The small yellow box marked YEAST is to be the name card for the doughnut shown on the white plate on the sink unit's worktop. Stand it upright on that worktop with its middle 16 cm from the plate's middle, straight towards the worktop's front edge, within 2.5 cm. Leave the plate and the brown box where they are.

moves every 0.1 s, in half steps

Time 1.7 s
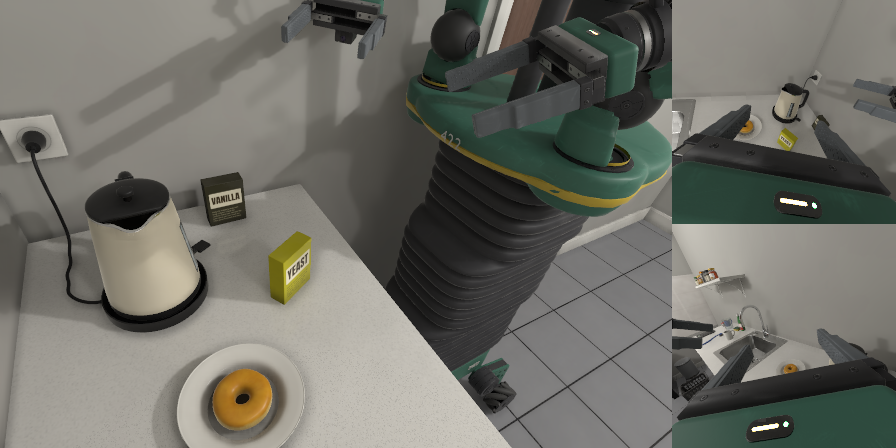C539 R497533403469517406405495530110e569467490 L538535356409542500499496600110e676503368

R501498504 L501498504
L491510506499502496500
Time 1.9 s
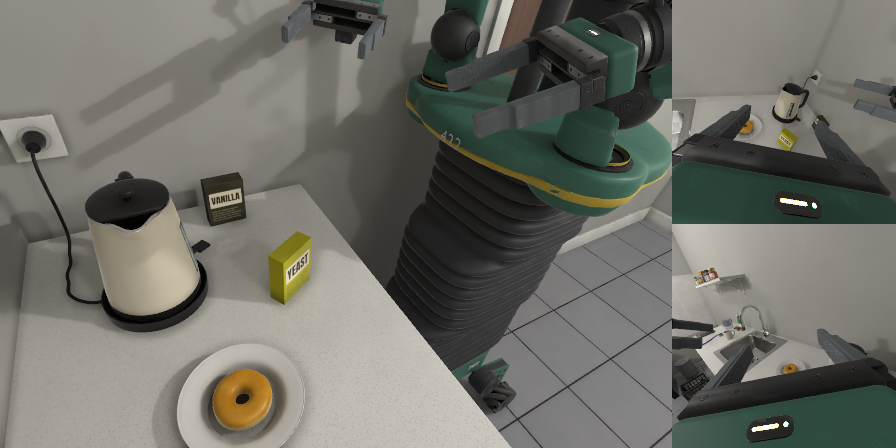C539 R497533403469517406405495530110e569467490 L538536356410543501499496600110e676503368

L476528511497508490500e462464489
L457552518493512483500e431440481
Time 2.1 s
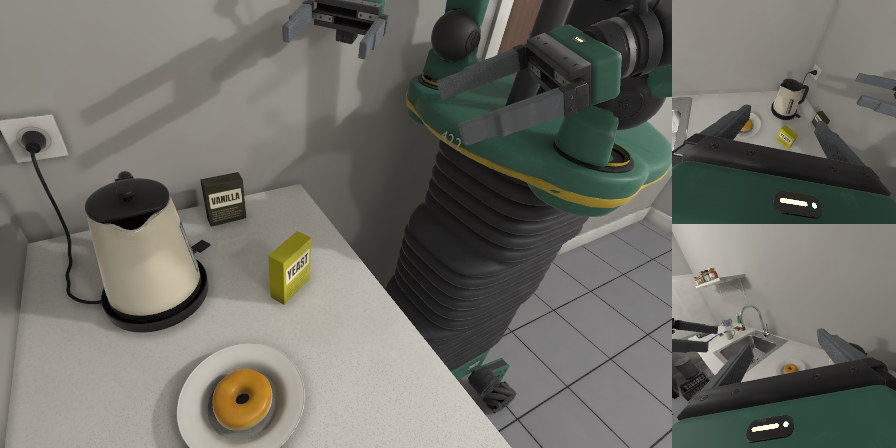C539 R498533403469517406405495531110e569467490 L534540357412547503502497600110e673500367

L442574522492516477500e402428472
L434584526491520473500e378428470
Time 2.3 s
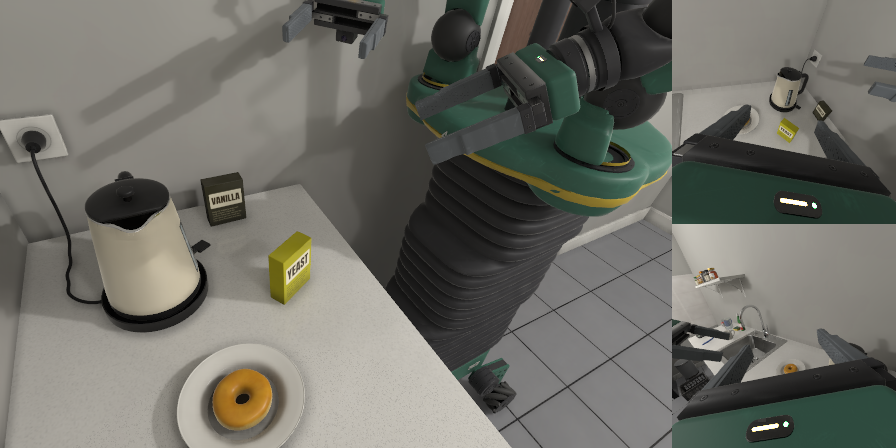C539 R497533403469517406405495531110e569467490 L528548360416554508509499600110e663493364

L434588526490520472500e365438474
L436588525488520472500
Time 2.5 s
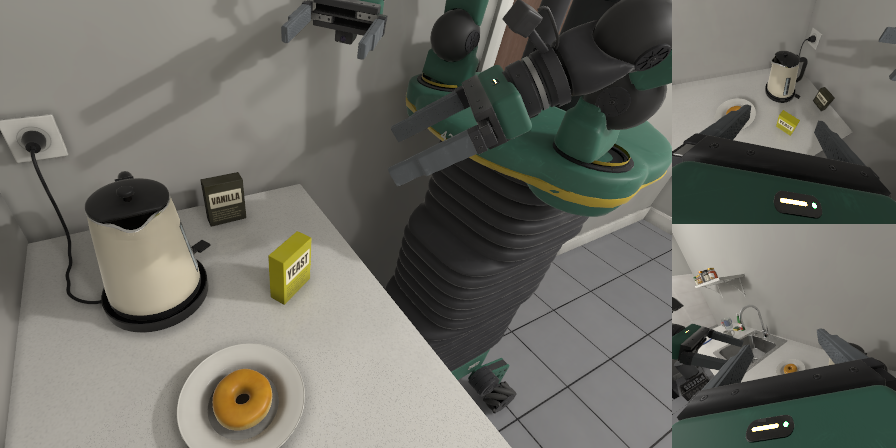C539 R497533403469517406405495531110e569467490 L521558362423563512516501599110e649486361

L438588525488520472500
L440588524488520472500
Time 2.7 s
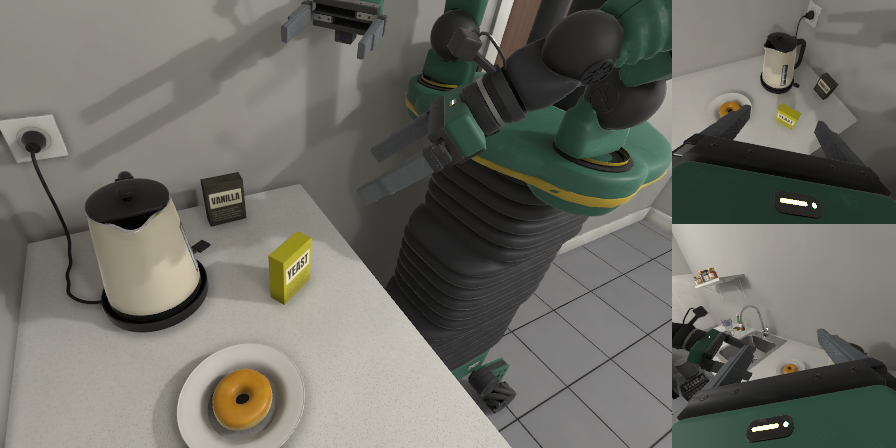C539 R497533403469517406405495531110e569467490 L514568364431570515524503597110e635484357

L442588524488518472500
L442588524488518470500e361512491
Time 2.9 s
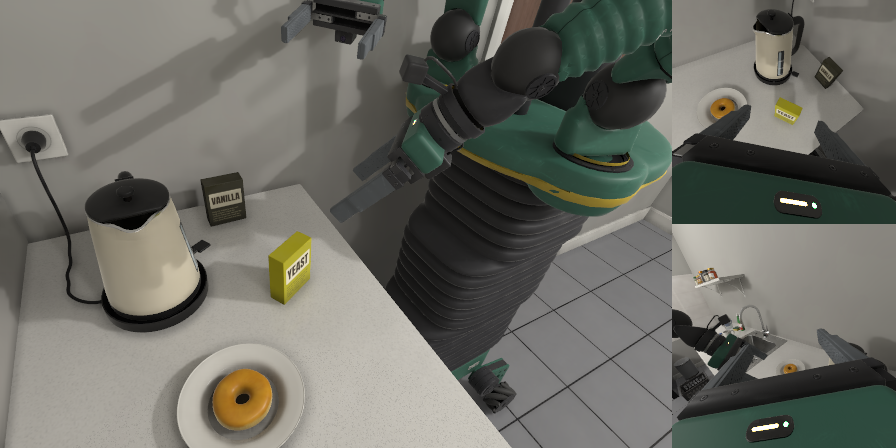C539 R497533403469517406405495531110e569467490 L508577366439578517532504595110e620484355

L445590525488520470500e366528492
L447592525488520472500
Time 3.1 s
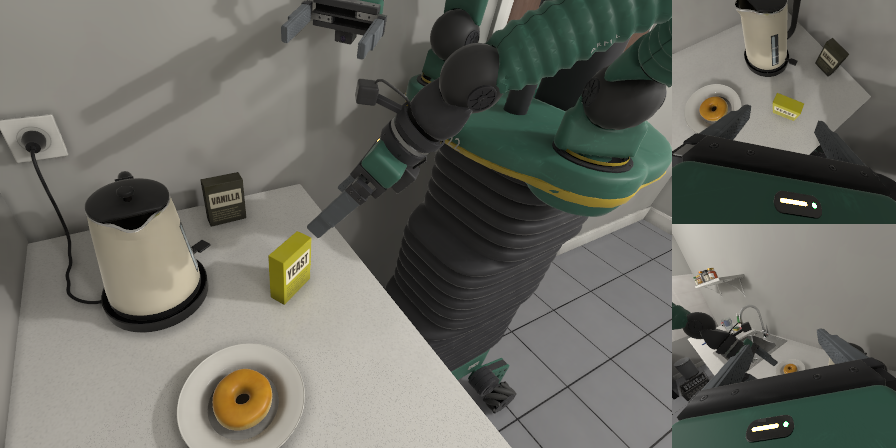C539 R497533403469517406405495531110e569467490 L502587369449584519539503592110e606487354

L448592522488518472500
L456588520488518472500
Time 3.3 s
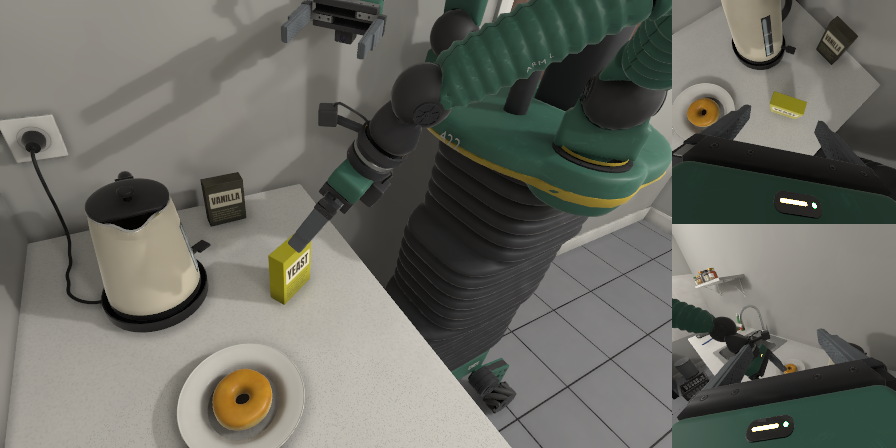C539 R497533403469517406405495531110e569467490 L496597371459589519546502589110e593492354

L464582520489516476500
R502496501 L477566516491512482500e425552507
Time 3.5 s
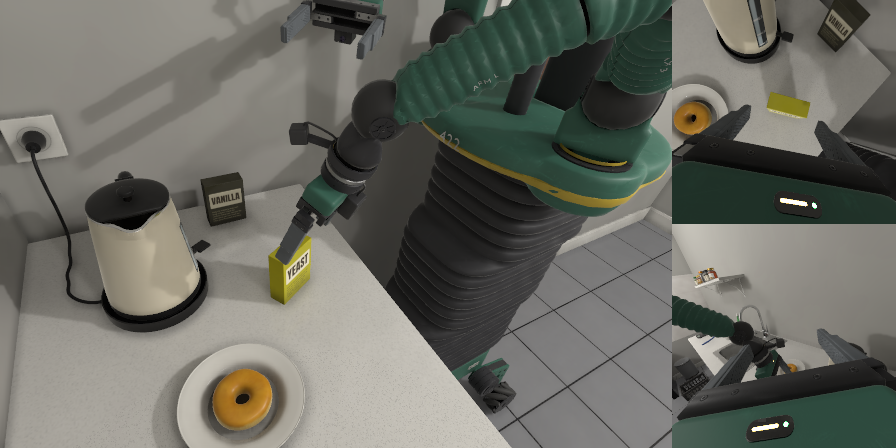C539 R497533403469517406405495531110e569467490 L492605372468593519551501586110e582498355

L489544511494508487500
L495524505496504493500
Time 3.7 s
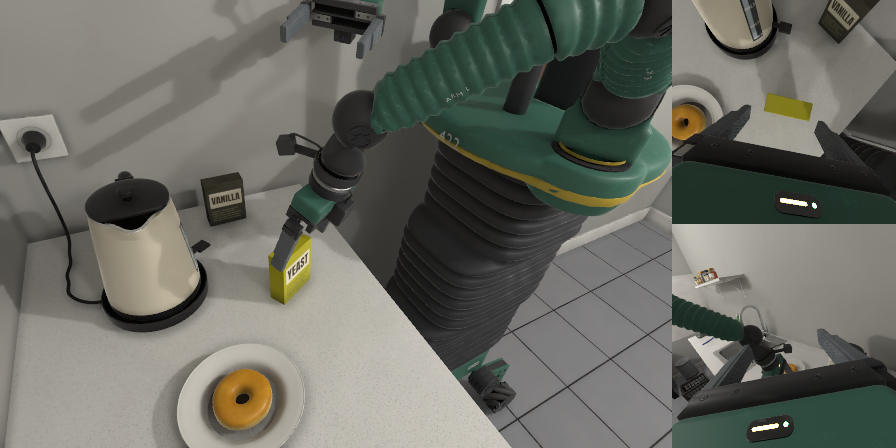C539 R497533403469517406405495531110e569467490 L491609373472594518553499584110e577503355

hold
hold
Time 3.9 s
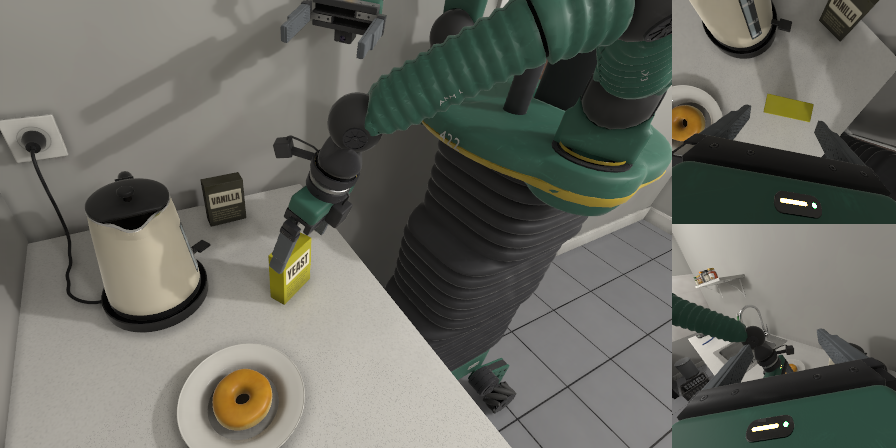C539 R497533403469517406405495531110e569467490 L491610373473595517554500584110e576504355

hold
hold
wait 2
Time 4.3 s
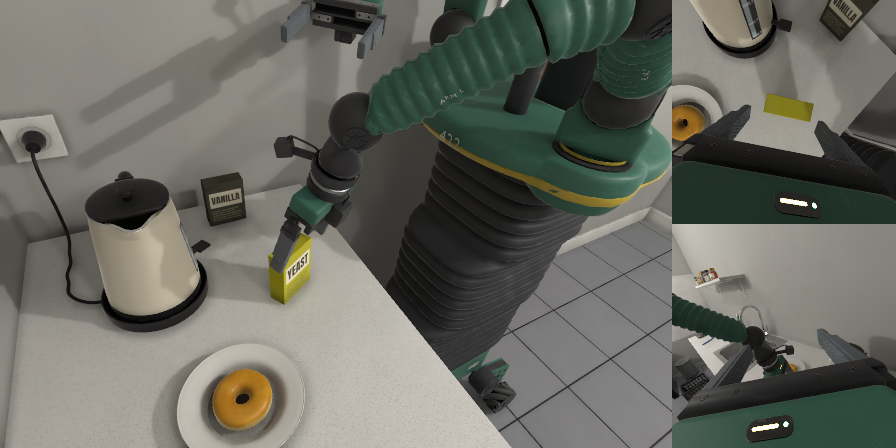C539 R497533403469517406405495531110e569467490 L491610373473595517554500584110e576503355

L502496501
L505494503
hold
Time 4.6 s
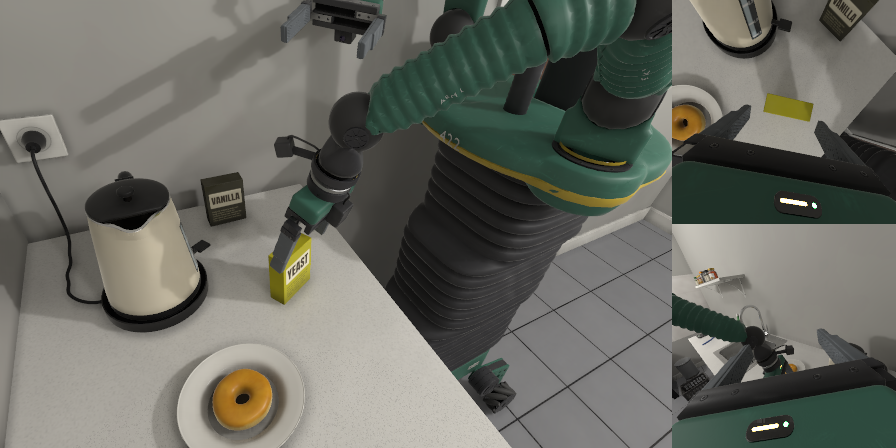C539 R497533403469517406405495530110e569467490 L491610373473595517554500584110e576503355

L502496501
hold
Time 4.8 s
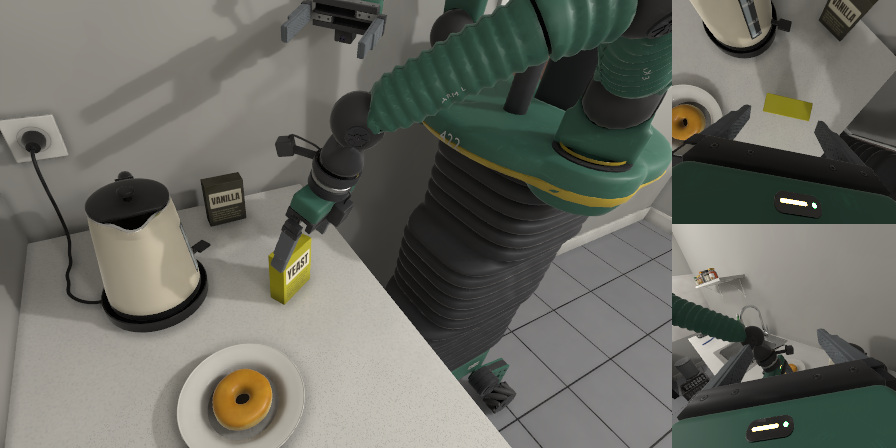C539 R497533403469517406405495530110e569467490 L491610373473595517554500584110e576503355

hold
L497516503
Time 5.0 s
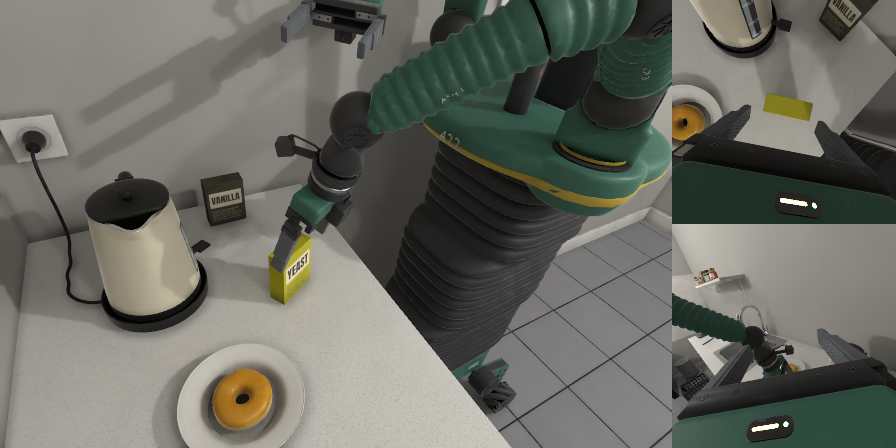C539 R497533403469517406405495531110e569467490 L491610373473595517554500584110e576503355

L491536506
L487558512
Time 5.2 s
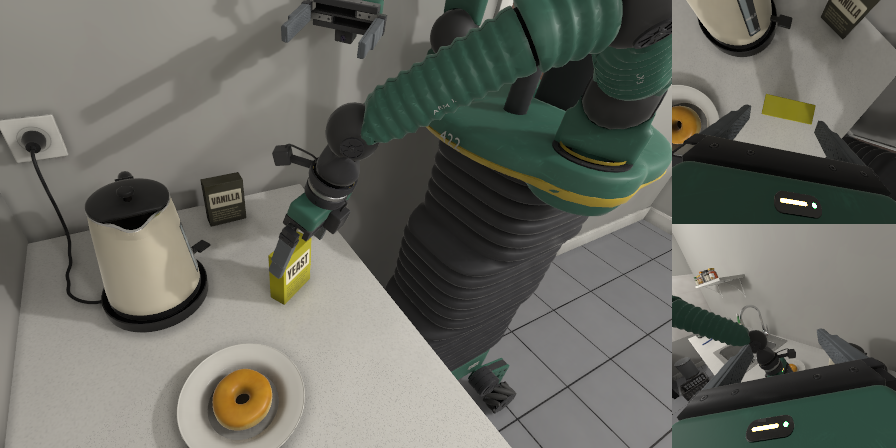C539 R497533403469517406405495531110e569467490 L490615374473595517554500584110e574505356

L481570513501500502500
L481566513
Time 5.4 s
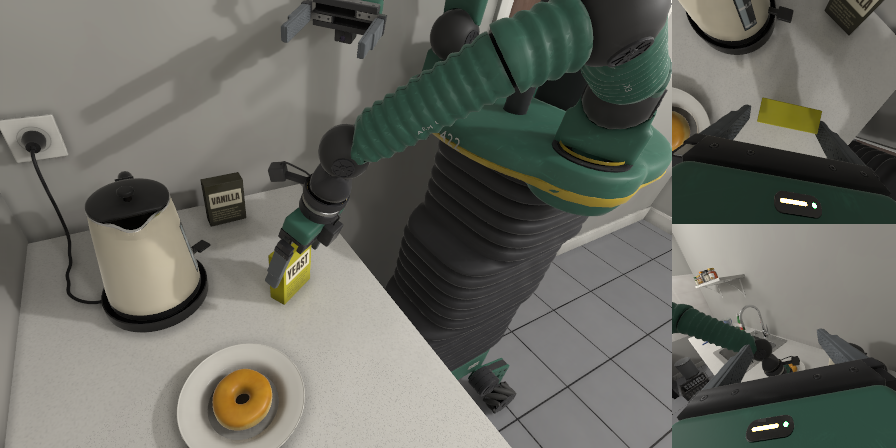C539 R497533403469517406405495531110e569467490 L488623376473595518554499584110e570510356

L487554512
L492536508e482532501
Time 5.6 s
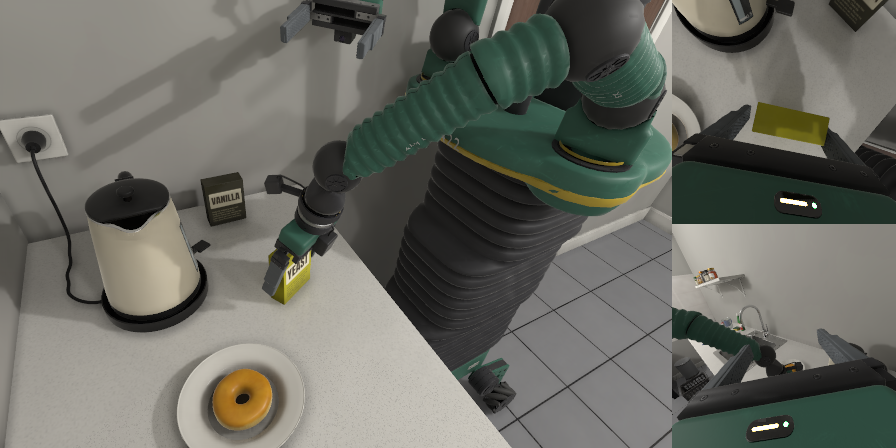C539 R497533403469517406405495531110e569467490 L486629377473595518554500584110e566514357

L495520505
L499508502
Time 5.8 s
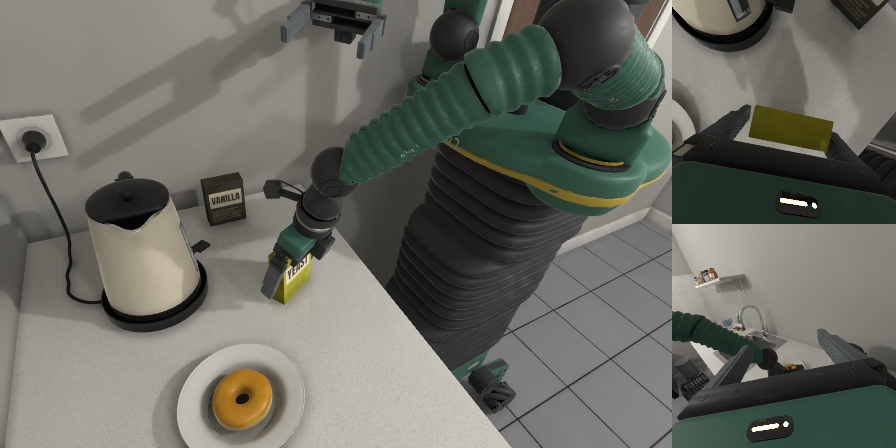C539 R497533403469517406405495531110e569467490 L486631377472594518554500584110e565517356

hold
hold
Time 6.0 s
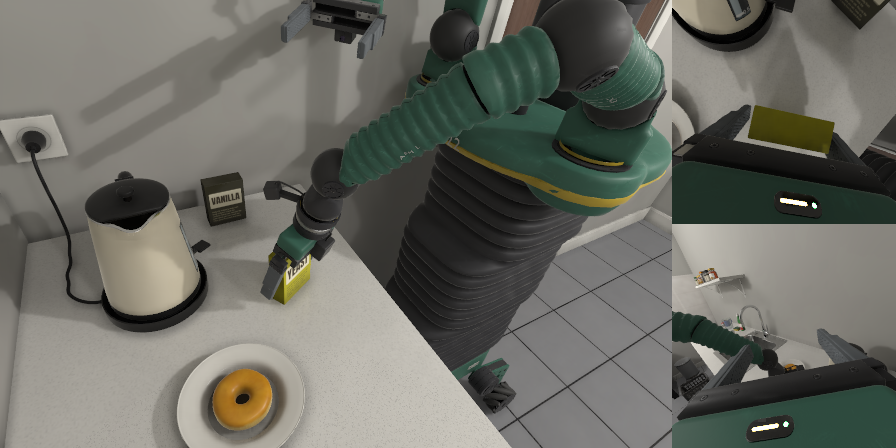C539 R497533403469517406405495531110e569467490 L485631377472594518554500584110e565517357

L502496501500500500460
L502496501500500500460
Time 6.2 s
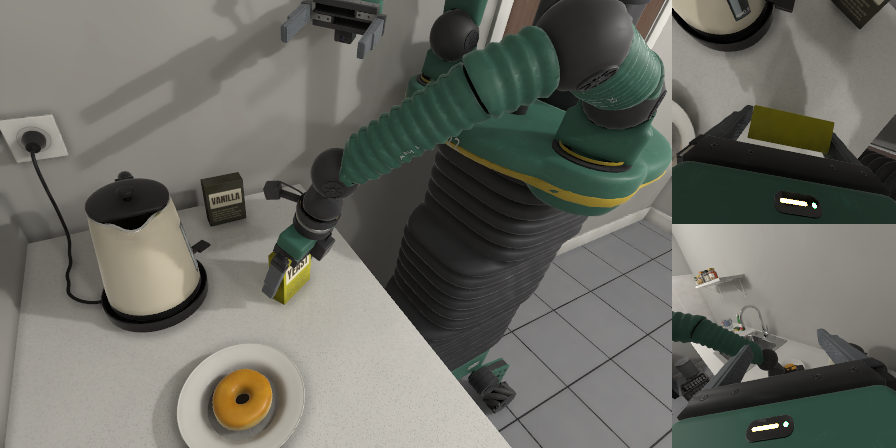C539 R497533403469517406405495531110e569467490 L486631377472594518554500584096e565517357

L502496501500500500460
L502496499500500500460
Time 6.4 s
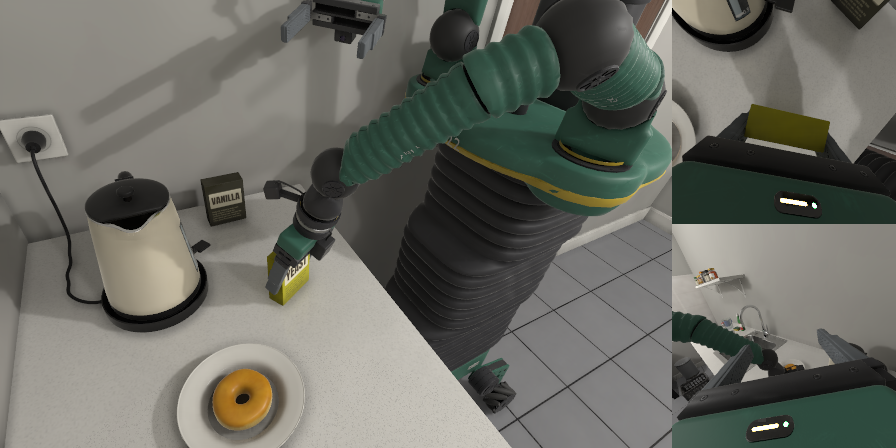C539 R497533403469517406405495531110e569467490 L486631377472594518554500584084e565517357

L502498499500500500490
L502498499500500500490
L502498501500500500490
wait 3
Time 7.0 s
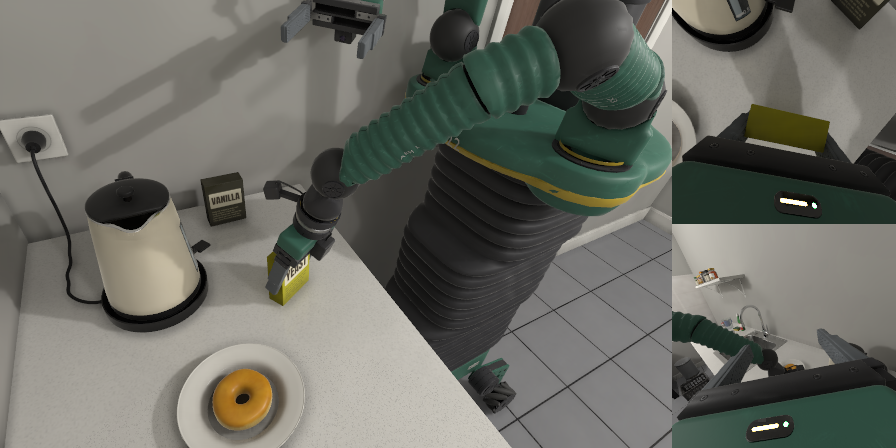C539 R497533403469517406405495530110e569467490 L486631377472594518554500584083e565517357

hold
L502486499500498500504
L503472497500496500500
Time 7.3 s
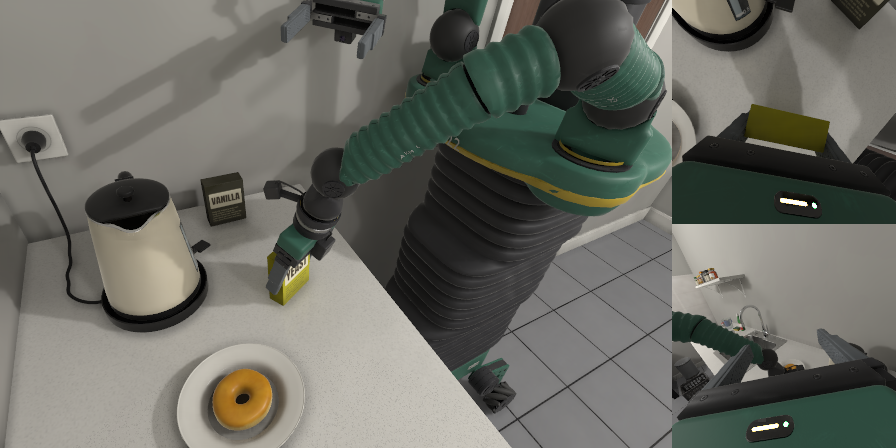C539 R497533403469517406405495530110e569467490 L486630377472594518553500585083e565517357

L507462488500486500500
L513458480500476500500e511452520
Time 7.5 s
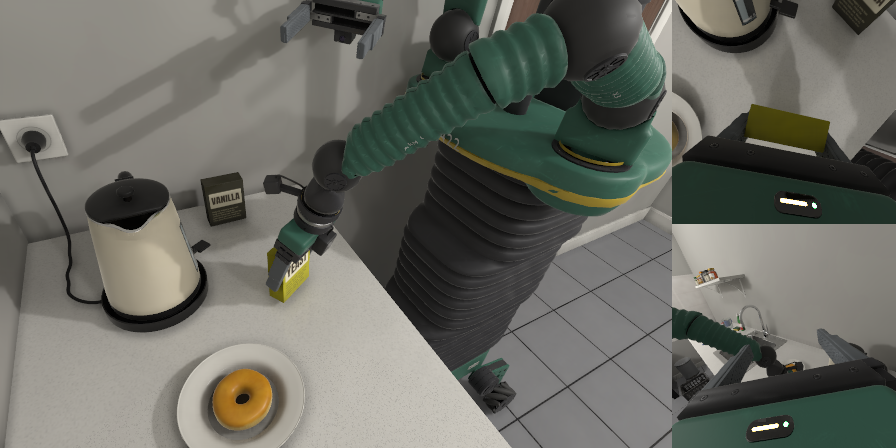C539 R497533403469517406405495530110e569467490 L486627376472594516550500587084e567513357

L520464468500468500500e511448526
L526472456498464501500e513452526
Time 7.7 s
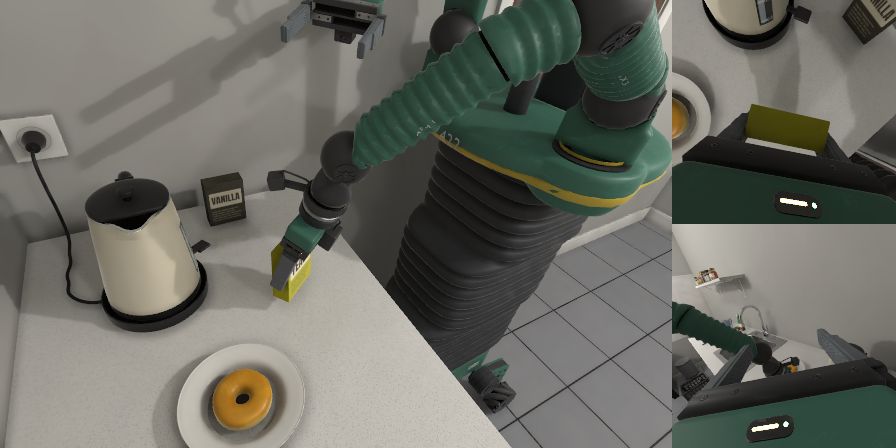C539 R497533403469517406405495530110e569467490 L488623372470594513539500592084e568507360

L528482451500464500500e512462522
L530490449500464500500e508470521
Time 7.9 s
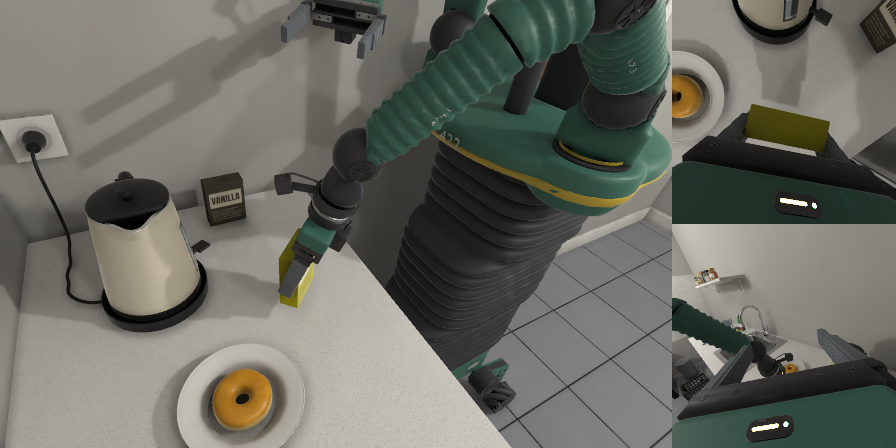C539 R497533403469517406405495530110e569467490 L491621367468594509527500596084e570503362

L531494446499464498500e505476519
L532496448499464498500e503480520
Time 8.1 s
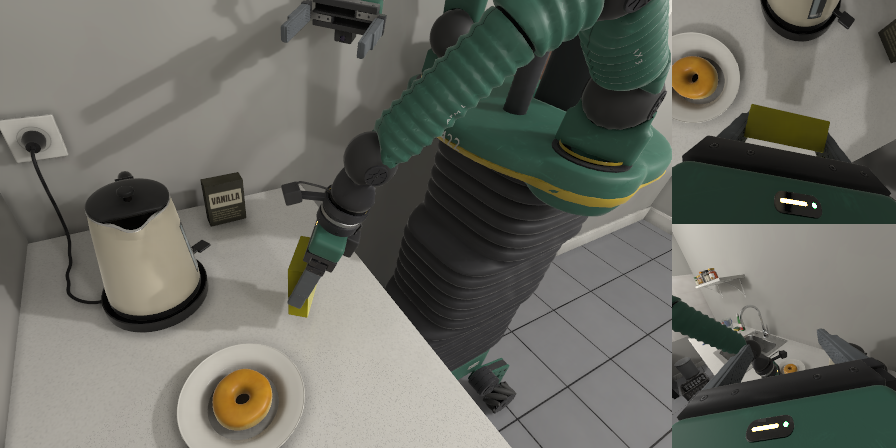C539 R497533403469517406405495530110e569467490 L494621362467594505514500599084e570500364

L532498448498464501500e499482521
L532500448498464501500e497486519
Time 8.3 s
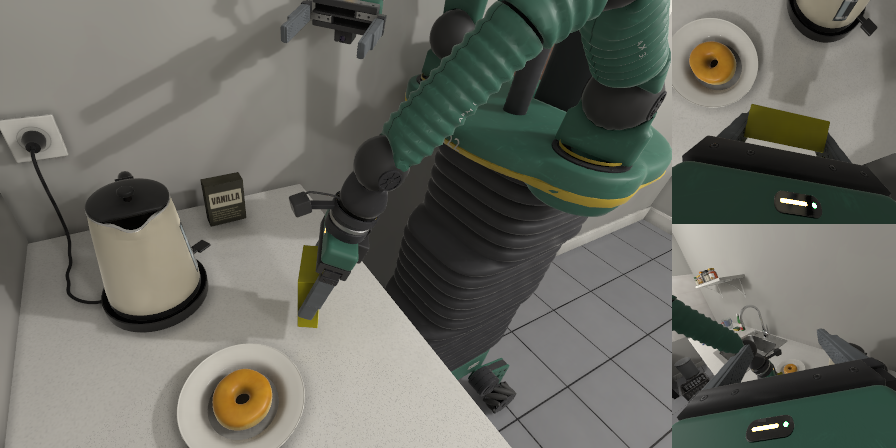C539 R497533403469517406405495530110e569467490 L497621356467594501500500600084e571498366

L532500448498466501500e496490518
L532502448500464500500e494494518
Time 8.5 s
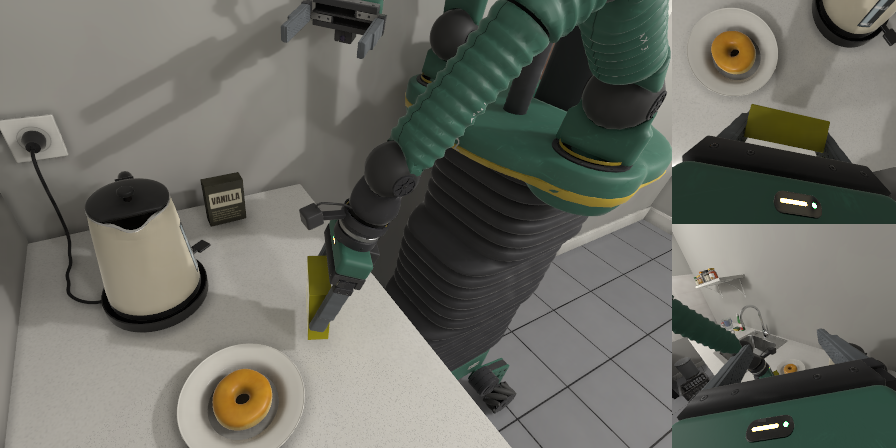C539 R497533403469517406405495530110e569467490 L500622351467594496488500599084e571497368

L532502448499464498500e492496517
L532502448499466498500e491498515
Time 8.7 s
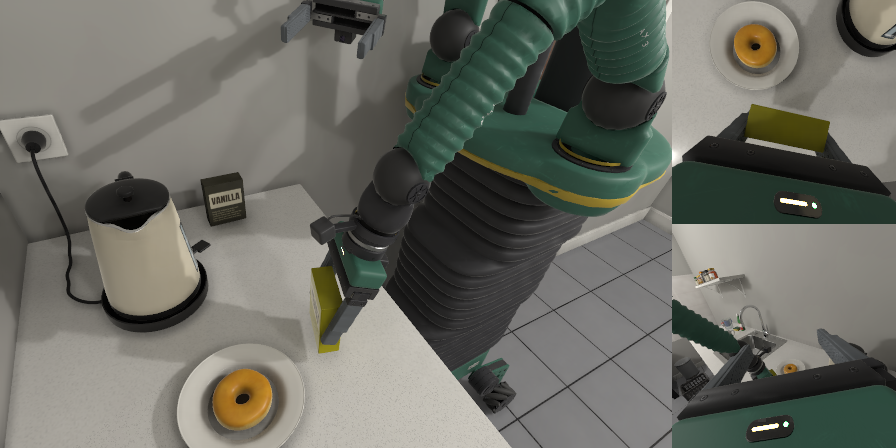C539 R497533403469517406405495531110e569467490 L503622345468594492475499597084e570497369

L529500453498468501500e491500515
L525500462498472501500e491500513
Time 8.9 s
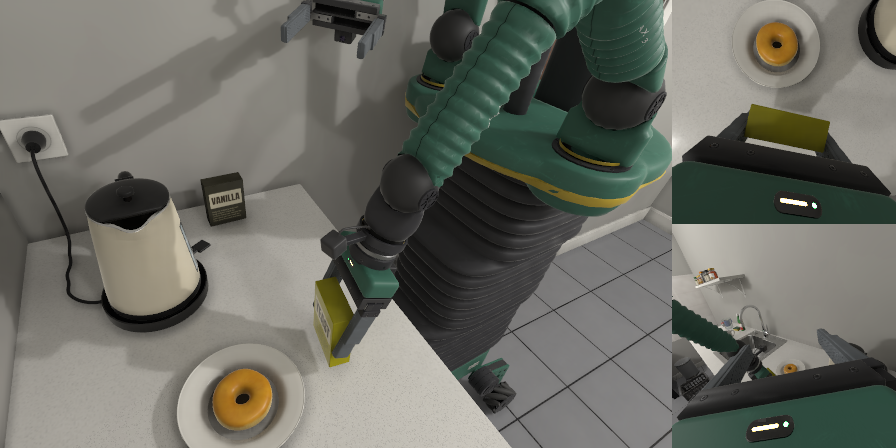C539 R497533403469517406405495531110e569467490 L506623340469594488463500593084e570496370

L519498472498480501500e490502511
L512498482500488500500
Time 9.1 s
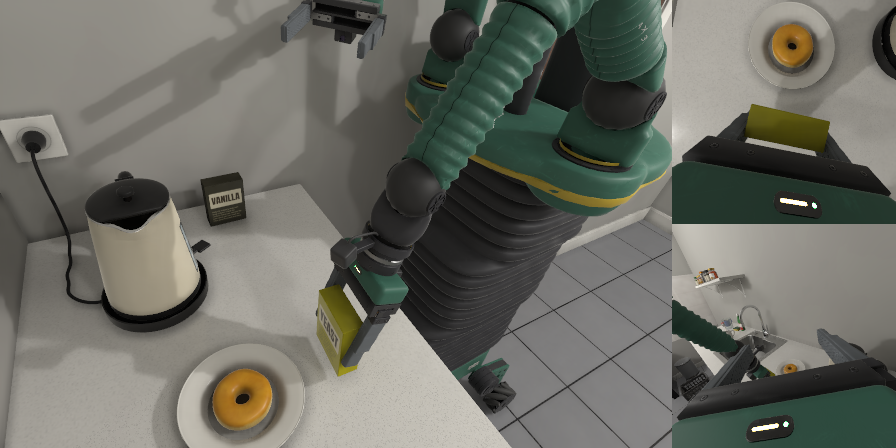C539 R497533403469517406405495530110e569467490 L508623336470594485456500590084e569496371

L506498492500494500500
hold
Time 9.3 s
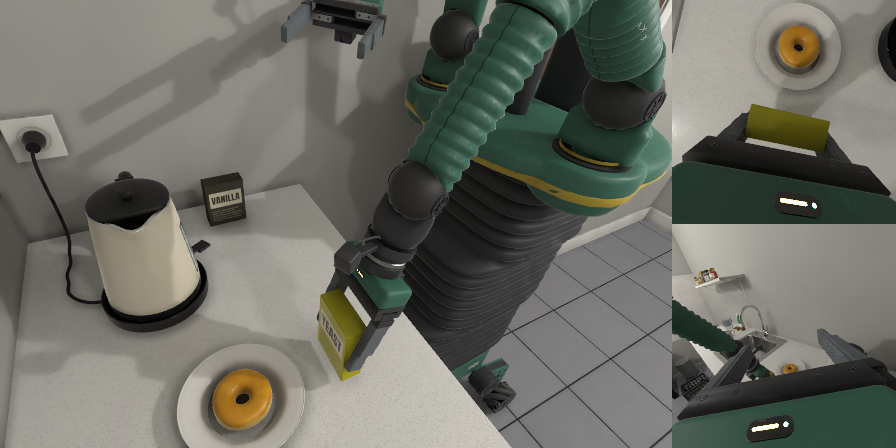C539 R497533403469517406405495531110e569467490 L508623335471594485454500589084e569496372

L502496501
hold
hold
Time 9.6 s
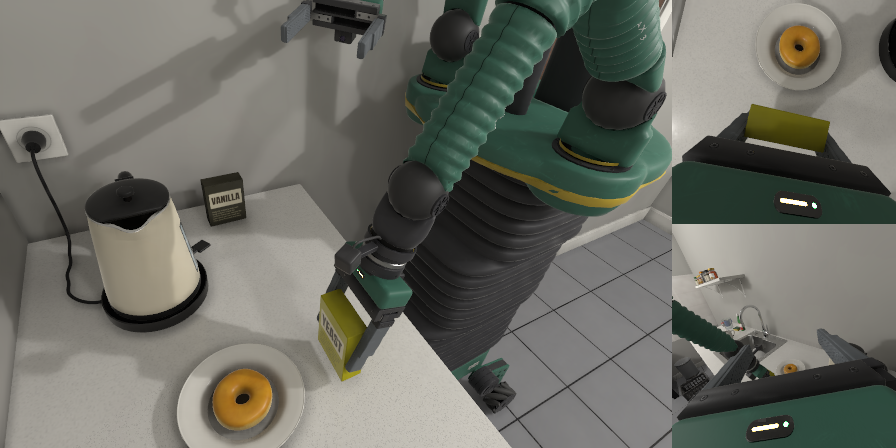C539 R497533403469517406405495530110e569467490 L509623335471594485453500589084e569496372

hold
L502508501
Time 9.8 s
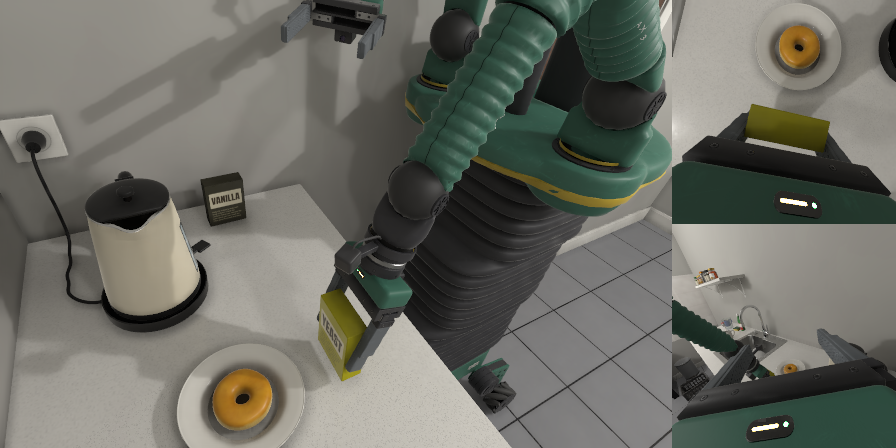C539 R497533403469517406405495530110e569467490 L509623335471594485454500589084e569496372

L502518501
L501522502
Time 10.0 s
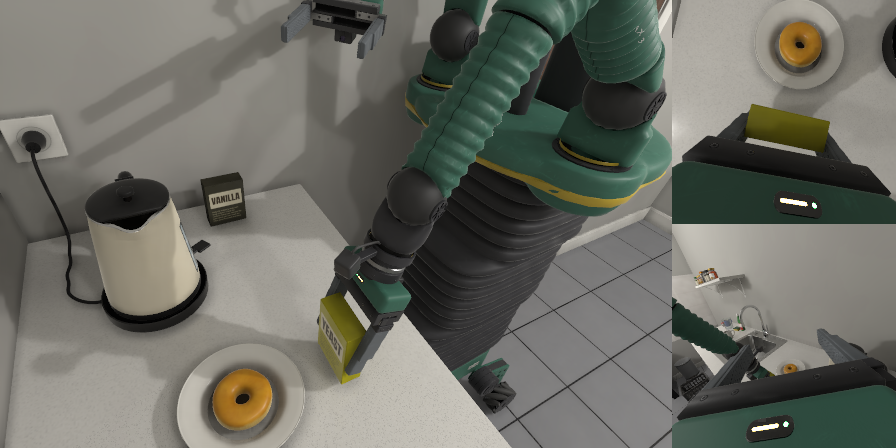C539 R497533403469517406405495531110e569467490 L509626335471594485454500589084e568498371

L502522501
L502518501
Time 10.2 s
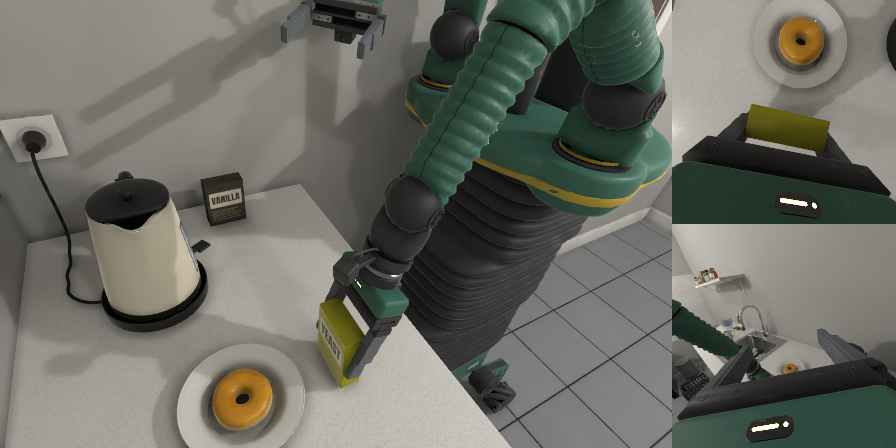C539 R497533403469517406405495531110e569467490 L509629335471594485454500589084e567500370

L502514501500498500500e485514506
L502506501
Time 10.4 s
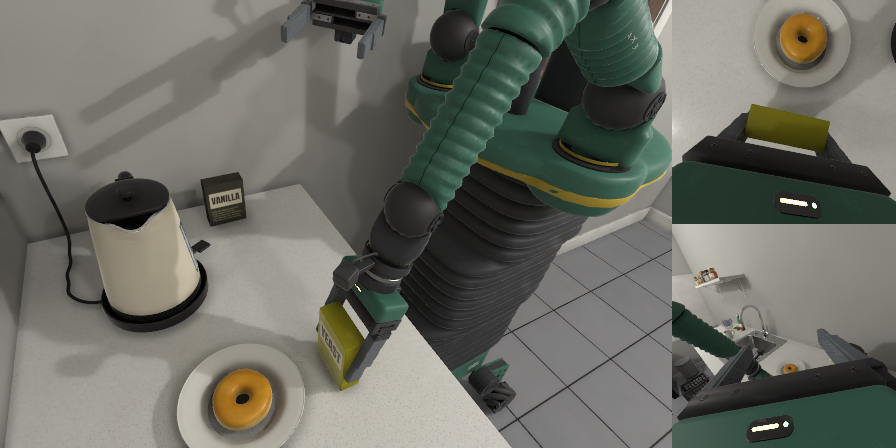C539 R497533403469517406405495531110e569467490 L508630335471594485453500588084e566501370

L501502504
L502500501
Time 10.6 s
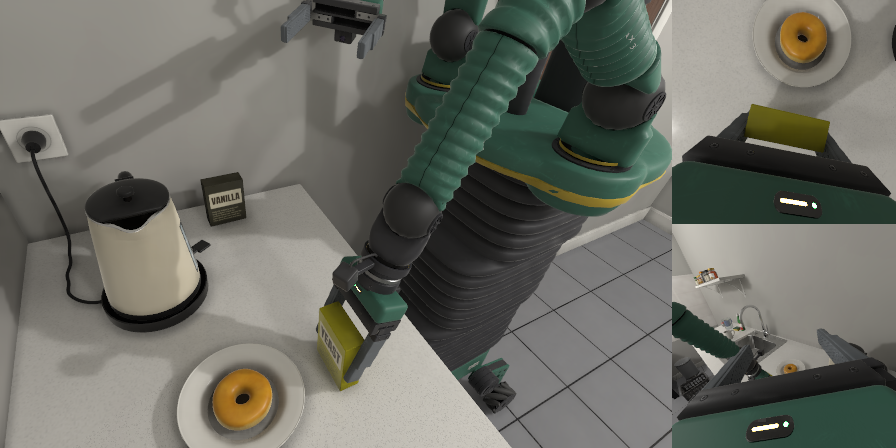C539 R497533403469517406405495531110e569467490 L508631335471594485453500588084e565501371

hold
hold
hold
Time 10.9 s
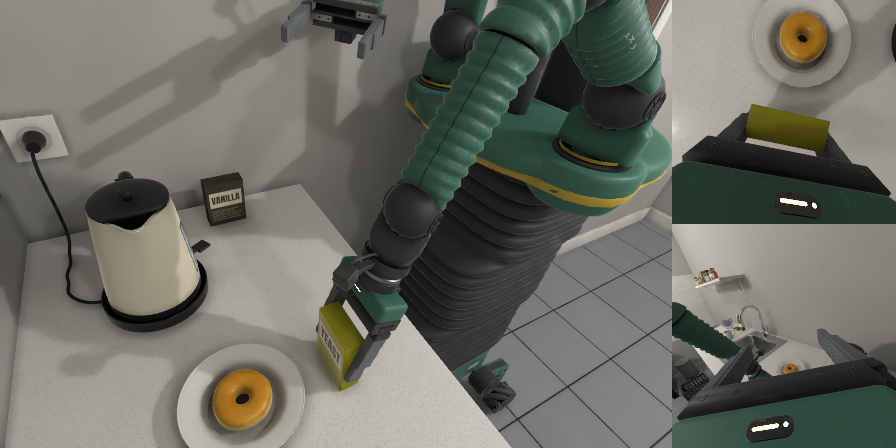C539 R497533403469517406405495531110e569467490 L508631335471594485453500588084e565501371

L502500501500500500526
hold
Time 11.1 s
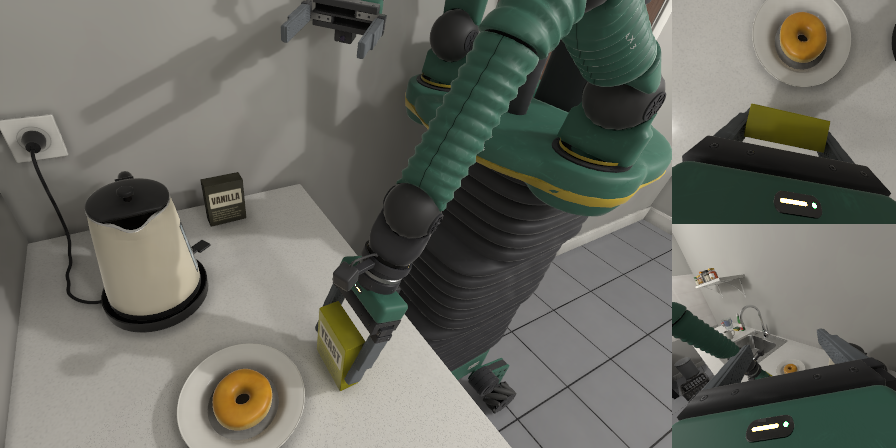C539 R497533403469517406405495531110e569467490 L509631335471594485453500588096e565501371

hold
hold
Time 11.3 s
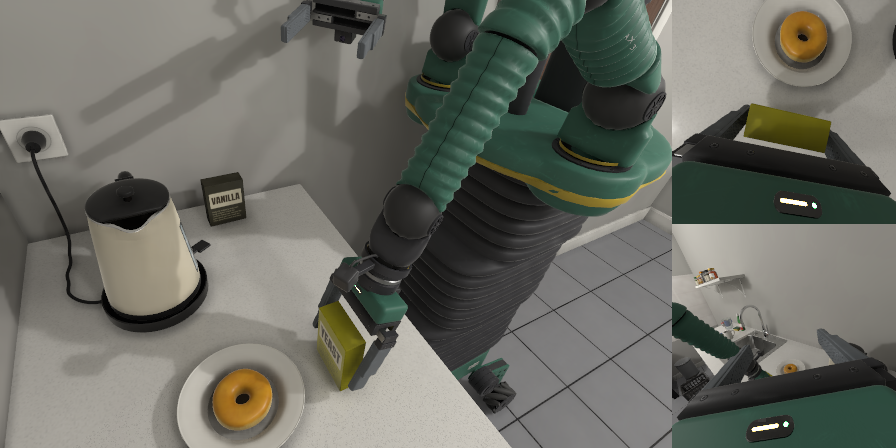C539 R497533403469517406405495530110e569467490 L509631335471594485453500588110e565502371

hold
hold
L504488501
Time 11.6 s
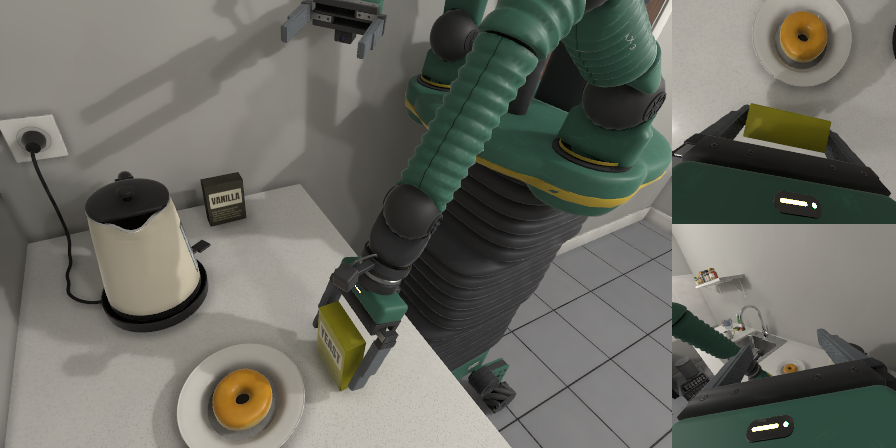C539 R497533403469517406405495530110e569467490 L509631335471594485453500588110e565502371

L509474504
L517452510e512466528
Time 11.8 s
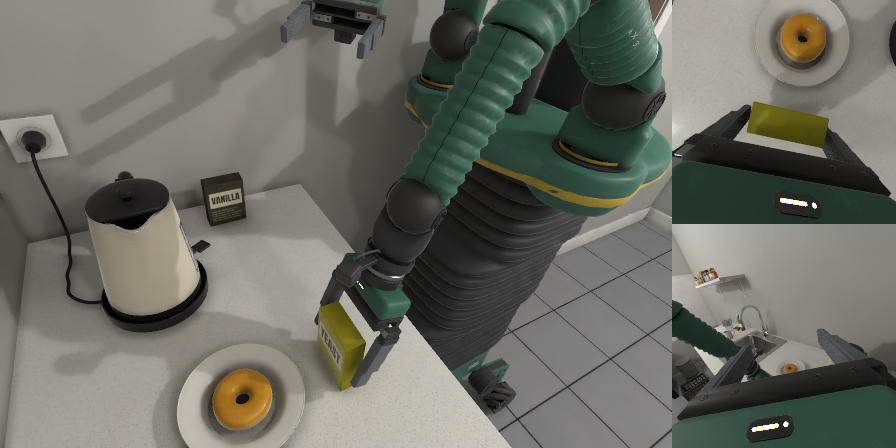C539 R497533403469517406405495530110e569467490 L510628336471594485453500588110e566500371

L524428514
L532410520
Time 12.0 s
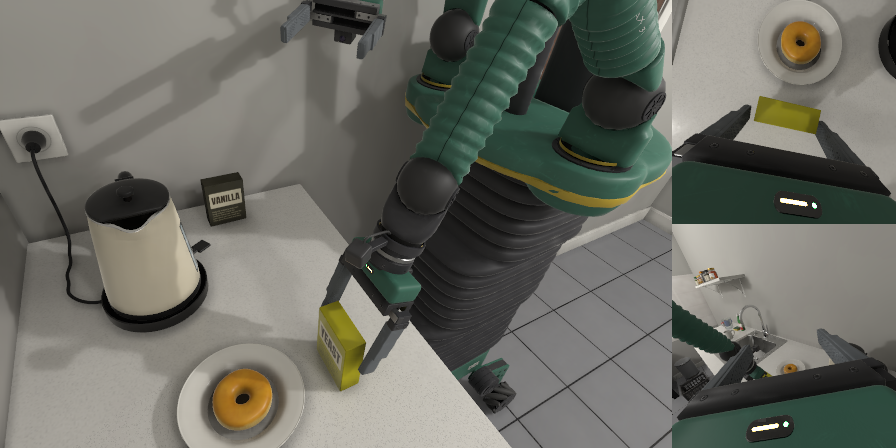C539 R497533403469517406405495530110e569467490 L512620337470594484453500588110e568494375

L542402524499500498500
L546402527
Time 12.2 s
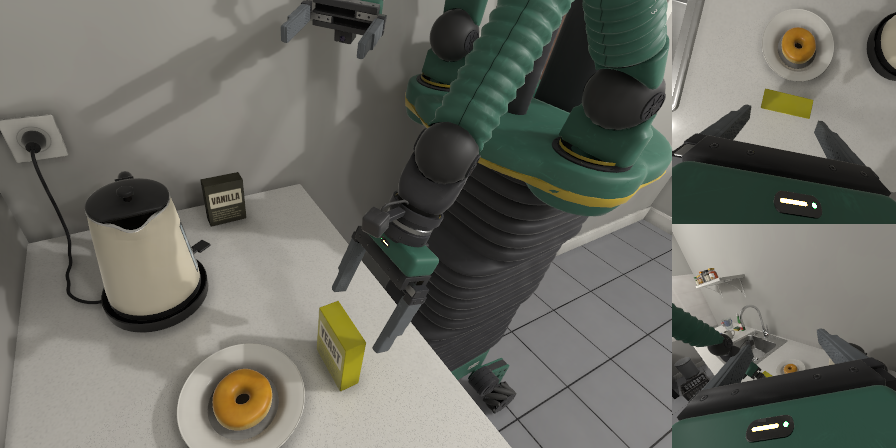C539 R497533403469517406405495530110e569467490 L517610340471594484453500588110e574487380

L551408530
L546424527
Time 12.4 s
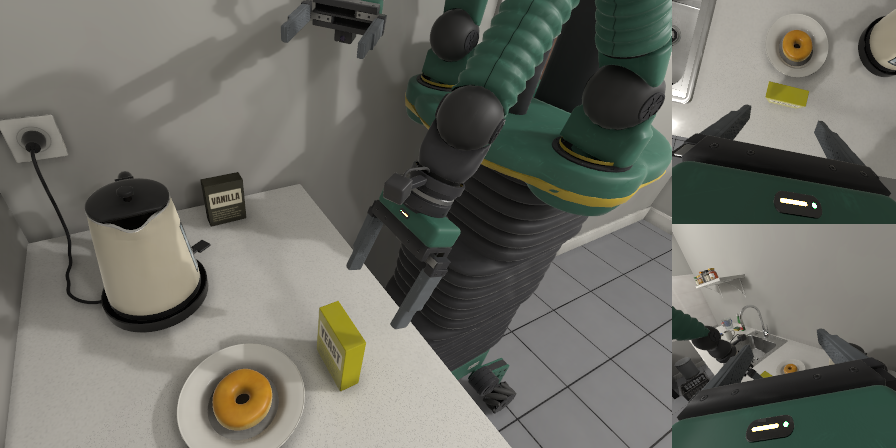C539 R497533403469517406405495530110e569467490 L522601343471594484453500588110e581480386

L537448523
L524470514
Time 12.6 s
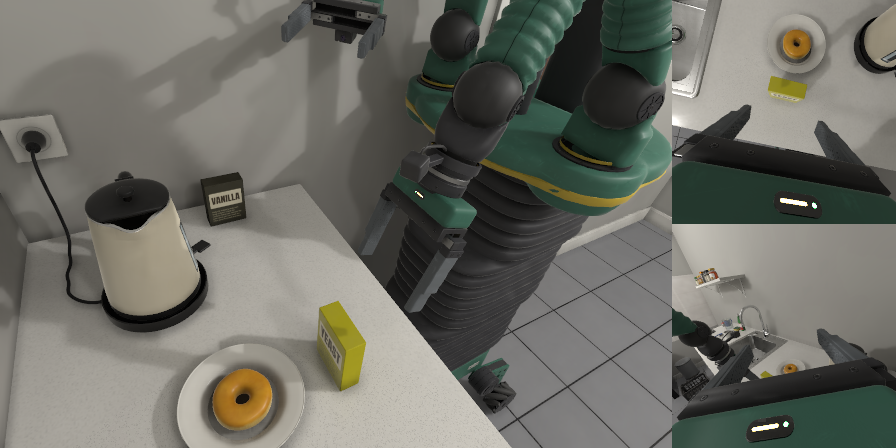C539 R497533403469517406405495530110e569467490 L525596345471594484453500588110e586476390

hold
hold
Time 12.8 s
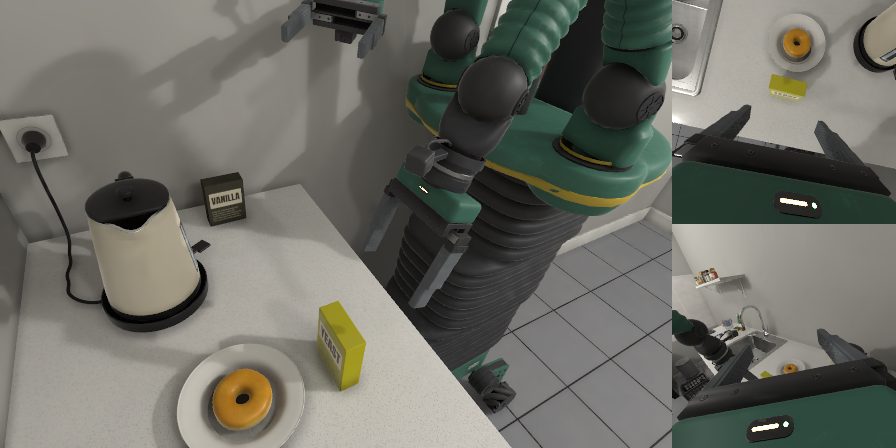C539 R497533403469517406405495530110e569467490 L526595345471594484453500588110e588475391

hold
L502496501
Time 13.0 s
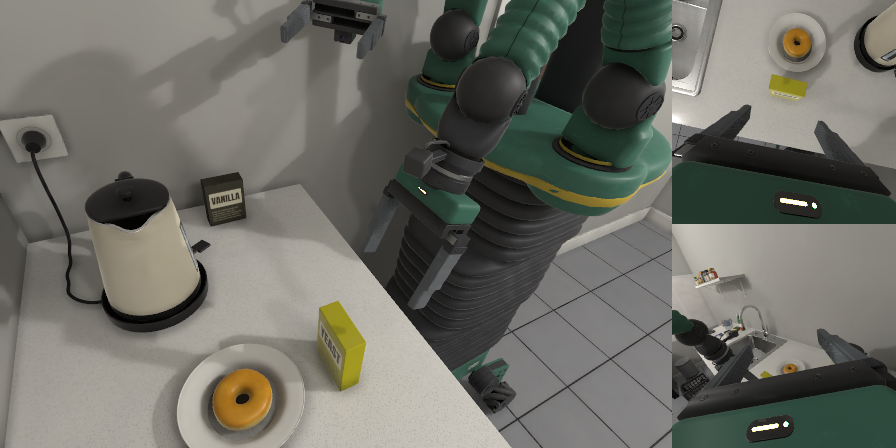C539 R497533403469517406405495530110e569467490 L526596345471595484453500588110e588475391

hold
hold
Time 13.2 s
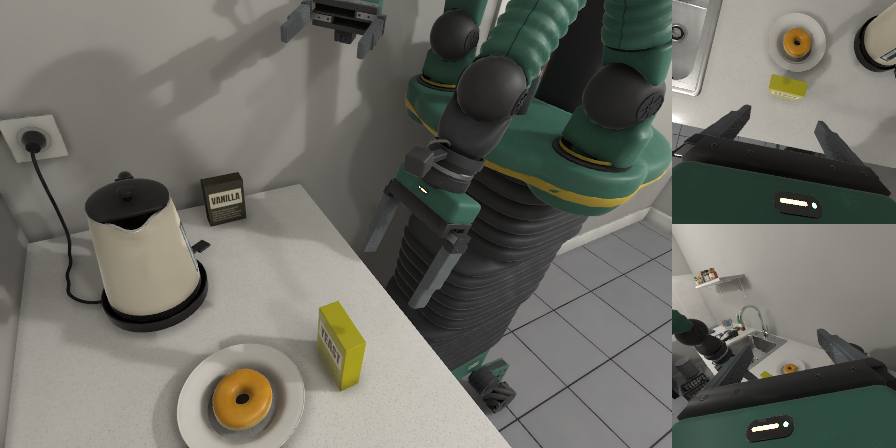C539 R497533403469517406405495530110e569467490 L526595345471595484453500588110e588475391

hold
hold
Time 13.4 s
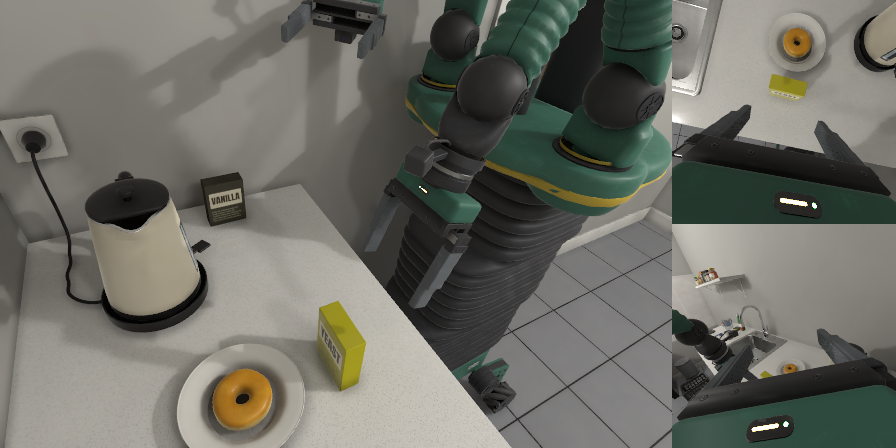C539 R497533403469517406405495531110e569467490 L526595345471595484453500588110e588475391

hold
hold
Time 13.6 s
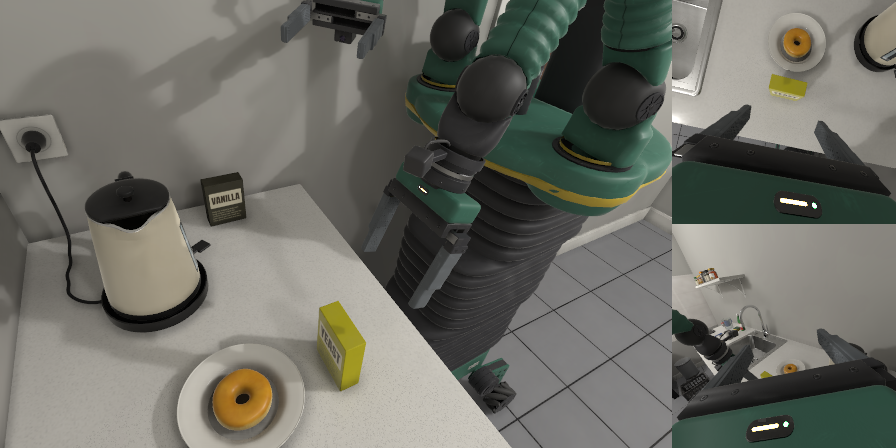C539 R497533403469517406405495530110e569467490 L526595345471595484453500588110e588475391

hold
hold
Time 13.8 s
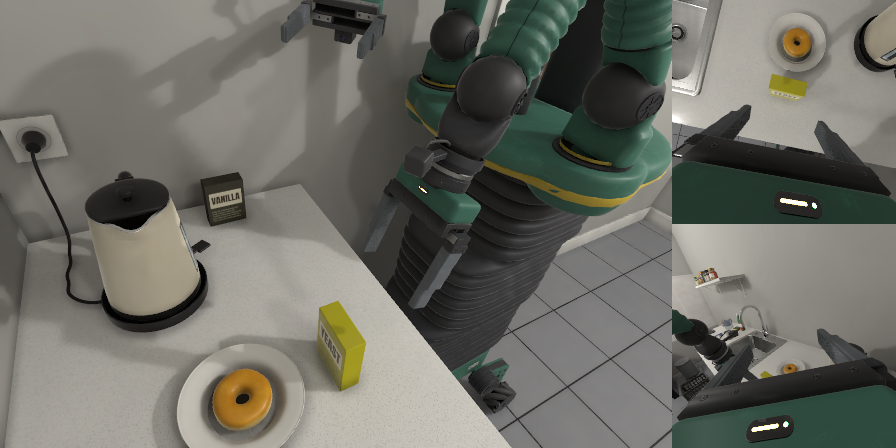C539 R497533403469517406405495530110e569467490 L526595345471595484453500588110e588475391

hold
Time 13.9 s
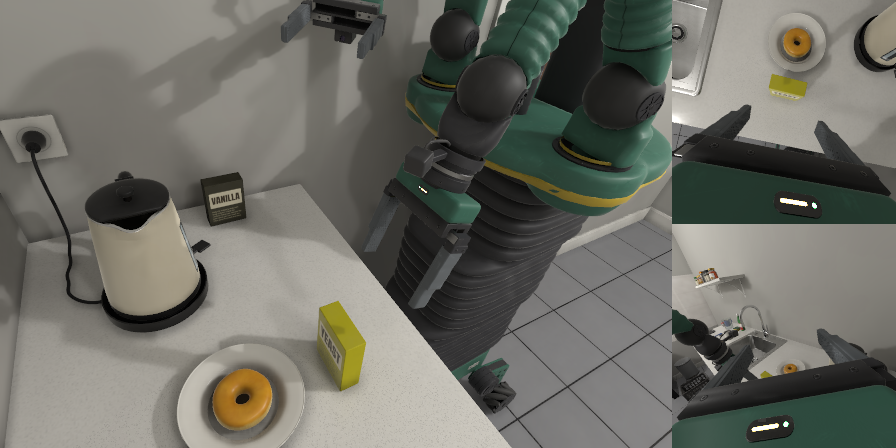C539 R497533403469517406405495530110e569467490 L526595345471595484453500588110e588475391

hold
hold
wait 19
done
